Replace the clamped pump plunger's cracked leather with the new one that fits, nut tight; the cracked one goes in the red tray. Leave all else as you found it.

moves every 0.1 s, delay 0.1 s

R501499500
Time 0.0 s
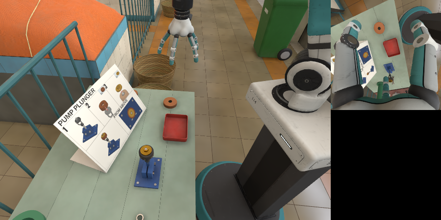C545 R517608448500600500519500402158t500410647i585472647m553573647r447573647l415472647e586498391

Ri502499499l498499499
Ri510497495l490497495
Ri519494489l481494489
Ri518494489l482494489
Ri516495489l484495489
Ri512496490l488496490
hold
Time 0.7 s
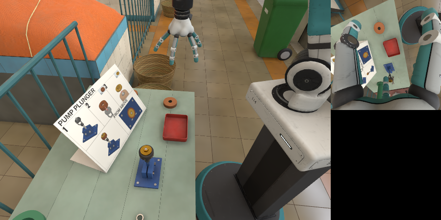C545 R517608448500600500519500402158t500410647i606465635m553573647r447573647l394465635e586498391

Ri505499496l495499496
Ri502500499l498500499
B502495500
B508484500
B515471500
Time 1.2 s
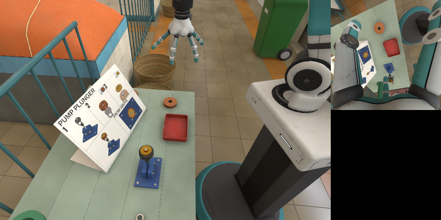C545 R516607449500600500519500402158t500410647i613464629m553573647r447573647l387464629e585498393

R497502504 B519463500
Ri500499500l500499500 B519465500
B513475500
B505490500
hold
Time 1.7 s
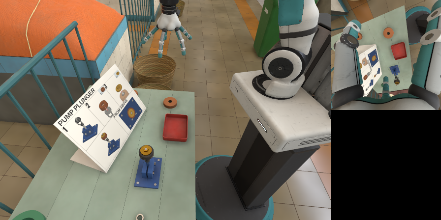C545 R503608465501600499519499402158t500410647i613463629m553573647r447573647l387463629e574498406

hold
hold
hold
hold
hold
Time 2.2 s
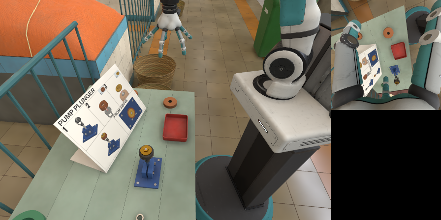C545 R505608463500600500519500402158t500410647i613463629m553573647r447573647l387463629e574498406

hold
R501500497
R499503488500504500500t500504500m498497500r502497500
R496507477500508500500t500507500m496494500r504494500
R493511466500512500500t500510500m494492500r506492500
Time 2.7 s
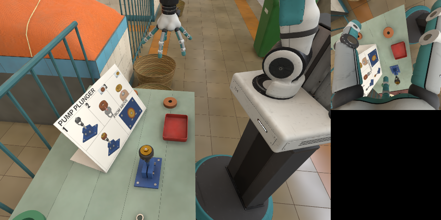C545 R504609460500600500515500401158t500412647i613463629m552571647r448571647l387463629e575498404

R492514457500515500500t500511500m494491500r506491500
R492515452500516500500t500509500m494491500r506491500
R492515451500516500500t500507500m494491500r506491500
R491514451500516501500t500505500m493491500r507491500
R491514451499517501500t500505500m493491500r507491500
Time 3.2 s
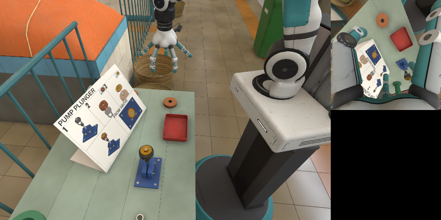C545 R499617435501600501486501401128t500427647i613463629m542558647r458558647l387463629e574497398

R491514451499517500500t500506500m493491500r507491500
R491515451499516500500t500507500m493491500r507491500
R491514451499516501500t500508500m493491500r507491500
R491514451499517501500t500508500m493491500r507491500
R491514452499517500500t500509500m493490500r507490500
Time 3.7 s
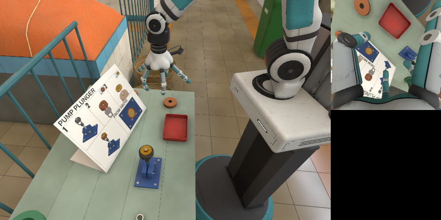C545 R493626405500600501453500412097t500438647i613463629m531543647r469543647l387463629e570497392

R491515452499516500500t500509500m497496500r503496500
R491515452499516501500t500508500m497496500r503496500
R491515452499517500500t500509500m498497500r502497500
R491515452499517500500t500510500
R491515452499516501500t500505500
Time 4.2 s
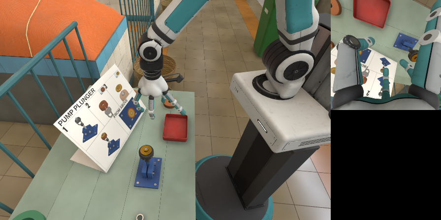C545 R489634381501600500430501429078t500449647i613463629m527537647r473537647l387463629e560501384

R491514455499516501500
R493514459499515500500t500502500
R494513465499512500500
R495511472499510500500
R497509481499508501500
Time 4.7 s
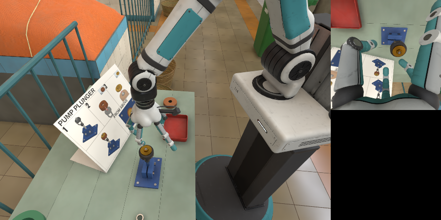C545 R484642358501600500413501450073t500455647i613463629m526536647r474536647l387463629e552507375

R498506488500505501500
R499503495
hold
R501499502499500500500
hold
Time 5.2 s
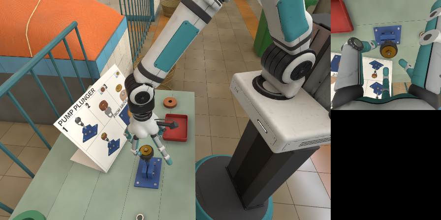C545 R483645353500600501410500456073t500456647i613463629m526536647r474536647l387463629e550508373

hold
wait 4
R501499502
hold
R501498502
hold
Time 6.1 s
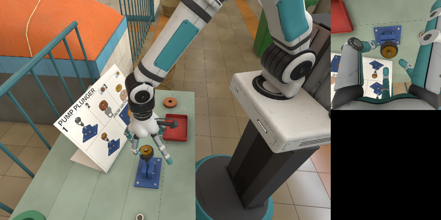C545 R483645353500600500410500456073t500456647i613463629m526536647r474536647l387463629e550508373

hold
R500499496t500502498m499498498r501498498
R499499493500503500500t500506493m497495493r503495493
R499499495500520500500t500509490m495493490r505493490
R500499499500539500500t500509491m497496495r503496495
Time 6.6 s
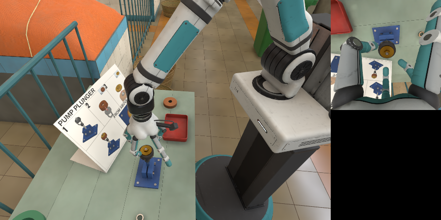C545 R483644351500600500405500468061t500461641i613463629m523531641r477531641l387463629e550508372

R501499501500547500500t500510496i499501501m495494497r505494497l501501501
R501499501500548500500t500498501i500501500m500500499r500500499l500501500
R501499501500548501500t500500498m498498495r502498495
R501499501500547501500t500499497i501500499l499500499
R501499501499547500500t500510495i498500501m495493497r505493497l502500501
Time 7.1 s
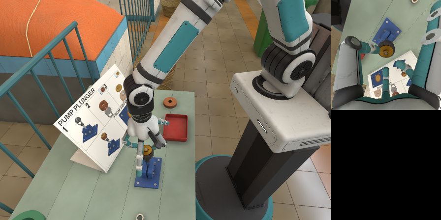C545 R483644351500600500416500555050t500467636i612464630m519527635r481527635l388464630e550508372

R501499501499548500500t500499501i501499499m500500499r500500499l499499499
R501500502500548500500t500501499i501500500m499499499r501499499l499500500
R501499501500548500500t500496501i502500499m502502499r498502499l498500499
R501499501500548500500t500498499m501502500r499502500
R501499501500548500500
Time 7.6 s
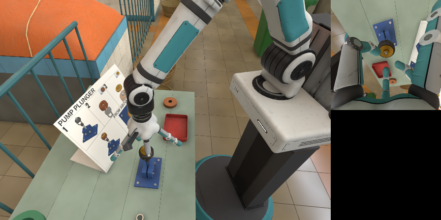C545 R483644351500600500502500600048t500467634i613464629m519526634r481526634l387464629e550508372

R501499501500548500500m501501500r499501500
R500499501500547500500
R500499501500547500500
R501499502500545500500
R501499502500528501500
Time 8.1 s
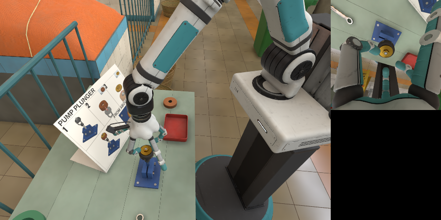C545 R483644351500600500574500568050t500467634i613464629m519527634r481527634l387464629e550508372

R501499501
R501499501500501500500
R501499501
hold
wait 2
R500504501t500504499m498497499r502497499
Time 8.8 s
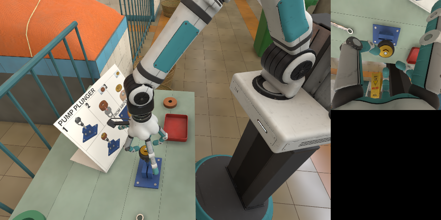C545 R483644351500600500579500561050t500467634i613464629m519527634r481527634l387464629e550508372

R500509500t500507499m496494499r504494499
R500512500t500510499m494492499r506492499
R500512500t500502498m499498498r501499498
R501511501t500511493i498500502m494491494r506491494l502500502
R501509501t500503500i500499500m499498500r501498500l500499500
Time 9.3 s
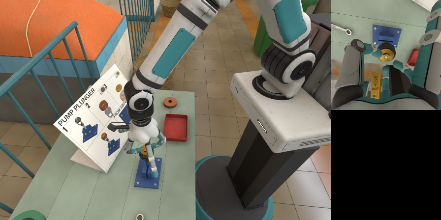C545 R482650350500600500579500561035t500474632i613464629m515521632r485521632l387464629e546511371

R501507501t500503500m499499500r501498500
R501505501t500509496i498501502m495493496r505493496l502500502
Rt500499501i501500499m499500501r501500501l499500499
Rt500504498i499500500m497496498r503496498l501501500
Rt500494504i502499498m502503504r498503504l498500498
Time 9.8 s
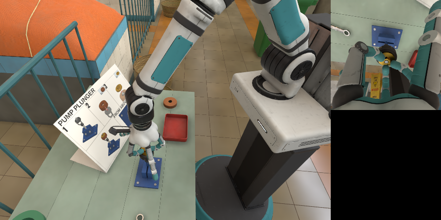C545 R483653350500600500579500561020t500483629i611464631m511515630r489515630l389464631e545512370

Ri503499497
R501500501
R501502501i502500498
R501504501i502500498
R501499501
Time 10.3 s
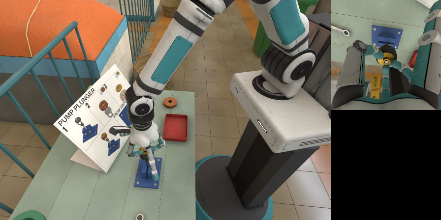C545 R483654350500600500579500561026t500478632i611464631m512517632r488517632l387463629e544512370

Rt500500501i503499497
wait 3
Ri502499498
Rt500501500i501499499m499499500r501499500
Rt500505500m497496500r503496500
hold
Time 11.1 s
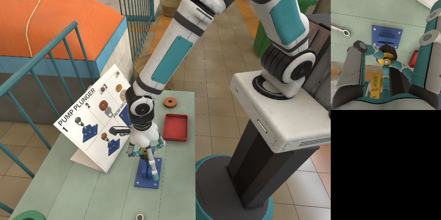C545 R483653350500600500579500561024t500480633i613463629m512516633r488516633l387463629e545512370

Rt500505500m497496500r503496500
Rt500505500m497496500r503496500
Rt500505500m500501500r501500500
R500500501t500503498m498498498r502497498l501500501
Rt500511490i498501502m493490491r507490491l505501504
Rt500518482i495502505m488483483r512483483l506502505
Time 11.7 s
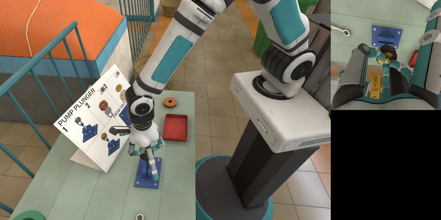C545 R483653350500600500579500561015t500486633i613463629m510514633r491513633l387463629e545512370

Rt500521479i493503506m486481480r514481480l506502505
Rt500522479i493502506l506502505
Ri494502505l506502505
Ri494502505l506502505
R501502501l506502504
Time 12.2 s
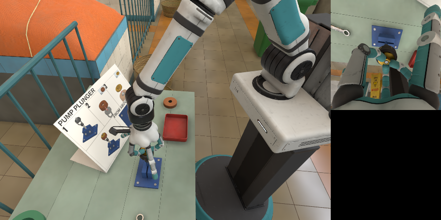C545 R483654350500600500579500561014t500487632i605466636m509513632r491513632l396466636e545512370

R501504502500497500500i496501503l506502504
R501504502500480500500t500521479l506502504
R501504501500461500500l507502504
R501504501500451500500
R501504501500449500500
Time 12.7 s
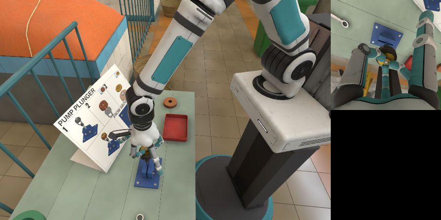C545 R483654350500600500541500591014t500487632i600467640m508513632r490512632l406469643e544512370

R501504501500448500500r516482480l504501502
R500504501500448500500
R500504501500449500500
R500504501500449500500
R500504501500448500500
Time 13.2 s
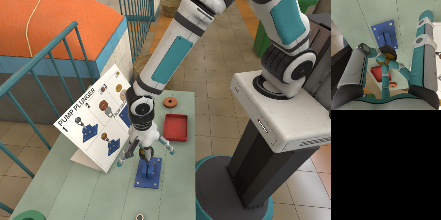C545 R483654350500600500457500590014t500487632i600467640m508513632r489512632l410470645e544513370

R500504501500448500500
R500504501500448500500
R499504501500448500500
R499504501500449500500
R499504501500449500500
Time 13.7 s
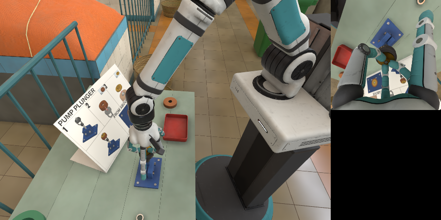C545 R483653350500600500401500515014t500486632i600467640m508513632r489512632l410470645e544513370

R499504500499448500500m489480481r517483480l501501500
R499504500499448500500
R499504500500449500500
R499504500500449500500
R500504500500448500500
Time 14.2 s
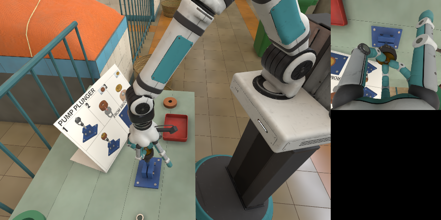C545 R483653351500600500439500421014t500486632i600467640m508513632r490512632l411471645e544513370

R500504500500448500500
R500504500499448500500
R500504499499448500500
R500504499500449500500
R501504500500449500500
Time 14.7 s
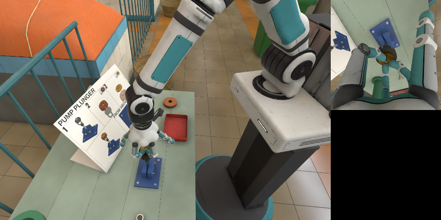C545 R482653351500600500522500402014t500486632i600467640m509513632r490512632l411471645e544512371

R501504500500448500500
R501504500500448500500
R501504500500449500500
R501504500500449500500
R501504500500448500500
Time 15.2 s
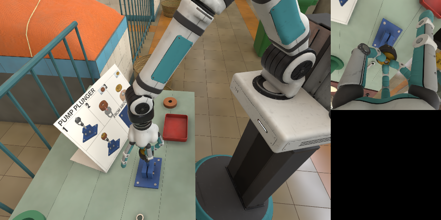C545 R482653350500600500593500463014t500486632i600467640m509513632r490512632l411471645e544512370

R501504500500460500500
R501504500500481500500
R501504501500494500500t499522479r517483480
hold
hold
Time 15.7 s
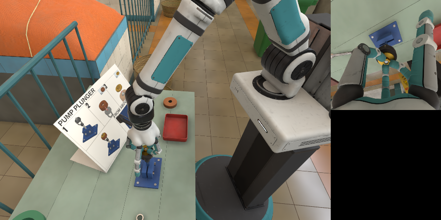C545 R482653350500600500600500509014t500486632i600467640m509513632r490512632l411471645e545512370

R501502501t500512490m493489491r510491491
R501499501t500499500m500499500r500499500
R501498501m500501500r499500500
R501498501500504500500t500499500r499501500
R501498501500522500500t500499500m500501500
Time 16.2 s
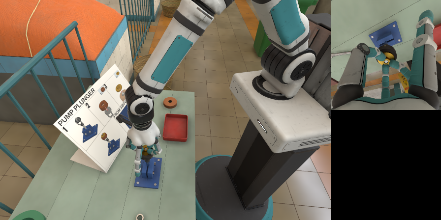C545 R483653350500600500600500506016t500485633i600467640m509514633r489513633l411471645e545512371

R501499501500541500500t500499499m501501499r500501499
R501499501500550500500t500497499m502502499r498502499
R501499501500552500500
R500499501500552500500t500498500i502500499m501501500r499501500l497499499
R501499501500551500500i506498495l487496493
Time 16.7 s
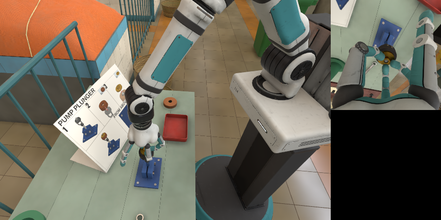C545 R482653350500600500567500426022t500482632i600467640m511516632r488515632l410471645e545512371

R501500501500551500500t500499501i508497493r501500501l484495491
R501500501500551500500i507498495l485495490
R501499501500552500500i507498495l488496491
R501499501500552500500i505499496l492497493
R501499501500551500500i504499496l494498495
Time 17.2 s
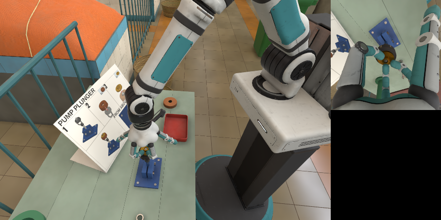C545 R483653350500600500475500403022t500481632i607465635m511516632r489515633l390465632e545512371

R500499501500551500500i506498494
R500499501500552500500i507498494
R501500501500552500500i507497493
R501500501500551500500
R501499501500551500500i503499497
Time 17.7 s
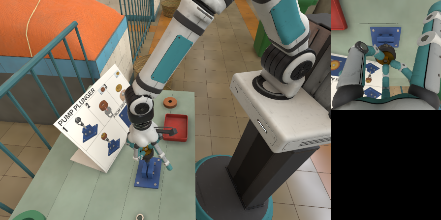C545 R483653350500600500406500467022t500481632i611464631m511516632r489515633l387464629e545512370

R501499502500551500500
R501499502500551501500
R501499501500552501500i503499497
R501499501500552500500i503499497
R501499501499551500500
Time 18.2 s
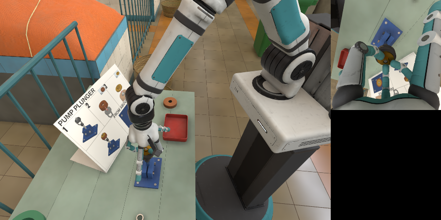C545 R483653350500600500420500560022t500481632i611464631m511516632r489515633l387464629e545512370

R500499501500551500500
R501499501500552500500
R501500501500552500500
R501499501500551501500t500501500i501499498r501499500
R501499501500551501500t500504500m498497500r503496500
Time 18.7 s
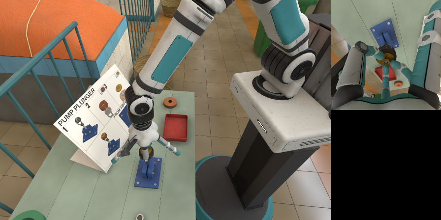C545 R483653350500600500506500600022t500481632i611464631m511516632r489515633l387464629e545512370

R501499501500551500500t500505500
R501500502500536500500t500505500m498496500r503496500
R500500501t500505500m497496500r500500499
R500500501500487500500t500501499i504499496m499500500r500498499
R500501501500463500500t500504496i503500497m498498497r502495496l501500501
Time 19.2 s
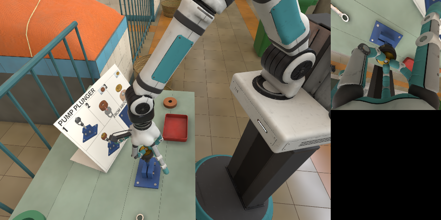C545 R482653350500600500547500588015t500486633i608464633m509513633r491514633l387464629e545512370

R501500501500451500500t500507493i500501500m496494494r505491493l504501504
R501500501499448500500t500509493i497501503m496493494r508491493l507502506
R501499501499448500500i495501504l507502506
R501499501500449500500i496501503l506502505
R501499501500449500500i496501503l506502505
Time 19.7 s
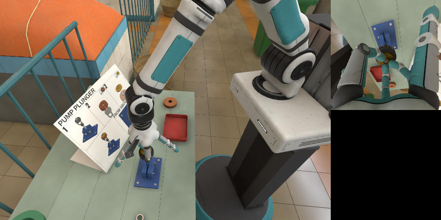C545 R483653350500600500455500589013t500486632i604466637m508512631r490512633l394466636e545512370

R501499501500448500500i497501502l506502505
R500499502500448500500i497501502r508492493
R500500502500448500500
R500500501500449500500t500509493i497501502
R500499501499449500500
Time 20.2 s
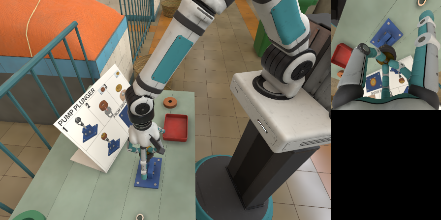C545 R483653350500600501401500512013t500486632i599467640m508512631r490512633l400467640e545512370

R500499501499448500500
R499500501500448501500
R499500501500448501500
R499499501500448500500
R499499500500449500500
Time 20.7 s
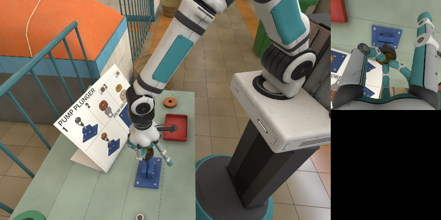C545 R483653350500600500436500423013t500486632i598468641m509511631r491512633l400467640e545512371

R500499500500449500500i499501501m495496496
R500499500499448500500
R500500500499448500500
R500500500500449500500i502499499r508493493
R500499500500448500500
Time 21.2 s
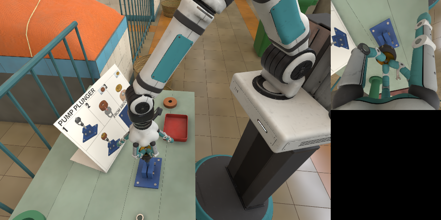C545 R483653351500600500537500407013t500486632i598468641m509512631r491512633l400467640e545512371

R500499500500448500500
R500500500500449500500
R500499500500449500500
R500499500500448500500
R501500500499448500500
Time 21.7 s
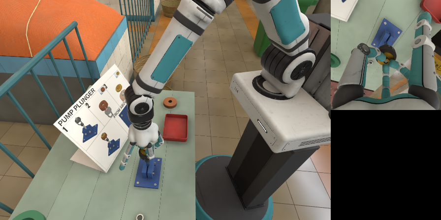C545 R482653350500600500598500480013t500486632i598468641m509512631r491513633l400467640e545512371

R501500500499458500500
R501499500500479500500
hold
hold
Rt500507495m496496497r506494495
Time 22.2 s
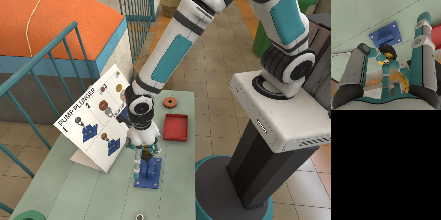C545 R482653350501600500600499509013t500486632i598468641m509512631r491513633l400467640e545512371

R501498500500504501500t500503498i501500500m498498499r502497498
R501498500500522501500t500499500m500501500r500501500
R501499500500542500500
R501499501500551500500t500499500m500501500r499500500
R501499501500552500500t500499500i499500501m500501500r498500500
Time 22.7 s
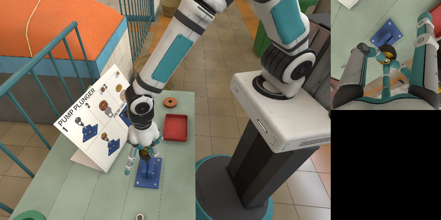C545 R483652350500600500591500458016t500485632i598468641m510513632r491514633l400467640e545512371

R501499501500552500500t500497500m501502500r498502500
R501500501500552500500m501502499
R501500501500551500500t500498499i499500500
R501499501500551500500i501500500m500500499
R500499501500552500500i505499497m500500501l497499498
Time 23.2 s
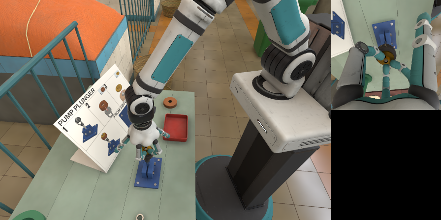C545 R483653350500600500515500401021t500481632i596468642m511515631r489516633l400467640e545512370

R500499501500552500500t500500501i510497493l493498494
R501499501500551500500i510497492r499500499l490497492
R501499502500551501500t500500501i510497492
R501499501500552501500l493498494
R501499501499552500500i505498495m500501500l494498495
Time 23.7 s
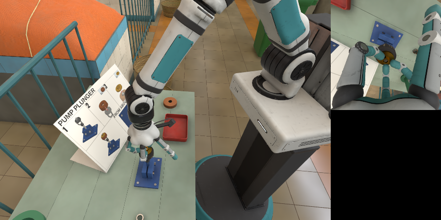C545 R483653350500600500426500433022t500481633i610465632m511515632r489516632l392465634e545512370

R501499501499551500500i503499497
R501499502500551500500
R501499501500551500500i504499496l498499498
R501499501500552500500
R501499501500552500500
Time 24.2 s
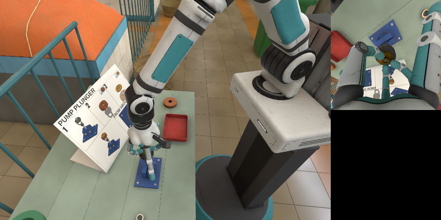C545 R483652350500600500403500525022t500481633i610465632m511516632r489516632l388463630e545512371

R500499501500551500500l499500499
R500499501500551500500
R501499501500552500500
R501499501500552501500
R501499501500551501500
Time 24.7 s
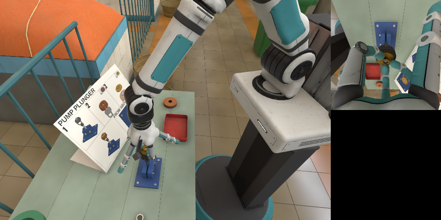C545 R482652350500600501468500595022t500481633i610465632m511516632r489516632l387463629e545512370

R501499502500551500500t500501500i503499497m500499500
R501499502499551500500t500505500m498496500r502497500
R501500501500551500500r503496500
R501500501500536500500t500505500m497496500
Rt500499500m497496500r503496500
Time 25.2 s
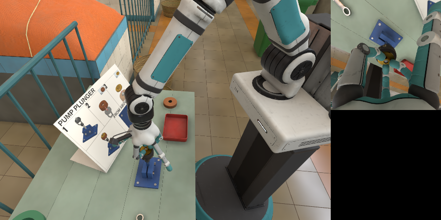C545 R483653350500600500553500585015t500485633i610465632m510513633r491514633l387463629e545512371

R501500501500487501500t500503498i502499498m498498498r501498498l501500501
R501500501500464500500t500507494i499500500m496496495r503495495l505501504
R501500500500452500500t500511492i496501503m495494493r504493493l506502505
R501500501500448500500i494502505m496493494l506502505
R501499501500448500500i495501504m497492494r505493495l506502505
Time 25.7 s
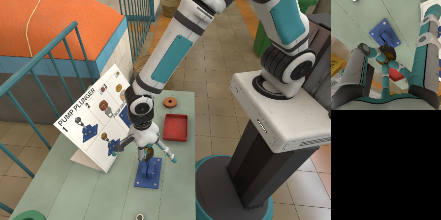C545 R482653350500600500482500598014t500486632i603467638m507513632r490512632l393465634e545512370

R501499501500448500500i497501502m497491494l506502505
R501499501500448500500l506502505
R500499502500448500500i499501501l506502504
R500499502500449500500i497501502l506502504
R500499501499449500500
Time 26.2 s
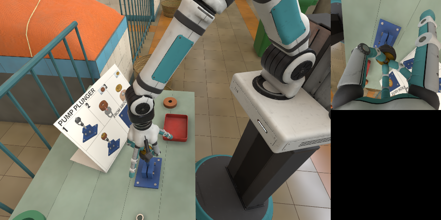C545 R483653350500600500413500549013t500486632i601468640m508513632r490512632l401468640e545512370

R500499501499448500500i498500501m498491494l506502503
R500499501500448500500i498500501
R500499501500449500500
R499499501500449500500i498501501l505502502
R499499501500448500500
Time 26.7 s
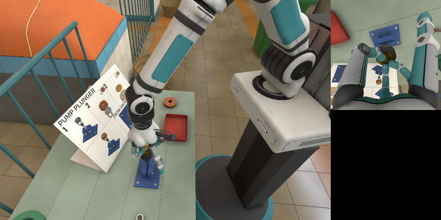C545 R483653350500600500411500454013t500486632i597468642m508512632r491512632l408470643e545512371

R499499501500448501500i498501501r505494495
R499499500500448501500i497501501
R500499500500448500500
R500500500500449500500i497501502
R500500500499449500500i496501502
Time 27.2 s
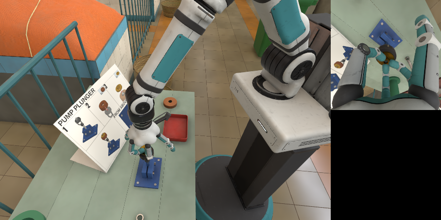C545 R483653351500600500489500401013t500486632i593470643m509512632r491512632l410471644e545512371

R500499500499448500500
R500499500500448500500i498501501
R500499500500448500500i498501500
R500499500500449500500
R500500500500449500500
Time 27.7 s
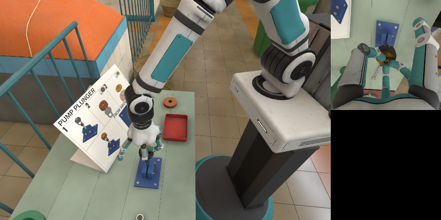C545 R483652351501600500583500444013t500486632i588471645m509512632r491512632l410471644e545512371

R501499500500448500500
R501499500499448500500
R501500500499458500500
R501500500500479501500
hold
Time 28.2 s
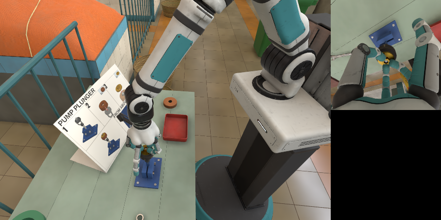C545 R482652350500600500600500508013t500486632i588471645m509512632r492513632l410471644e545512371

R501500500500500500500
hold
R501499500t500506496m498495497r502496497
Rt500501500m500499500r500499500
R501498500500510500500t500499500m500501500r500501500
R501498501500531500500m500501500r499501500
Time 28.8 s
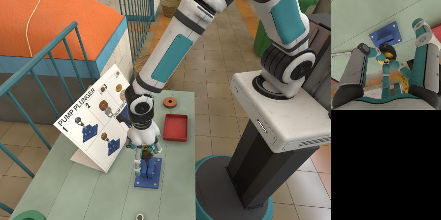C545 R482652350500600500600500507014t500485633i588471645m510512633r492513632l410471644e545512371

R501499501500547500500t500499499m500501499
R501499501500551500500t500499499m501501499r499501499
R500499501500552500500t500496500i504499498m501502500r498502500l496499498
R500499501500552500500t500497500m501502500
R501500501500551500500i507498497l494498497
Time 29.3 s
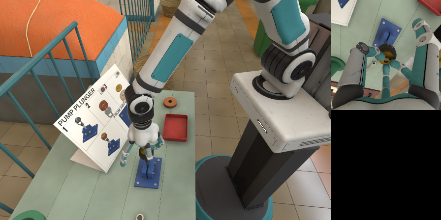C545 R482652350500600500569500427020t500482632i590471644m511514632r490515632l409471644e545512371

R501500501500551500500i513495493l488496493
R501499501500552500500i513496492l486495491
R501499501500552500500i512496492l486495490
R501499501500551500500i511497492l490496492
R501499501500551500500i508497494l493498495
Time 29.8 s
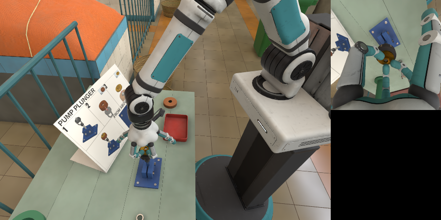C545 R483652350500600500477500403022t500481632i605466635m511515632r489516632l393465634e545512371

R501499501500552500500i505498495l496499496
R501499501500552500500
R501499502500551500500
R500499502500551500500i504499496l499499499
R500499501500552500500i504499496l500500501
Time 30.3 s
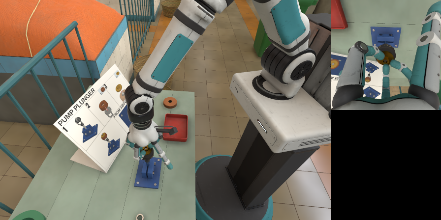C545 R483652350500600500406500465022t500481632i609465633m511515632r489516632l388464629e545512371

R501499501500552501500i504499496l500500501
R501499501500551501500i504499496l500500501
R501499501500551500500
R501499501500551500500i504498496
R501500501500551500500l499500499
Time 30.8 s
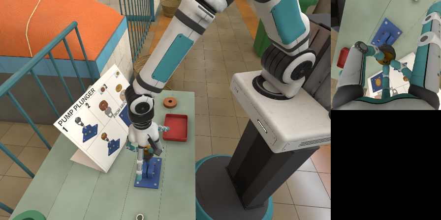C545 R482652350500600500419500559022t500481632i610465632m511515632r489516632l389464630e545512371

R501499501499552500500l498499498
R501499502500552500500i503499497
R501499502500551500500
R501499501500551501500t500502500i502500498m499499500r501498500l499500499
R501499501500552501500t500505500m497497500r502496500
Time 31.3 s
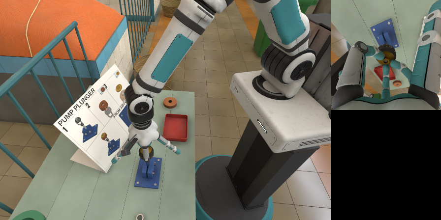C545 R483652350500600500504500600022t500481632i611464631m511515632r489516632l387463629e545512371

R501499501500547500500
R500500501500527500500t500504500i502499498m497496500r502496500
R500501501500503500500t500499500m497496500r499500500
R501500501500477500500t500502498i502499498m499499498r501498498l499500499
R501500501500457500500t500506496i499500501m497496496r504495496l502500501
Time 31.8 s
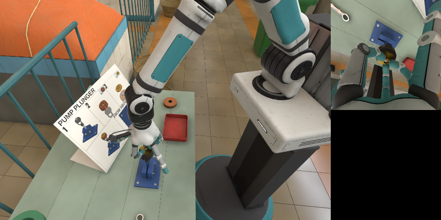C545 R482652350500600500548500587015t500484633i611464631m509512633r490513633l389464631e545512371

R501500500500449500500t500510493i495502504m496494494r506492494l505501504
R501500501500448500500i493502506m497493494l506502505
R501499501499448500500i493502506m497492494l505502504
R500499501499448500500i494502505l503501502
R500499501500449500500i495502504m497491494l502501501
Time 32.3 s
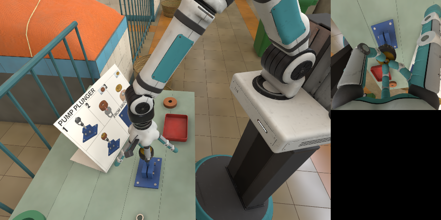C545 R483652350500600500456500590014t500486632i605466636m508513632r491512632l399467639e545512371

R500499501500449500500r506494494
R500499501500448500500
R500499501500448500500
R500499501500448500500
R500499501500449500500
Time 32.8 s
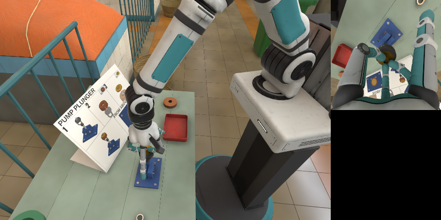C545 R483652350500600500401500513014t500486632i601467640m508513632r490512632l404469643e545512371

R500499501500449500500
R500499501500448500500
R500499500499448500500
R500499500499448500500
R500499500500449500500i499500501m498491494r506495495l496498497
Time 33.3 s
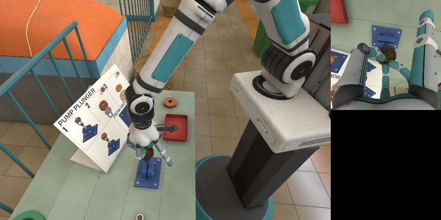C545 R483652350500600500434500425014t500486632i601467640m508513632r491512632l404469643e545512371

R500499500500449501500
R500499500500448501500
R500500500500448500500
R500500500500448500500
R500499500500448500500
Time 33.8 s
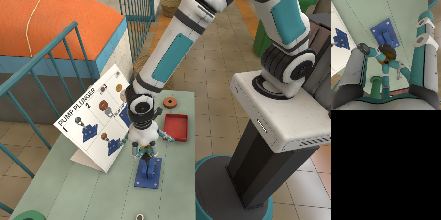C545 R483652350500600500526500404013t500485632i599468640m509512632r492512631l404469643e545512371

R501499500500449500500
R501500500500449500500
R501500501499448500500
R501499501499448500500
R501499501500450500500
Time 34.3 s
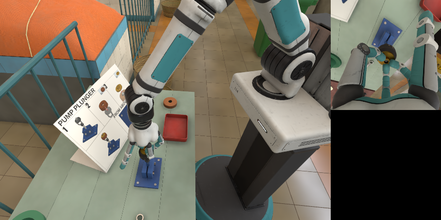C545 R483652350500600500595500469013t500485632i599468640m509512632r492512631l404469643e545512371

R501500501500466500500
R501500501500487500500
hold
hold
R500499501t500506496m498494496r502497498l498499499
R500498501500503500500t500501500m500499500r500499500l499500500
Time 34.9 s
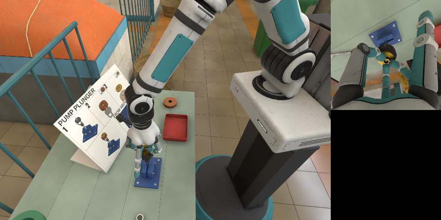C545 R483652350500600500600500508013t500485632i599468640m509512632r492512631l404469643e545512371

R501498501500522500500t500499500m500501500r500501500
R501499501500542501500r500501500
R501499501500550500500t500499499m500501499r499501499
R501499501499551500500t500499500m501501500
R500499501500551500500t500497500i502499499m502502500r498501500l497499498
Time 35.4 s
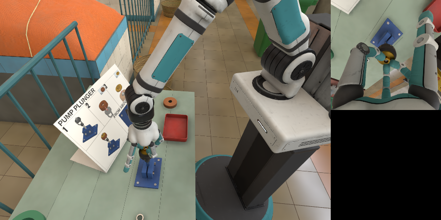C545 R483652350500600500586500449016t500484632i599468640m510514632r492514632l405469643e546512371

R501499501500552500500
R501500501500552500500t500498500i504499497m501501500l493498495
R501499502500551500500i504499497r499501501l488496491
R501499501500551500500i510497491r499501501l490497493
R501499501500552500500l486495489
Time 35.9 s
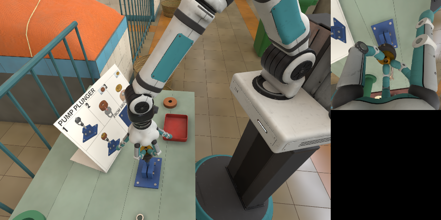C545 R483652350500600500505500400021t500481632i601467639m512515632r490515632l401468640e546512371

R501499501500552500500r499501500
R500499501500551500500i505498496l493498494
R500499501500551500500l496499496
R501499501500552500500l497499497
R501499501500552500500i504499497l497499497
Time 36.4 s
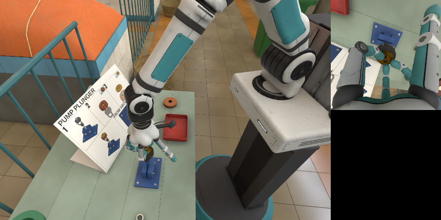C545 R482652350500600500419500441022t500481632i608465634m512515632r489516632l390464632e545512371

R501499501500551500500i504499496
R501500502500551501500
R501500502500551501500i503499497l497499497
R501499501500552500500
R501499501499552500500
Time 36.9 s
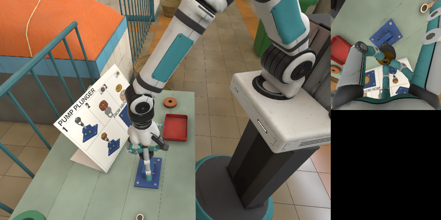C545 R483652350500600500406500534022t500481632i612463630m512515632r489516632l389464631e546512371

R501499501500551500500
R501499501500551500500
R500499501500551500500
R501499501500552500500
R501499501500552501500m499500500r500499500l499500499
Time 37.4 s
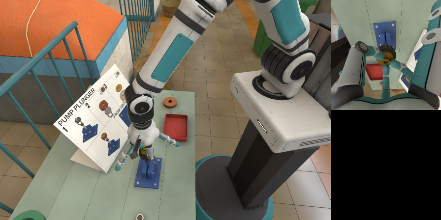C545 R482652350500600500477500597022t500481632i613463629m512515632r489516632l389464630e545512371

R501499501500551501500t500504500m497497500r502496500
R501499501500550500500
R501499501500536500500t500504500m497496500r503496500
R501500501t500504500m500501500r501498500
R501501501500487500500t500501499i499500501m499498499r501498499
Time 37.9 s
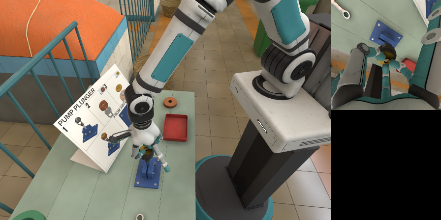C545 R483652350500600500555500584015t500485632i613463629m510513633r491513633l390464632e546512371

R500501501500463500500t500505496i495502504m497495496r503495496l501500500
R500500501500451500500t500508493i494502505m494492493r505493493l503501503
R500499501499448500500i494502505m495491493l506502505
R500499501499448500500t500508494i494502505r507494494l505502504
R500499501500448500500i494502505l505502504
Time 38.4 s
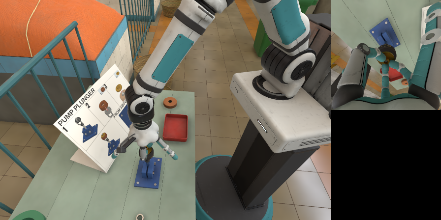C545 R483652350500600500483500599014t500486631i607465634m508514632r490511632l395466636e545512371

R500499501500447500500i494502504r508494494l505501503
R500499501500447500500i494502504l505501503
R500499501500448500500i494502504
R500499500500448500500i493502504l505502503
R500499500499448500500i493502504l505502503
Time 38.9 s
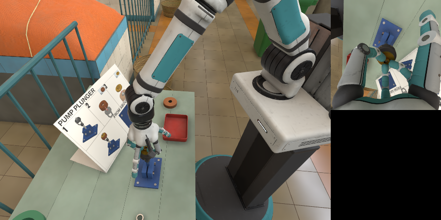C545 R483652350500600501409500540014t500486631i598468640m508514632r490511632l402468640e545512371

R500499500499448500500i493502504l505502503
R500499500500448500500i494502503m497490494r509495494l504501502
R500499500500447500500
R500499500500447500500l503501501
R500499500500448500500
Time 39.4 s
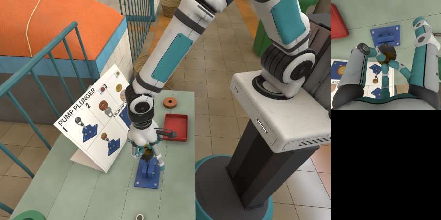C545 R483652351500600500416500446013t500486632i590471645m509513632r490511632l408470644e545512371

R500499500500448500500m496491494l503501501
R501499500499448500500
R501499500499448500500
R501499500500448501500
R501499500500447501500
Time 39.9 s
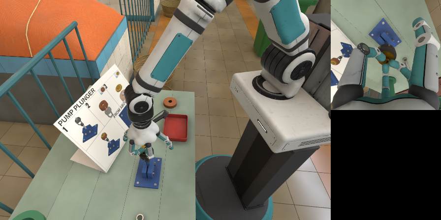C545 R482652350501600500498500400013t500485632i589471645m509513632r491511632l411471645e545512371

R501499500500447500500
R501499500500448500500
R501499501500448500500
R501499501500449500500
R501500501500449500500
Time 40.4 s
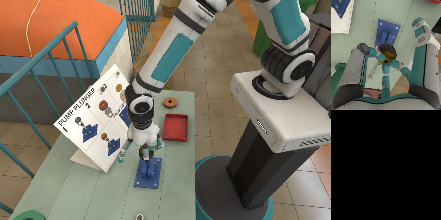C545 R482652350500600500588500452013t500485632i589471645m510512633r493511632l411471645e546512371

R501500501499448500500
R501499501499458500500r505495495
R501499502500479500500
hold
hold
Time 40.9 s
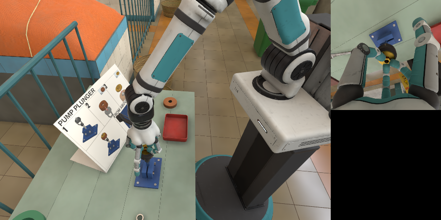C545 R483652350500600500600500509013t500485632i589471645m511512633r493512632l411471645e546512371

R500494502
R500488501
R498482497
R494480491t500509493m493492493r503495496
R485485481
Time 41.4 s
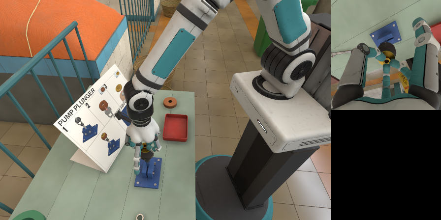C545 R481645348500600500600500508013t500485632i589471645m511512633r493512631l411471645e548509371

R478494472500501500500
R475508467
R475520466
R477528468499501500500
R479533472
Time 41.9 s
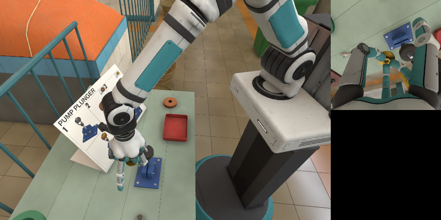C545 R469650332501600501600499508013t500485632i589471645m510512633r493512632l411471645e538522361

R480536474499501501500
R479538476
R479539477500501501500
R480540479
R482539482499501501500
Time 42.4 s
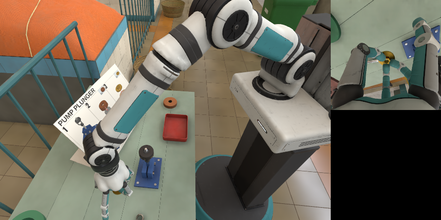C545 R457671318501600501600499506013t500485632i589471645m510512633r493512632l411471645e525544351

R484536485
R488532489
R493527493
R497520497
R499514500
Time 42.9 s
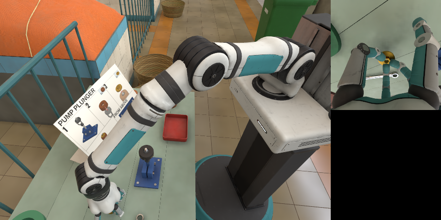C545 R451690311501600500600499505013t500485632i589471645m510512633r493512632l411471645e520563347

R500507501
Rm492492492r502495497
hold
hold
R501500501
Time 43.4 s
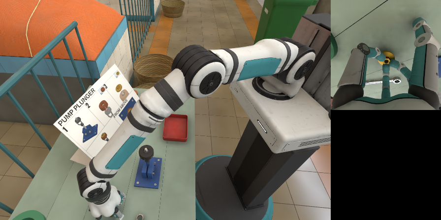C545 R450693310500600500600500505013t500485632i589471645m509513633r492511632l411471645e520565347

R501502501
R501503501
R501504501
R501505501500501500500
R501499501500500500500
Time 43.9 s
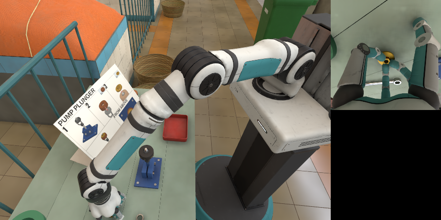C545 R450694310500600500600500505013t500486632i590471645m509513632r491511632l410471645e520566347

hold
hold
hold
Rt501509493m495491493r505496496
hold
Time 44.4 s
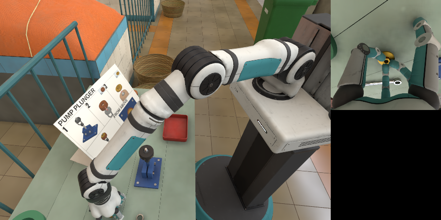C545 R450693310500600500600500505013t500486632i590471645m509513633r491511632l410471645e520565347

Rm495492493r504496496
Rt500504497m497496497r502498498
Rt500499500i500501500m499500500r499500500
Ri500501500m500501500
Rt500499500i500499500r499501500
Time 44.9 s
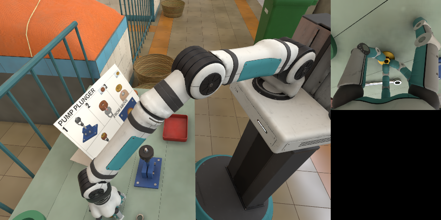C545 R450694310500600500600500505014t500485632i590471645m509513633r491511632l410471645e520565347

Rt500499500i500499500m501501500
Rt500497500i499500500m502502500r498502500
Rm502503500r498503500
hold
Rm501501500
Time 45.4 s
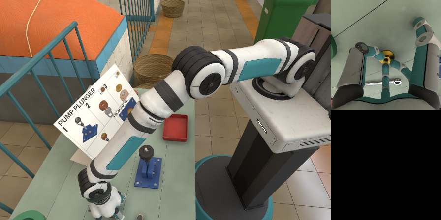C545 R450694310500600500600500505021t500482632i590471644m511516633r489514632l410471645e520565347

hold
R501496502t500496500i507498497m502503500r497504500l493498497
R501491502t500495500i513496493m503504500r497505500l490497495
R501487501i516495491l482494489
R501485501i515495489l487496491
R501489501i511497491l489496491
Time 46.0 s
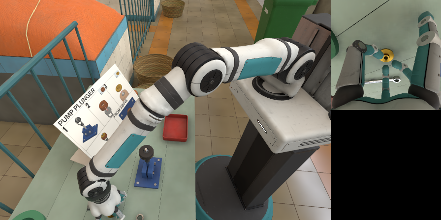C545 R450690311500600500600500505030t500477632i604466637m514519633r486519632l397467638e521562347

Rt500499501i507498494l493498494
Rl494498495
R500499501500501500500i502499498
hold
R501498501500500500500
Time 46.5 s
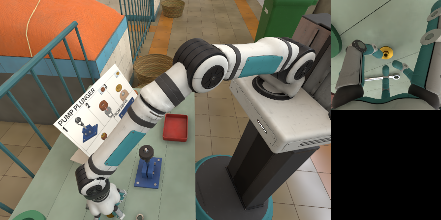C545 R450688311500600500600500504032t500476633i612464630m514520633r486519632l387463629e521561347

Rt500496503m502503503r497504504
Rt500479513m512517513r488517514
Rt500457516m526536517r473537517
Rt500446511m534547511r466547511
Rt500455502
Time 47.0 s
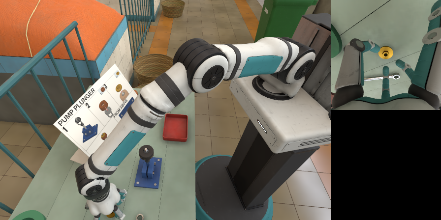C545 R450688311500600500600500504088t500447648i612463629m530542648r469542648l387463629e521561347

Rt500472497m517523496r484522496
Rt500488497
Rm503504498r497504498
Rt500501500m500500499r500501500
R503494502t500507500m498497500r502497500
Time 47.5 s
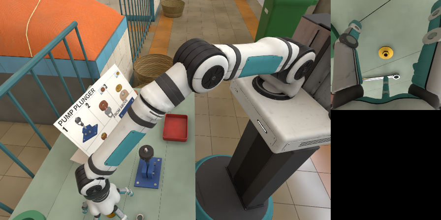C545 R450688311500600500600500504158t500410647i612463629m553572647r448572647l387463629e521561347

R506487503t500511500m496494500r505493500
R510479505t500512500m494492500r506491500
R514474507t500509500m494491500r506491500
R517469509t500506500m493491500r506491500
R518466509t500504500m494491500r506491500
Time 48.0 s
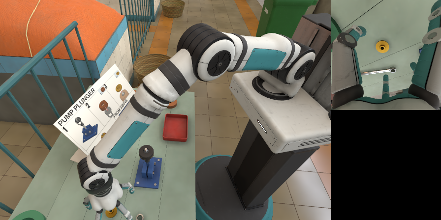C545 R455679313500600500600500504137t500425647i612463629m545562647r455562647l387463629e525547349

R518465510t500505500m493491500r507491500
R518466511t500505500m493491500r507491500
R518466511t500507500m493491500r507491500
R518466511t500508500m493490500r507491500
R519467514t500508500m493490500r507491500
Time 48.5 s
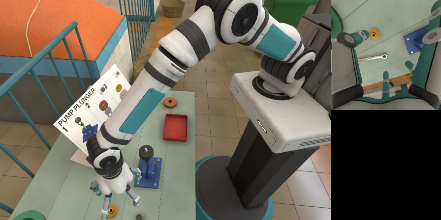C545 R466658318499600500600501504106t500434647i612463629m535548647r465548647l387463629e534528354

R519469516t500508500m493490500r507491500
R518471520t500508500m493491500r507490500
R517475525t500508500m493491500r507491500
R515479530t500509500m497496500r503495500
R514483533t500510500m497496500r503496500
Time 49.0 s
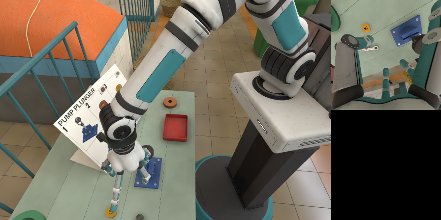C545 R474645329500600500600500505079t500445647i612463629m526536647r474536647l387463629e545514363

R514490534t500511500m499498500
R514497534t500502499r502498499
R512504531t500506498i498501502m496495498r504495498l501500501
R510509526t500503500i501500500m500499500r500500499l500500499
R508514519t500503500m499498500r501498500l501500500
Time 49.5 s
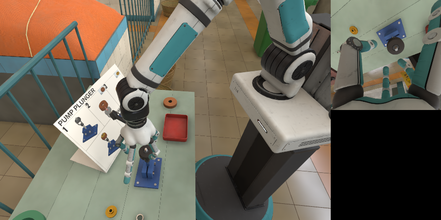C545 R481643346500600500600500504065t500456646i612464630m523532646r478531646l388463630e549509371

R505517512t500508499i497501503m497495499r503495499l502501502
R502518506t500501500i500499500m501502500r499501501l498499498
R502518503i500500499l497499498
R501515501t500498501r497504501l496499496
R501510501
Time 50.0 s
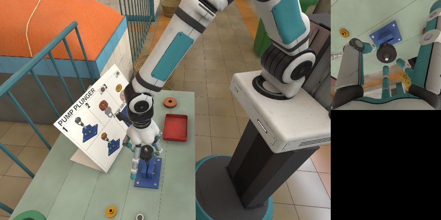C545 R482654350500600500600500504064t500459646i611464631m524532646r477532647l389464631e544512370

R501505501
Ri502499498
Ri502499498
hold
Rt500501500i504499496r500499500
Rt500504500m498497500r502497500
Rt500505500r503496500
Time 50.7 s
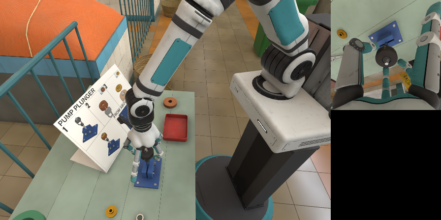C545 R482655350500600500600500504065t500460647i609465633m524533646r476533647l387463629e544513370

Rt500505500m498497500r503496500
Rt500505500m498497500r503496500
Rt500505500m498497500r503496500
Rt500505500m498497500r503496500
Rt500501499m500499500r501499499
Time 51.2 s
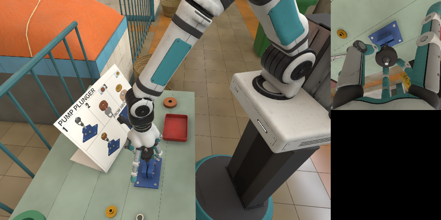C545 R482655350500600500600500504053t500467647i609465633m521529647r480528647l387463629e544513370

Rt500507497i502499498m496495498r504495497l503501503
Rt500513494i499500501m493491496r507490495l506502505
Rt500517493i496501503m491488495r509488495
Ri494502504l506502505
Ri494502505r508488495l506502505
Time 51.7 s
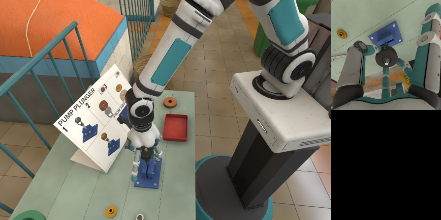C545 R482655350500600500600500504050t500469646i604466637m521529646r481527646l393466634e544513370

R501494501i494502504l506502505
R501487501i494502504l506502504
R501479501i497501502l506502504
R501475501l507502504
R503475506500505500500l507502504
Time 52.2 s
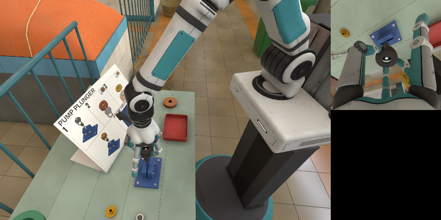C545 R483647350500600500600500504050t500469646i596469643m521528646r481527646l401468640e548509372

R507477513500512500500l507502504
R510482520500516500500l507502504
R513489525500518500500
R514497527500518500500
R514503527500518500500
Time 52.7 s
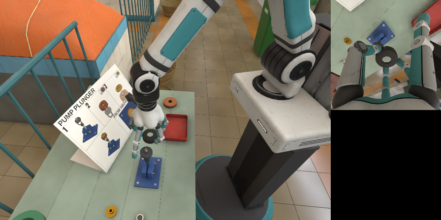C545 R488640361500600500597500475050t500469646i597468642m521528646r481527646l410471645e557503377

R513508526500518499500
R513511525500518499500
R513513524500518500500
R513514524500518500500
R514515523500517500500
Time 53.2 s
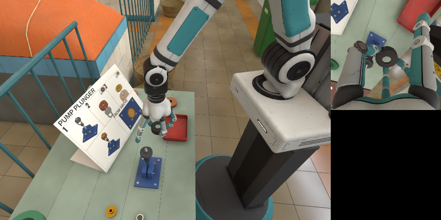C545 R495646374500600499583499444050t500469646i597468642m521528646r481527646l411471645e556503382

R513516523501517500500
R512516523501518500500
R512516522500518500500
R512516522500518500500
R513516522501517500500
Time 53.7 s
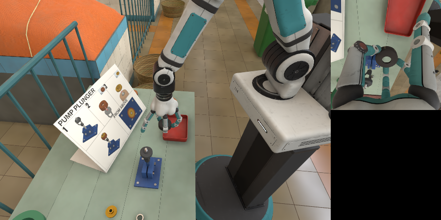C545 R501656386501600500559499419050t500469646i597468642m521528646r481527646l411471645e552505387

R512517522501517501500
R512518522500518501500
R512517522500518500500
R512517521500518500500
R512518521500518500500
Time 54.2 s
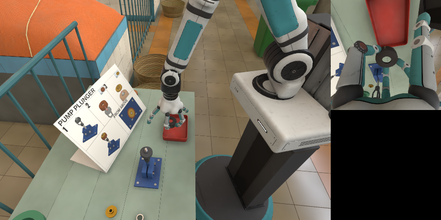C545 R507666398500600499528499404050t500469646i597468642m521528646r481527646l411471645e546509393

R512519521501518500500
R511519519501517500500
R510518518500516500500
R508516514500514500500
R506513510500511500500
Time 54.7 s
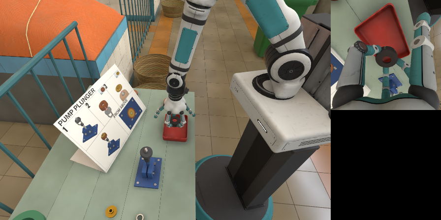C545 R512677408501600499495499400050t500469646i597468642m521528646r481527646l411471645e540516401

R503508505501506501500
hold
R502500500500500500500
hold
R501499500
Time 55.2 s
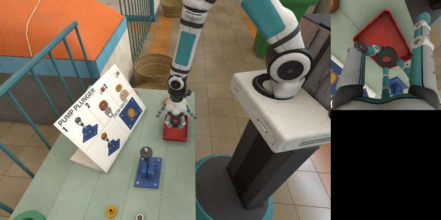C545 R513679409500600500491500400050t500469646i597468642m521528646r481527646l411471645e538517403

hold
hold
hold
R501499499t500514494m491488495
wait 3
R500510501
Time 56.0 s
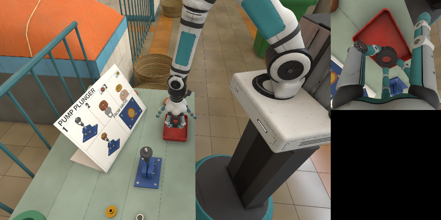C545 R513678408500600500491500400050t500468646i597468642m520528646r480526646l411471645e538517402

R500520502
R501523501
R500520501
R501516500
R501511500t500511496i502500499m494491496r507492496
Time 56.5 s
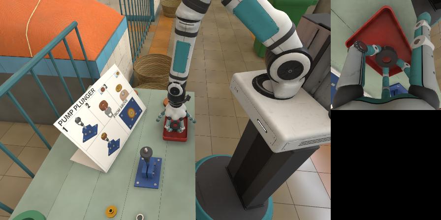C545 R513689409500600500491500400050t500468646i597468642m520528646r480526646l411471645e530527405

R501505500t500504499i501500500m498497499r502497499
Rt500499500m500501500r499500500
Rm500501500r499501500
Rt500499500m500501500
Ri499500501m501501500r500501500
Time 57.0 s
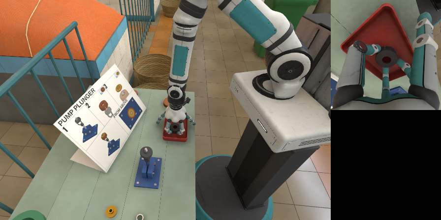C545 R513691409500600500491500400054t500467646i598468642m521530646r479528646l411471645e529528405

Rt500498500i499500500m501501500r499502500l498500499
Ri500499500m501501500
Ri501500500
Rt500498500i508497495l490496494
Ri509498494m500499500l486495491
Rl485495490
Ri507498494l488496491
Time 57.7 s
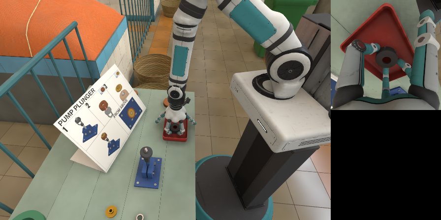C545 R513691409500600500491500400058t500463646i604466637m522531646r478530646l400467639e529528405

R501498500t500498500m501501500r499502500l491497493
R501489500t500497500i504498496m502502500r498503500l493498494
R500479501t500498500i505498496m501501500r499502500
R496471507500499500500t500496500i504499497m503503500r497504500
R492466514500497500500t500493500i505499496m504505500r496505500
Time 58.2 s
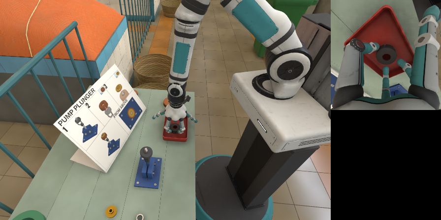C545 R512685409500600500492500400062t500461647i606465635m523532646r477532647l388464630e535521404

R486464524500496500500t500494500i504499497
R481464532500495500500i504499496
R478466537500495500500i503499497m501502500
R477469539500495500500i504498496
R476472540500495499500
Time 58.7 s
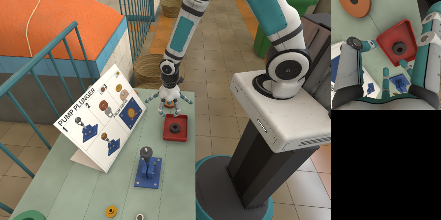C545 R503666425500600500500500400075t500454647i610465632m527537646r473537647l387464629e546512409

R476475542500494500500
R476480544500494500500i501500499
R476485546501495500500
R474491547501495500500
R473497546500495500500i502499498
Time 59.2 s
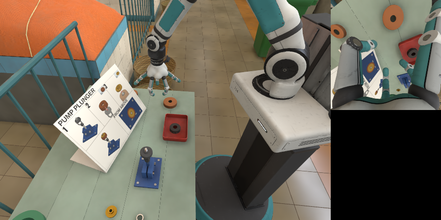C545 R487655452500600500512500401075t500454647i611464631m527537646r473537647l387464629e546516418

R471504545500495500500
R470509543501495501500
R469514540501495501500i501500499
R467518535501495501500
R464524525501495501500
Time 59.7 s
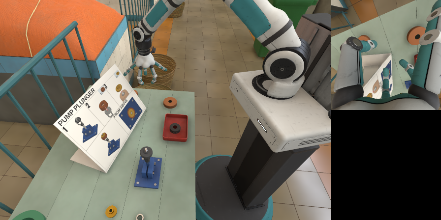C545 R469661475500600499521499402075t500454647i613463629m527537646r473537647l387464629e535535430

R463529515501495500500
R467530503501495500500
R474528495500496501500
R483524494500497502500
R490519495
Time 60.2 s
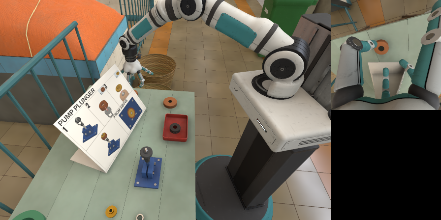C545 R454675478501600499529499404075t500454647i613463629m527537646r473537647l387464629e525557433

R496510496501499501500
hold
hold
hold
hold
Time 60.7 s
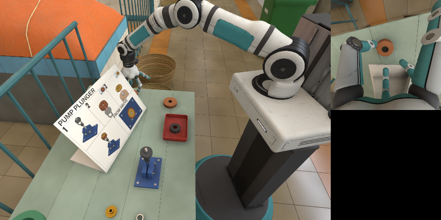C545 R452679477500600500530500405075t500454647i613463629m527537646r473537647l387464629e524560432

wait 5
R501498499
hold
hold
hold
R500508500t500503500m498498500r502497500
R500518501t500502500i499500500m499499500r501498500
R501523501t500508498i497501503m496495499r504495499l503501503
R500521501t500502500i500499500m499499500r501499500l500499500
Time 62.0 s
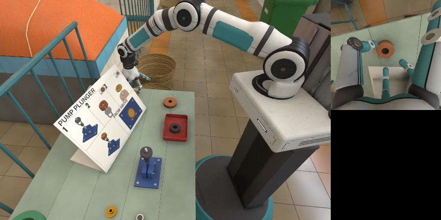C545 R452685477500600500530500405071t500456647i612464630m526536646r474535647l387464629e523565433

R501516500t500503500i501500500m499498500r502498500l500499500
R501511499t500498501i501500499r500501501l499499499
R501505499
hold
hold
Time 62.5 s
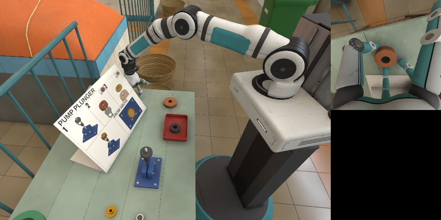C545 R451692477500600500530500405068t500458646i613464629m525534646r476534647l388463629e522570434

hold
Rt500503500m498498500r502496499
Rt500505500m498497500r503495499
Rm498497500
Rt500505500m498497500r503496500
Rt500505500m498497500r503497500
Rt500505500m498497500r502497500
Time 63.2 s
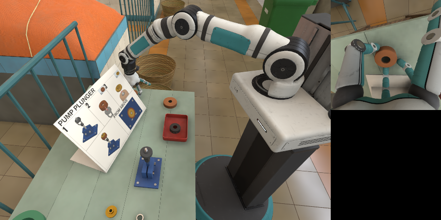C545 R451692477500600500530500405056t500465646i613464629m522530646r479529646l388463629e522570434

Rt500505500m498497500r503496500
Rt500499500m498497500r499500500
Rt500504498i499500501m498498499r502497499l500501500
Rt500510496i495501504m495494498r505493497l504502503
Rt500517493i494502505m493490495r509489495l506502505
Rt500517493i494502505m492489495r509488494l506502505
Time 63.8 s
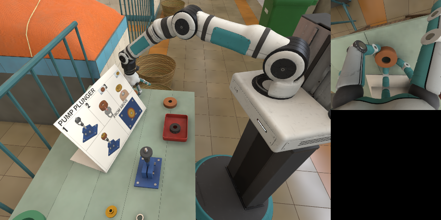C545 R451692477500600500530500405051t500468646i609464632m520528646r480527646l391464632e522570434

Ri494502505m492488494r509487494l506502505
Ri494502505m492488495l506502505
R501493499i494502505l506502504
R501484500i494502504l506502504
R502471502500498500500i494502504l506502504
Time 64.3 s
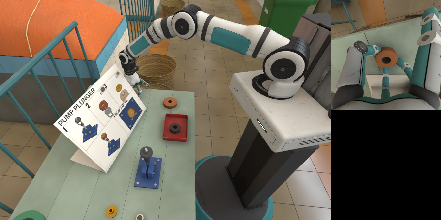C545 R451690477500600500530500405050t500468646i602467638m520528646r481527646l399467638e523567433

R504460504500495500500i494502504l507502504
R505452506500494500500i494502503l507502504
R506449507500494500500l507502504
R506447505500493500500l506502503
R506446502500493499500i496501502
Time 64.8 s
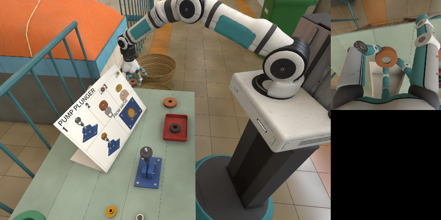C545 R454664481499600500541501409050t500468646i593470643m520528646r481527646l409470644e528549432

R504447496500493499500
R501448489499493500500
R499451480499494500500
R496455472500494499500
R494460466500493499500
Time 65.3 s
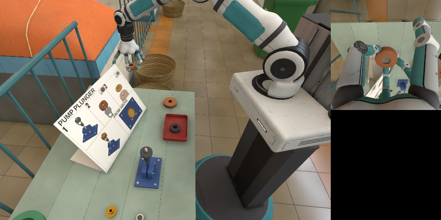C545 R454639475500600500551500414050t500468646i590471645m520528646r481527646l411471645e534533425

R492464462500493500500
R492467459500493500500
R492470456500493500500
R492473454499494500500
R492476453499494500500
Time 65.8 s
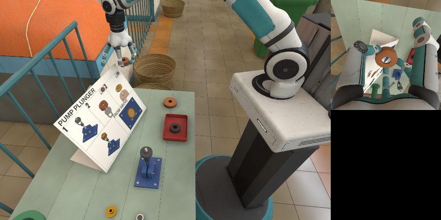C545 R449621453500600501562501421050t500468646i590471645m520528646r481527646l411471645e537522413

R495480451500493500500
R500484449500493500500
R506490449499493500500
R512497450499494499500
R515502450500494499500
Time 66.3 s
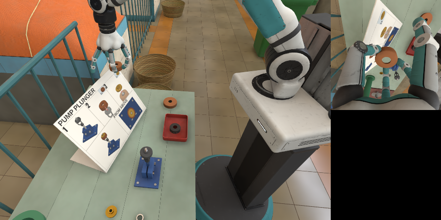C545 R449613422500600500572500431050t500468646i590471645m520528646r481527646l411471645e542514400

R515505450500493500500
R517508451499493500500
R519511453499493500500
R520514454499493500500
R521516455499494500500t500515494m491489495
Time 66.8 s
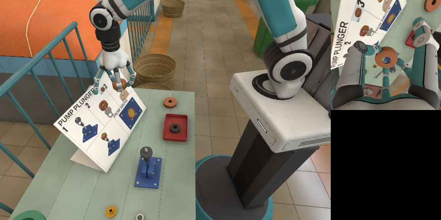C545 R457618398500600500580500440050t500468646i590471645m520528646r481527646l411471645e548508390

R523518456500494500500
R523519457500493500500
R523520458499493500500
R523520459499494500500
R523521459499494500500
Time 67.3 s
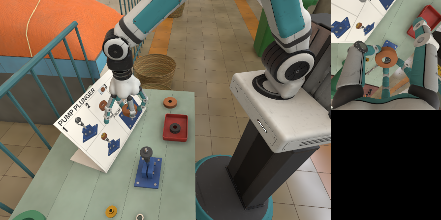C545 R470629374500600500587500450050t500468646i590471645m520528646r481527646l411471645e552506382

R523522459500493500500
R521522463500493500500
R519521468499494500500
R515521476499496500500
R510522486499497500500
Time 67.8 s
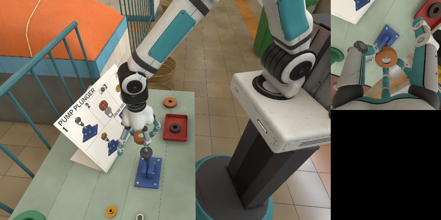C545 R481641353500600501592500461050t500468646i590471645m520528646r480527646l411471645e550508373

R505520494r510489495
R502517499
R501510500
R501504501
hold
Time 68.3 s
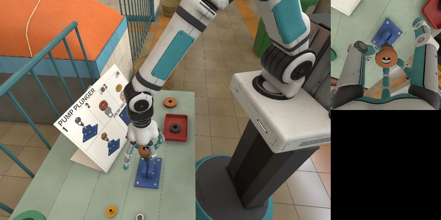C545 R482650350500600500593500463050t500468646i590471645m520528646r481527646l411471645e546511371

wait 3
Rm491488495r509488494
R500499502
R500499503
hold
hold
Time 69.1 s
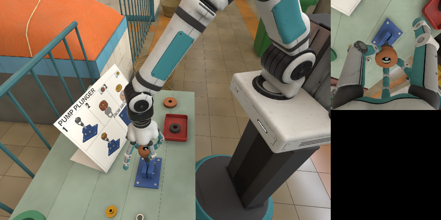C545 R482651350500600500593500463050t500468646i590471645m520528646r481527646l411471645e546511371

hold
R501500501
R501501500
R501502500
R501503501
R501504501
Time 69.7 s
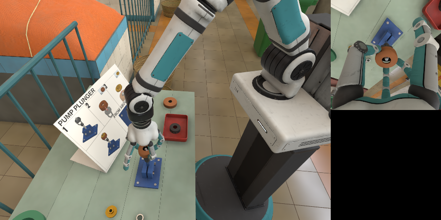C545 R482652350500600500593500463050t500468646i590471645m520528646r481527646l411471645e546512371

R501505501
R501505501
R501504501
R501504501
R501504501
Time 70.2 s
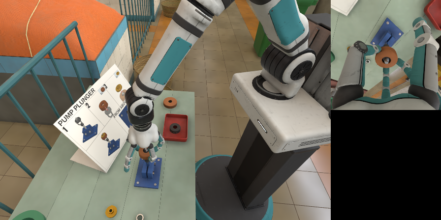C545 R482655350500600500593500463050t500468646i590471645m520528646r481527646l411471645e544513370

R501503501
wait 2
Rt500511496i501500499m493491496r506490496l499500500
Rt500497502i507498496m502504503r496503503l493498496
Rt500470506i513496492m513519505r484521505l487496492
Rt500451503i518494488m524534504r474535504l487496492
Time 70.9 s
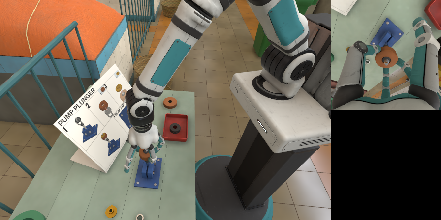C545 R482655350500600500593500463054t500466647i593470643m521529647r480528647l408470643e543513370

Rt500453500i513496491m529539499r471540499l483495488
Rt500468495i510497492r480528496l487496490
Rt500485496i507498495m512516495r488516495
Rt500493497r495507497
Ri503499497l498499498
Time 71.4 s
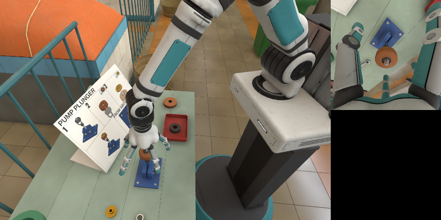C545 R482656350500600500593500463158t500411647i612464630m552571647r448571647l388464630e543514370

hold
R500494501t500508500m498498500r502498500
R500486500500499500500t500512500m496495500r504495500
R497482496500498500500t500512500m494492500r506492500
R493482488500496500500t500509499m494492499r506492499
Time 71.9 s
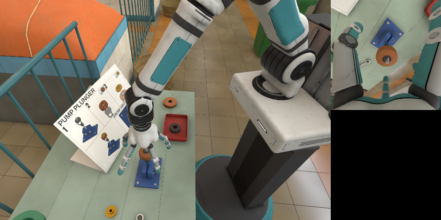C545 R482652350500600500593500464150t500420647i612464629m550569647r450569647l388463629e546512370

R486487479500495500500t500506500m494491500r506492500
R481494472500494500500t500504500m494491500r506492500
R478502468500493500500t500504500m494491500r506491500
R477510468500492500500t500505500m493491500r506491500
R478518470499492500500t500506500m493491500r506491500
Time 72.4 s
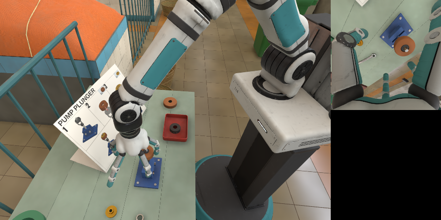C545 R472649335500600501597500474123t500429647i612464629m540555647r459556647l388463629e540518363

R479523473499493500500t500507500m493491500r506491500
R479526475500493501500t500508500m493490500r507491500
R478528477500492501500t500508500m493490500r507491500
R479529479499492501500t500508500m493490500r507491500
R480530481499493501500t500508500m493490497r507490499
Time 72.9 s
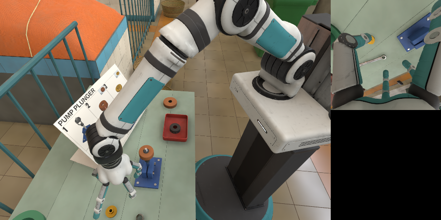C545 R460663320501600501599499489094t500440647i612464629m530542647r469543647l388463629e529537354

R482530483499493501500t500508500m493490493r507490495
R485528485499493501500t500509500m493491490r507490491
R489525489499495501500t500510500m497496494r507491488
R493521492499496501500t500511495m497497494r503496494
R496517496500496500500t500512492m498498496r502497495
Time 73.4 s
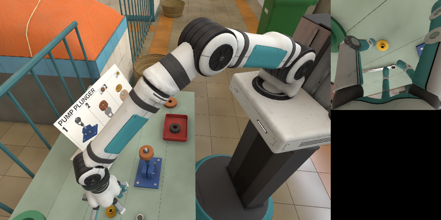C545 R451680311500600500600500502060t500455646i612464629m521529637r480528636l388463629e522554348

R498513499t500511489
R499508500499499501500t500505495
R500502501499499501500t500504495
Rt500502499m499499499r501499499
Rt500504500i499500501m497496498r503497498l501500501
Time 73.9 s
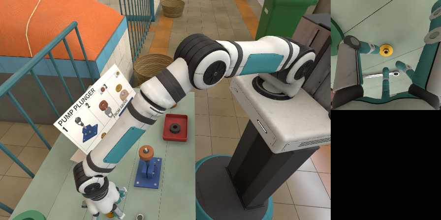C545 R450685311500600500600500505050t500466635i612464629m519527634r481526634l388463629e521558348

Rt500500499i501500500m501500500r500501500l499500500
Rt500500499i500500501r499501501
Rt500499498m502502501
Rt500500499i499500501
hold
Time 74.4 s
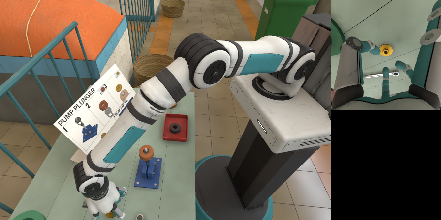C545 R450685311500600500600500505050t500467634i613463629m520527634r481526634l387463629e521558348

hold
R501503501t500504499m498497499r502498499
R500508501t500507499m496494499r504495499
R500511501t500510499m494492499r506492499
R501512501t500500499m500500499r500500499
R501511501t500505497i499501501m496495497r504495497l502501502
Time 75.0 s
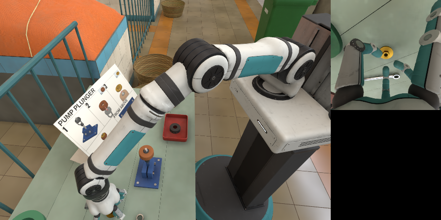C545 R450689311500600500600500505035t500475633i613463629m515521633r485521633l387463629e520562347

R501511501t500504500i500500499m498498500r502498500l501500500
R501509501i500500499m497496500r503496500
R501507501t500500501m499499501r500499501
R501505501t500503498i499500501m498497498r502496498l501500501
R501504501t500501500i501500500m499499500r501499500l499500500
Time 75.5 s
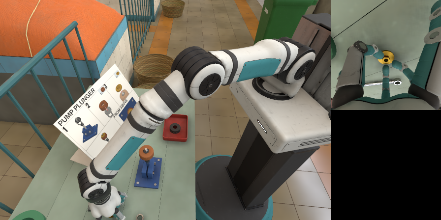C545 R450695311500600500600500505029t500478632i612464629m513518632r487518632l388464629e520566347

Rt500502499m499498499r501498499
Rt500505498i497501503m497496498r503496498l504501504
Rt500499501i499500500m500500501r500500501l501500500
Rl500500499
Rt500499502i502499498m500501502r500501502
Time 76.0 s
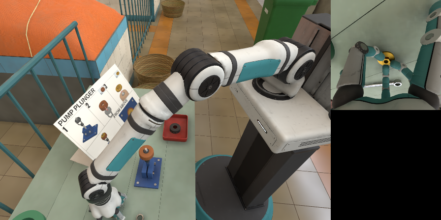C545 R450695310500600500600500505023t500481632i611464630m512516632r488516632l391464632e520567347

Rt500504501m498497501r502497501
hold
Rt500505500m497496500r503496500
Rt500501500m497496500r503496500
Rt500499500m499500500r503496500
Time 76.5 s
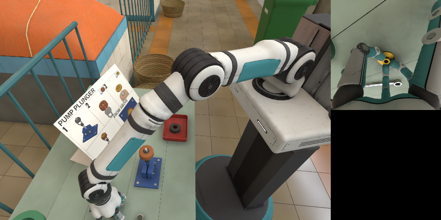C545 R450695310500600500600500505015t500483633i613463629m509513633r492511633l391465633e520567347

Rr501498500
Rt500505497i498501502m498497497r502498497l497499497
Rt500509494i494502505m496494495r503496495l499500500
Rt500512492m495492493r505494493l503501502
Rt500507495i494502505m497494496r503496496l505502504
Ri494502505r503496497l506502505
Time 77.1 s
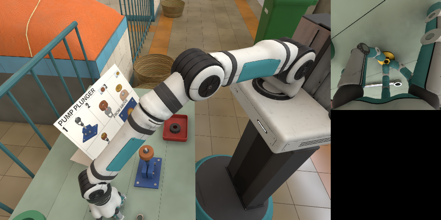C545 R450695310500600500600500505013t500485632i607465634m509513632r492511632l395466636e520567347

R501498501t500507495i494502505l506502505
R501490501i494502504m497493496l506502504
R502481502t500508495i494502504l503501502
R505469506i494502504r503495496
R510461511i493502504m496493495l503501502
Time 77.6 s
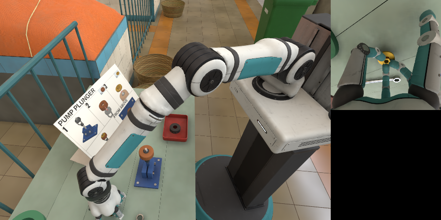C545 R451688311500600500600500505013t500485633i599468640m509513633r492511632l400468640e521559348

R514457516500499500500t500509493i493502504m496492494r503494495
R518457519t500510492i494502503m495491493r504494495
R520457520i495502503
R521458522
R521459524500499499500
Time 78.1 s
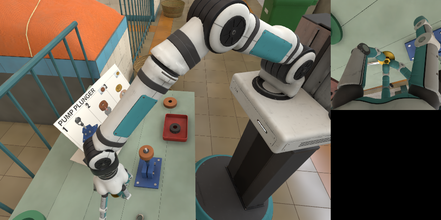C545 R461665321499600500600501505013t500485633i591471645m509513633r492511632l403469642e530534355

R521459525
R521461527
R522464529501499499500
R523468531
R524474533
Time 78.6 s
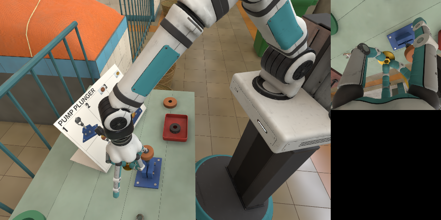C545 R472645336500600500600500507013t500485633i590471645m509513633r492511632l404469642e543515365

R524486533500499500500
R523498530
R517509523
R511515515
R506516508m496490493l501500500
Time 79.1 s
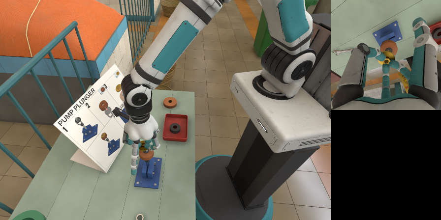C545 R482645350500600500600500508013t500485633i590471645m509513633r492511632l404469642e549509372

R502513503
R501507501
R501501501r503494496l503501501
hold
Rl504501502
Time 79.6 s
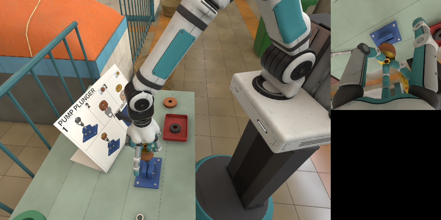C545 R483649350500600500600500508013t500485633i590471645m509513633r493511632l407470643e547510371

Rl504501502
R501501501
R501503501
R501504501
R500504501
R501503501
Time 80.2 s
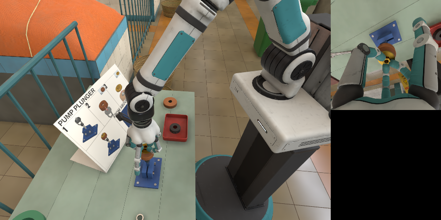C545 R483651350500600500600500508013t500485633i590471645m509513633r493511632l411471645e546511371

R501503501
R501504502
R501504502
hold
R500499501
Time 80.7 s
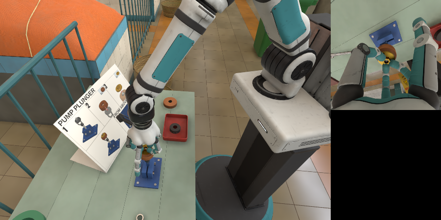C545 R483652350500600500600500508013t500485632i590471645m509513632r492511632l411471645e545512371

hold
hold
hold
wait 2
R501500502500503500500
R501500502500522500500
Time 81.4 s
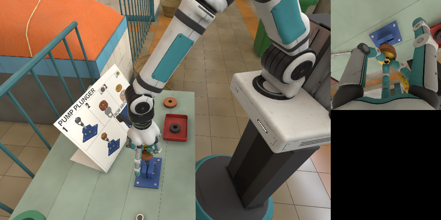C545 R483652350500600500600500506013t500485632i590471645m509513632r492511632l411471645e545512371

R501500502500542500500
R501500502500550500500
R501500502500552500500
R501500502499552500500
R502500501499552500500
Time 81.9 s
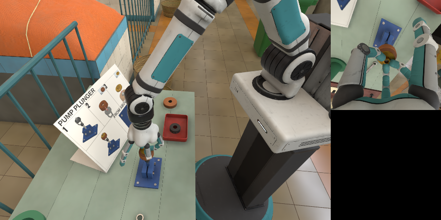C545 R482652350500600500567500426013t500485632i590471645m510513632r493511632l411471645e545512371

R502500501500552500500
R502500501500552500500
R502500501500552500500
R502500501500552500500
R502500500500552500500
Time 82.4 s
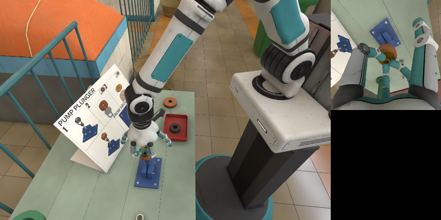C545 R482652351500600500474500403013t500485632i590471645m510512632r493511632l411471645e545512371

R502500500500552500500
R502500500499552500500
R502500500499552500500
R501500499500552500500
R501500499500552500500
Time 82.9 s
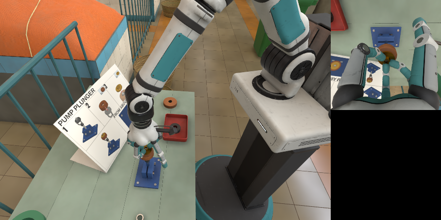C545 R483652351501600500405500469013t500485632i590471645m509512632r492511632l411471645e545512371

R501500499500552501500
R501500499500552501500
R501500499500552500500
R500500499500552500500
R500500499500552500500
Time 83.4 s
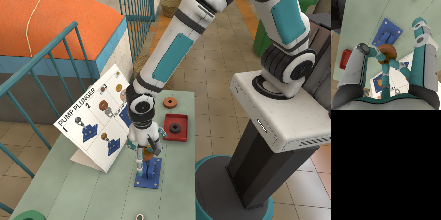C545 R483652351500600500422500562013t500485632i590471645m509512632r492511632l411471645e545512371

R500500499500552500500
R500499499500552500500
R500500500500551501500
R499500500500551501500
R499499500500552500500
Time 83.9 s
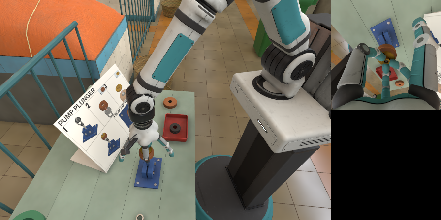C545 R483652350500600500509500600013t500485632i590471645m509512632r492511632l411471645e545512371

R499499500500552500500
R499500500500552500500
R500500501500552500500
R500499501500538501500
R500499501500517501500
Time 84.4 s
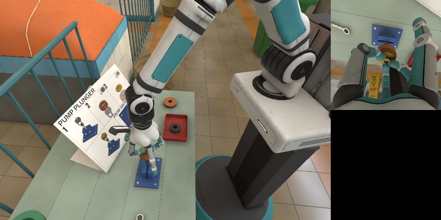C545 R483652350500600500584500554013t500485632i590471645m510512632r493511632l411471645e545512371

R500499501500504500500
hold
Rr502494496
Rt500505497m498495497r501497498
Rt500499500m500499500r501500500
R500498502500486500500m500501500r500501500
R500498502500465500500t500499500m501501500r499501500
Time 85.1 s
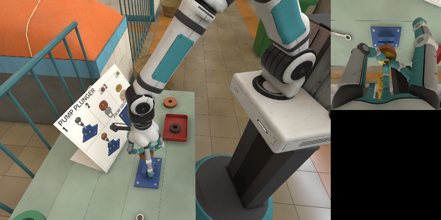C545 R483652350500600500585500553014t500485633i590471645m510513633r492512633l411471645e545512371

R500499501499452500500t500499500
R500499501499449500500t500498499m502501499r499501499
R500499501500449500500t500497500m502502499r499502499
R500499501500449500500r500502499
R501499501500449500500m500501500r500502499
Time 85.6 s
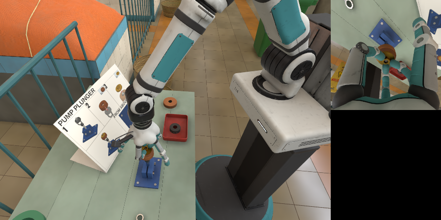C545 R483652350500600500511500599020t500482632i590471645m512515632r490514632l411471645e545512371

R501499501500449500500i503499499r500501500l497499499
R501499501500449500500i513496493r499501501l487496493
R501499501500449500500i515495490l487496492
R501499501500449500500i513496491l489497493
R501499501500449500500i507497494l491497493
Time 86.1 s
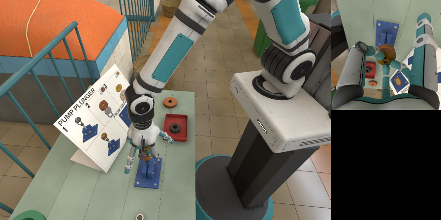C545 R483652350500600500424500564022t500481633i602467639m511515632r489515633l400467639e546512371

R501499501500449500500i506498495l490497492
R501499501500449500500l492497493
R501499502500449499500i506498495l494498495
R501500502500449499500i504499497
R500500501500450500500i504499497
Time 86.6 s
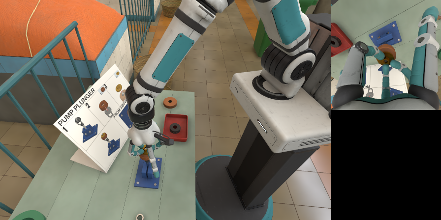C545 R483652350500600500404500473022t500481633i605466636m511515632r489516633l388464630e545512371

R500499501500450500500i504499497
R501499501500449500500i504499496
R501499501499449500500i504498496
R501499501499449500500i504498496l500500499
R501499501500449500500
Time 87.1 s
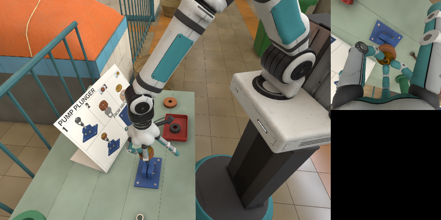C545 R483652350500600500468500405022t500481633i611464631m511515632r489516633l388463630e545512371

R501499501500449500500l499500499
R501499501500449500500
R501499501500449501500
R501499501500449501500r500499500
R501499501500449500500t500504500m498498501r502496500
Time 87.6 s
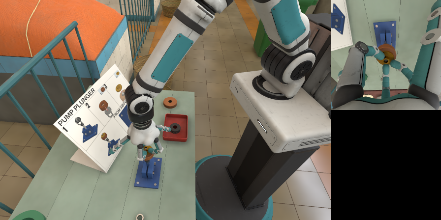C545 R483652350500600500561500421022t500481633i612463629m511515632r489516633l387463629e546512371

R501499501500449500500t500505500m497497501r503496500
R500500501500463500500t500505500m497496500r503496500
R501500502500484500500t500499500m497495500r503496500
R501500502500510500500t500501499m500499499r501499499
R501501501500535500500t500505497i498501502m498496497r503497497l503501502
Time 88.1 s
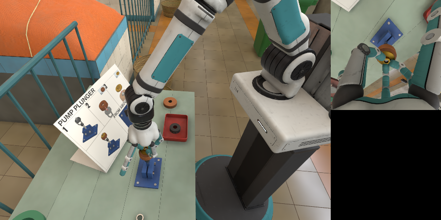C545 R483652350500600500594500465014t500483633i612463629m509513634r492511633l387463629e545512371

R500501501500548500500t500510493i495502505m496494494r504495494l506502505
R501500502500551500500t500511492i494502505m494493494r505492494l506502505
R502500502500551500500i494502505r504492494l506502505
R502500501500551500500i494502505l506502505
R502500501500551500500i494502505m495492494l506502505
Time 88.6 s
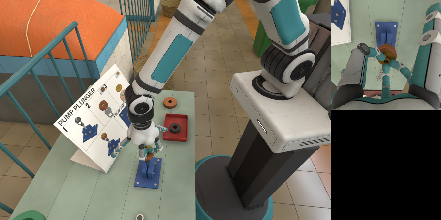C545 R482652350500600500535500406013t500485633i606465635m509513632r493511632l394466634e545512371

R502500501500551500500i494502505l506502504
R502500501499551500500i495502504r504493495l506502504
R502500501500552501500l507502504
R502500500500552500500l507502504
R502500500500551500500l507502504
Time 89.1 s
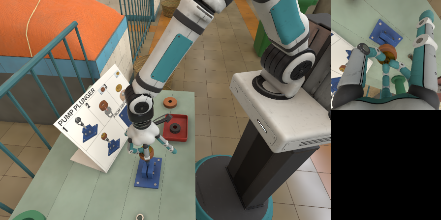C545 R482652351500600500434500425013t500485633i600468640m508513632r492511632l404469641e545512371

R502500500500551500500l506502503
R502500500500551500500l505502503
R501500499500551500500
R501500499500551501500
R501500499500551501500
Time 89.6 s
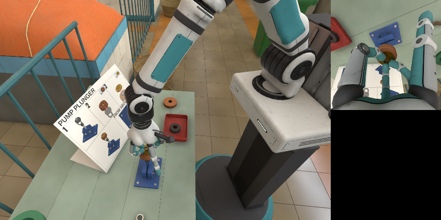C545 R483653351501600500400501502013t500485633i599468640m508513632r492511632l410471645e545512371

R501500499500551500500
R500500499500551500500
R500500499500551500500
R500500499500551501500
R500500499500551501500
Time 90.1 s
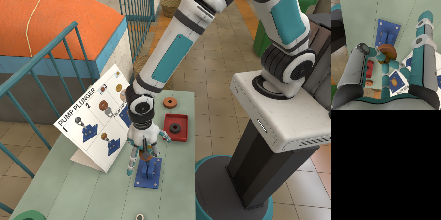C545 R483653351500600500446500584013t500485632i599468640m508513632r492511632l411471645e545512371

R500500500500551500500
R500500500500551500500
R499500500500551500500
R499500500500551500500
R499500500500551501500
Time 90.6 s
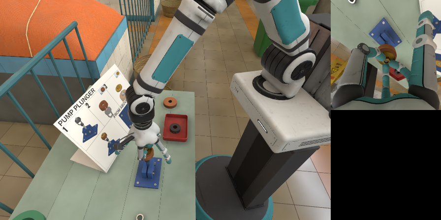C545 R483653350500600500539500592013t500485632i599468640m509513632r492511632l411471645e545512371

R500500501500551501500m496491494r503493494
R500500501500538500500
R500500501500517500500
hold
hold
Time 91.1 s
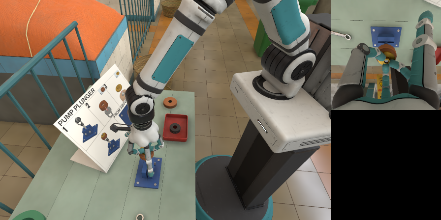C545 R483653350500600500586500551013t500485632i599468640m509513632r492511632l411471645e545512370

R500499501t500507495m497494496r502495497
R500498501500496500500t500502499m499498499r501498499
R500498501499478500500t500499500m500501500r500501500
R500498501499459500500
R500499502500450500500t500498500m501500500r500501500
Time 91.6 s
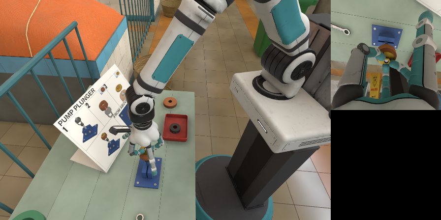C545 R483652350500600500566500575015t500484633i599468640m508515633r491512633l411471645e545512371

R500499501500448500500m502500499r500501499
R500499501500448500500t500497500m503501499r499502499
R500499501500448500500m503502499
R500499501500449500500m501501500r499502499
R501499501500449500500r500501500
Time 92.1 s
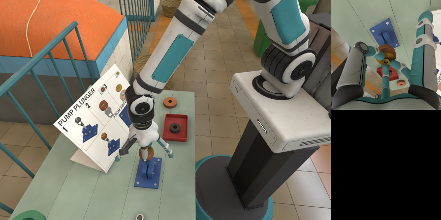C545 R483652350500600500474500597021t500481633i599468640m512516632r490514632l411471645e545512371

R501499501500449500500
R501499501500449500500
R501499501500449500500
R501499501500449499500i506498495r499500500l489496494
R501499502500449499500i509497493l487496492
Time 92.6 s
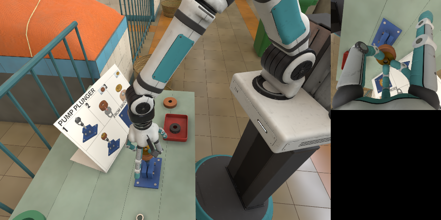C545 R483652350500600500405500532021t500481633i600468640m511516632r490515632l409471645e545512371

R500500502499449500500i507498494r499501501l484494489
R501500501499449500500i506498495l488496491
R501499501500449500500i505498496l490497492
R501499501500449500500i507498494l493498495
R501499501500450500500l495498496
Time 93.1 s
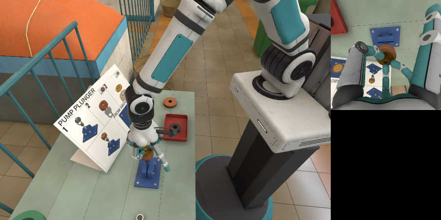C545 R483652350500600500420500440022t500481633i609465633m511516632r489515633l390465632e545512371

R501499501500450500500
R501499501500449500500
R500499501500449500500i501499499
R500499501500449500500l499500499
R501499501500449500500
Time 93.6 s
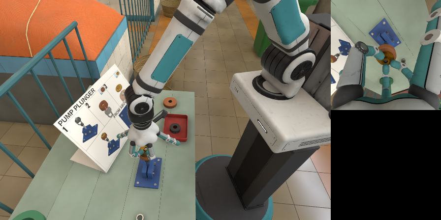C545 R482652350501600500505500400022t500481633i613463629m511516632r489515633l388463630e545512371

R501499501499449500500
R501499501499449500500
R501499502500449501500t500502500m499499500r501498500
R501499501500449501500t500505500m497496500r503496500
R501499501500453500500
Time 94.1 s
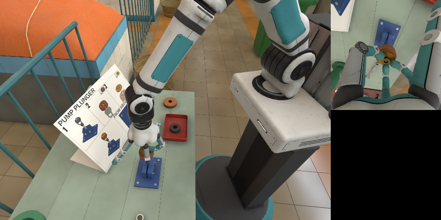C545 R483652350500600500585500448019t500483633i613463629m510515632r490514633l389464631e545512371

R501500501500471500500t500505500m497496500r503496500
R501501501500494500500t500499500m501500500r503496500
R501501501500520500500t500502498m499497498r501498498
R501501502500541500500t500506495i497501503m497494496r503496496l501500501
R500501502500550500500t500511493i494502506m494492494r504494494l504501503
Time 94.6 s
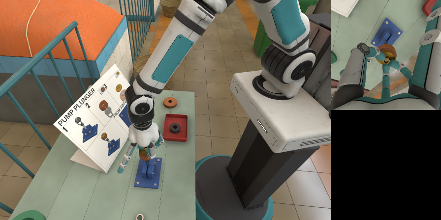C545 R483653350500600500583500444013t500485633i613463629m509512632r493511632l389464631e545512370

R501500502500552500500t500511493i493503506m494492494r504493494l507502506
R502500501500552500500i493502506l507502506
R502500501500552500500i494502505m494492493l506502505
R502500501500552500500i494502505l505502504
R502500501499551500500
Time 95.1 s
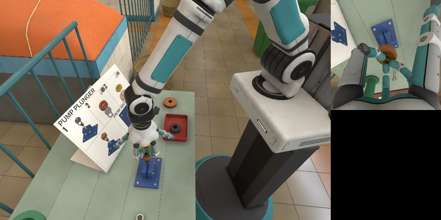C545 R482653350500600501499501400013t500485633i603466637m509513633r493511632l398466638e545512371

R502500500499551501500
R502500500500552500500
R502500500500551500500
R502500500500551500500
R501500500500552500500
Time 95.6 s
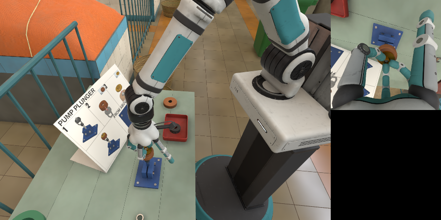C545 R482653351500600500417500444013t500485633i600468640m508513632r492511632l399467639e545512371

R501500499500552500500
R501500499500551501500
R501500499500551501500
R501500499500551500500
R500500499500551500500t500510492i499500500m496491493r504494495l501500501
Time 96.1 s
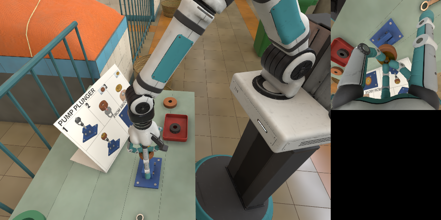C545 R483653351500600500407500538013t500486633i600468640m508513632r492511632l399467639e545512371

R500500499500552501500
R500500499500552501500
R500500500500551500500i496501502
R499500500500551500500i494502503
R499500500500551501500
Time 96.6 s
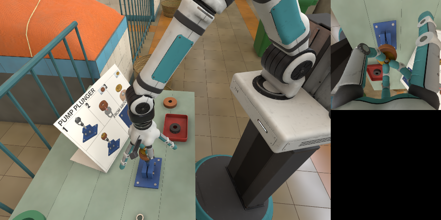C545 R483653350501600500479500598013t500486632i596469642m509513632r492511632l401467640e545512371

R499500500500551501500i495502503m495490493
R499500500500552500500i495502502
R499500501500552500500
R500500501500551500500
R500500501500547500500
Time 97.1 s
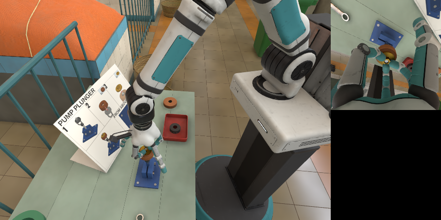C545 R483653350500600500575500566013t500486632i589471645m509513632r493511632l401467640e545512370

R500500501500530500500
hold
hold
R500500502500500500500
hold
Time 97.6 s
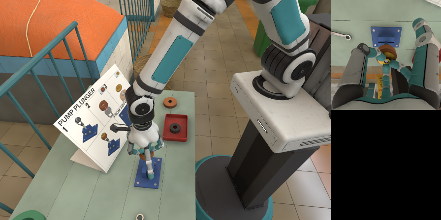C545 R483653350500600500586500551013t500486632i589471645m509513632r493511632l401467640e545512370

Rt500507495m496492495r502495497
R500499502t500503498m499497498r501498499
R500498502500496500500t500499500m501500500r500501500
R500498502500478500500m501501500
R500499501499459500500t500499500r500501500
R500499501499450500500t500499500m501501500r500501500
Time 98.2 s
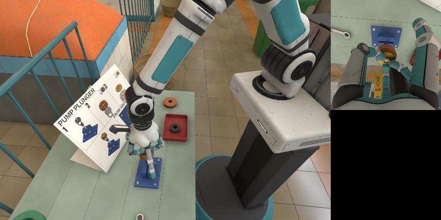C545 R483653350500600501572499569016t500484633i589471645m510514633r492513633l401467640e545512371

R500499501500449500500t500497499i502499499m502502499r498503499l499500499
R500499501500449500500t500497500
R500499501500449500500m501501500
R501499501499449500500i506498497l496499497
R501499501499449500500i514496492l492497494
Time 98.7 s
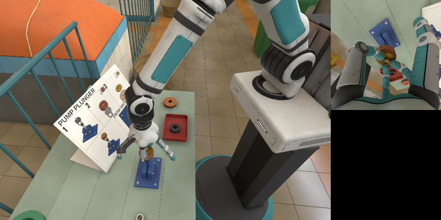C545 R482653350500600500483500599022t500481632i591471644m511516632r489515632l400468640e545512371

R501499502500449500500i516495490r499500501l490497492
R501499502500449500500l492497493
R501499501500449500500i509497493l494498495
R501499501500449500500i507498494
R501499501500449500500i506498495
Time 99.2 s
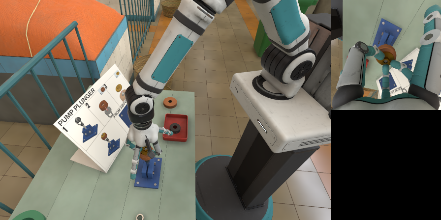C545 R483653350500600500405500532022t500481633i609465632m511516632r488516633l388464630e545512371

R501499501500449500500l499500499
R501499501500449500500
R501500501500449500500
R501500501500449500500
R501499501500449500500
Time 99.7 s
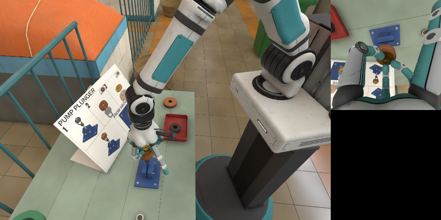C545 R483653350500600500415500448022t500481633i613464629m511516632r488516633l388464629e545512371

R500499501500450500500
R500499501500450500500
R501499501500449500500
R501499501500449500500
R501499501500449500500
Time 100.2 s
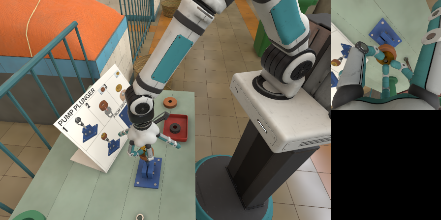C545 R483653350500600500495500400022t500481633i613464629m511516632r488516633l387464629e545512371

R501499501500449500500
R501499501500449500500
R501499501500449500500t500502500m499498500r501499500
R501499502500449500500t500505500m497496500r503496500
R501499502500453500500
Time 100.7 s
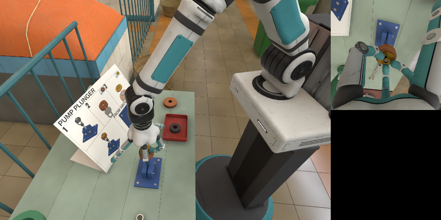C545 R483653350500600500580500440021t500482633i613464629m511515633r489515633l387464629e545512370

R501500501500471500500t500500499m497496500r503496500
R501501501500493500500t500498500m500499500r503496500
R501501501500520500500t500503499m500498499r501499499
R500500501499542501500t500508496i496501504m498496497r503497497l504501503
R500500502500551501500t500512493i494502505m495493494r503495495l506502505
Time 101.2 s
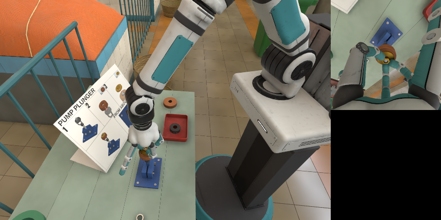C545 R482653350500600500583500444014t500485633i613464629m510512633r492511633l388464630e545512370

R501500502500552500500t500511492i494502505m494493493r504493494l506502505
R502500501500551500500i494502505m494492493l506502505
R502500501500551500500i494502505l506502505
R502500501499551500500i494502505l506502505
R502500501499551500500i494502504l506502504
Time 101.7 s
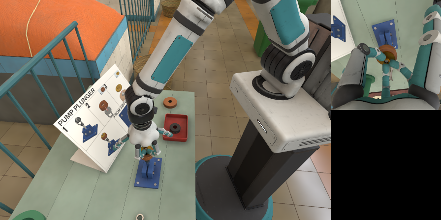C545 R482653350500600500509500400013t500485633i604466636m509513632r492511632l396466637e545512371

R502500500500551500500i494502504l506502504
R502500500500551500500i495502503l507502504
R502500500500551500500i494502504l507502504
R501500500500552500500l507502504
R501500499500552500500
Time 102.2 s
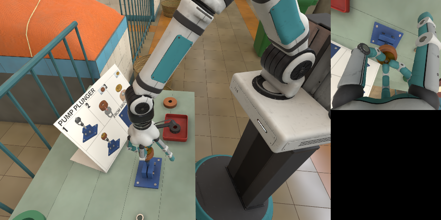C545 R483653351500600500417501445013t500485632i595469643m509513632r492511632l406470643e545512371

R501500499500551501500l504501502
R501500499500551501500
R501500499500551500500
R500500499500551500500
R500500499500551501500
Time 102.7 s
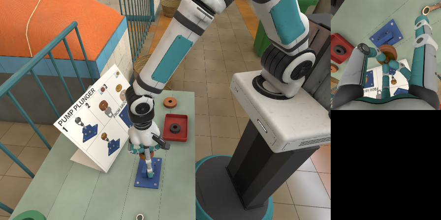C545 R483653351501600500408500538013t500485632i594470644m508513632r492511632l410470645e545512371

R500500499500551501500
R500500500500551500500
R500500500500551500500
R500500500500551501500
R500500500500551501500
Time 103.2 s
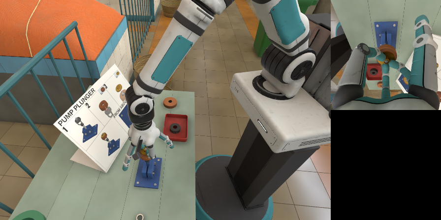C545 R483653350500600500470500595013t500486632i594470644m508513632r492511632l410470645e545512370

R499500500500551500500
R499500500500551500500t500510493m495490493r504494495l501501500
R500500501500551500500
R500500501500551500500
R500500501500548500500
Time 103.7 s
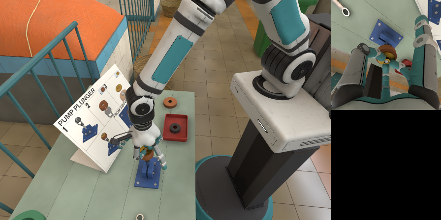C545 R483653350500600500562500578013t500486632i594470644m509513632r492511632l411471645e545512370

R500500501500530501500
hold
R500500502500501500500
hold
Rt500508495m496493495r503495497
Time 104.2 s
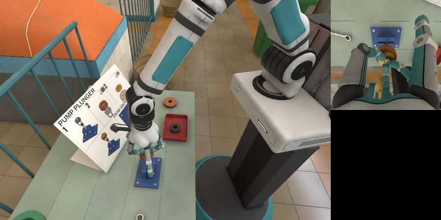C545 R483653350500600500586500551013t500486632i594470644m509513632r492511632l411471645e545512370

R500499502t500503498m499497498r501498499
R500499502500496500500t500499500m501500500r500501500
R500499502500478500500m501501500
R500499501499459500500t500499500r499501500
R500499501499450500500t500499500m501501500
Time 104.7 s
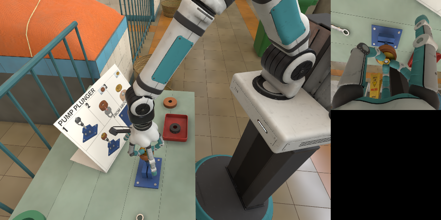C545 R483653350500600500558500581016t500484633i594470644m509515633r491512633l411471645e545512370

R500499501500448500500t500496500i501500499m502502500r498503500l498499499
R500499501500448500500t500497500m502502500r499503499
R500499501500449500500m501501500
R501499501500449500500i504498498l495499498
R501499501500449500500i510496493l489497494
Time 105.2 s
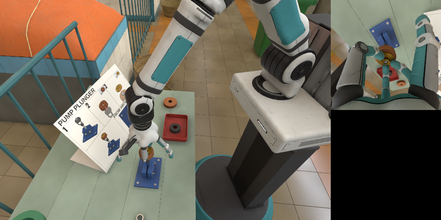C545 R483653350500600501474499596022t500481633i595469643m511516633r489515632l409470644e545512370

R501499501499449500500i512496491r500500501l487496492
R501499501499449500500i512496490l487495491
R501499502500449500500i510497492l489496492
R501499502500449500500l492497494
R501499501500449500500i504499497l494498495
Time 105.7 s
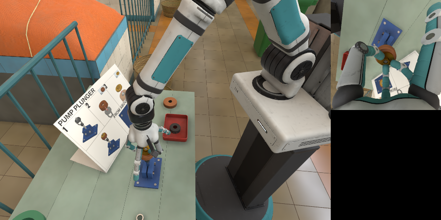C545 R483653350500600500405500532022t500481633i611464631m511516633r489515633l391465633e545512371

R501499501500450500500
R501499501500449500500l497499497
R500500501500449500500
R500500501500449500500
R501499501500449500500
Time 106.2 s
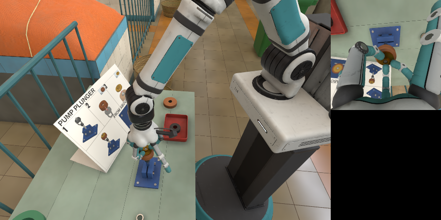C545 R482653350500600500420500440022t500481633i612464630m511516633r489515633l387463629e545512371

R501499501500449500500
R501499501500449500500i500500499
R501499501500449500500
R501499501500450500500
R501499501500450500500i501499499
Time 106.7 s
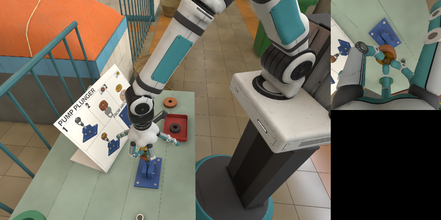C545 R483653350500600500505500400022t500481633i612464629m511516633r489515633l387463629e545512370

R501499501500449500500i500500501
R501499501500449500500
R500499501500449500500t500502500i500500501m499498500r501498500
R500499501499449500500t500505500m497496500r503496500
R501499502499453500500m497496500r503496500
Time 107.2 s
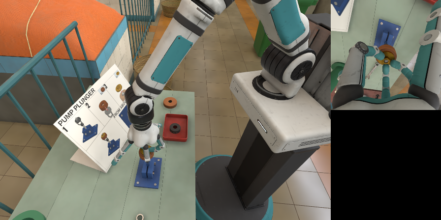C545 R483653350501600500585500448019t500483633i612464630m510515633r490514633l387463629e545512370

R501500502500471501500t500503500m497496500r503496500
R501501501500490501500t500499500m500500499
R501503501t500509493i500500499m496492494r506493494l503501503
R501506502500504500500t500518484i497501502m491485486r510487486l505502505
R500505502500522500500t500524477i495502505m487481480r513483480l506502505
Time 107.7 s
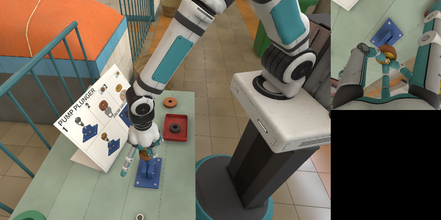C545 R483653350500600500594500466013t500485632i607465634m509513632r492511632l390464632e545512370

R501505502500542499500t500523478i494502505m487481481r513483481l506502505
R501505502500551499500i496501503l506502505
R501505502500553500500i496501503l506502505
R502505502500553500500i496501503l506502504
R502505501500553500500i496501503l506502504
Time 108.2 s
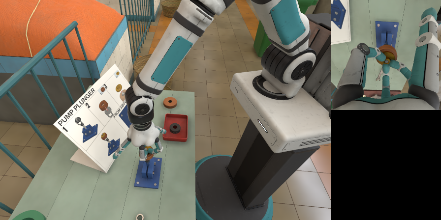C545 R482654350500600500528500404013t500485632i601467639m509513632r492511632l399467639e544513370

R502505501500553500500i498501501l506502504
R502505501500553500500l507502504
R502505501500553499500
R502505500499553499500
R502505500500553500500l504501502
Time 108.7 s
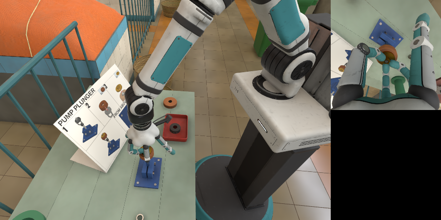C545 R482654351500600500443500418013t500485632i596469643m509513632r492511632l406470643e544513371

R502505500500553500500
R502505499500553500500l504501502
R502505499500553500500
R501505499500553500500
R501505499500553500500
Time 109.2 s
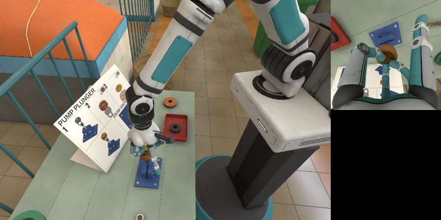C545 R483654351500600500400500502013t500485632i595469643m509513632r492511632l410471645e544513371

R501505499500553500500
R500505499500553500500
R500505499500553500500
R500505499500553500500
R500505499500553500500
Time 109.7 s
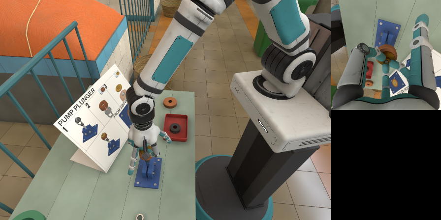C545 R483654351500600500455500589013t500486632i595469643m509513632r492511632l411471645e544513370

R499505499500553500500
R499505499500553500500
R499504499500554500500
R498504500499552500500
R497504500499536500500i504498497m482484481r507481482
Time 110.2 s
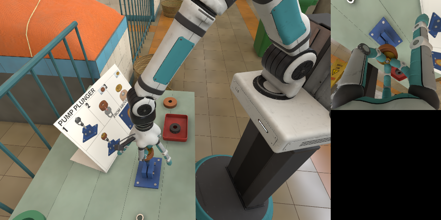C545 R484654350500600501539499592013t500487631i595469643m515510631r498513631l411471645e545512370

R496504501499516500500
hold
hold
R495501502t500514489i503499498m488489490r505488490
R495498502t500502499i501500500m497498499r501498499
Rt500499500m500499500r500501500
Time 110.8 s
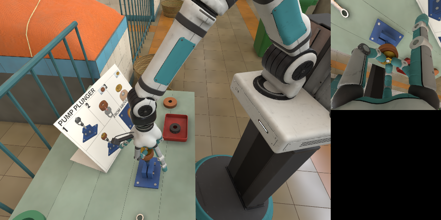C545 R484654350500600501550499587014t500487631i595469643m516509632r500514631l411471645e545512370

R495497502m501500500r499501500
R496490503t500499499m501501499
R496481503t500499499i499500500r499501499
R500472501t500496500i503499498m501505500r495503499l496499498
R502463500t500492501i510497493m501509501r490506501l487496493
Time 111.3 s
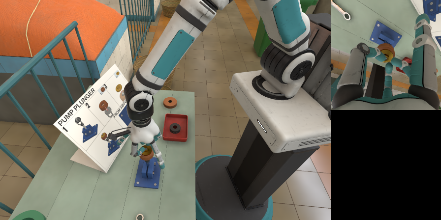C545 R482646351500600500552500586018t500484631i595469643m517511631r498516631l410470645e549509372

R502458500t500489501i512496492m502512501r487508501l485495491
R501457501t500487501i510497493m503513504r488508502l487496491
R501461502t500487504i507498494m505513507r489509504
R501467502t500488508m506512511r491509508l495499496
R500474501t500489510i506498495m505509510r492509510
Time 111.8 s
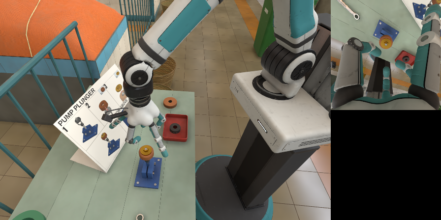C545 R483624350500600500552500586056t500464638i609465633m523531640r480529637l397467638e561502376

R500481501t500489510m506510508r494508510
R501489501t500490507m506510505r493509508l495498496
R501496501t500489504m507510503r493509505
Rt500489501m507510501r492510502
Rt500489500m506509500r493509500l496499496
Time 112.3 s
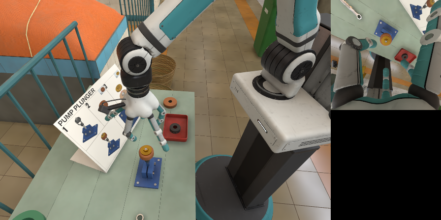C545 R483620350500600500552500586086t500450647i612464630m531543647r471541647l392465634e563501376

Rm504505500l496499496
Rm501502500
Rm500499500
hold
hold
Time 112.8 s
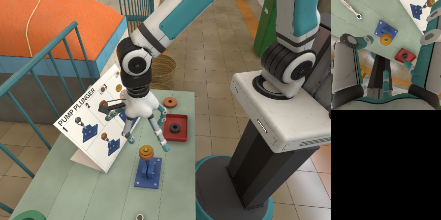C545 R483620350500600500552500586100t500442646i612464630m535547647r466547646l392465634e563501376

hold
hold
hold
hold
hold
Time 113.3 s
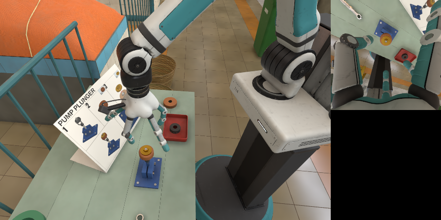C545 R483620350500600500552500586100t500442646i612464630m534547647r466547646l392465634e563501376

done
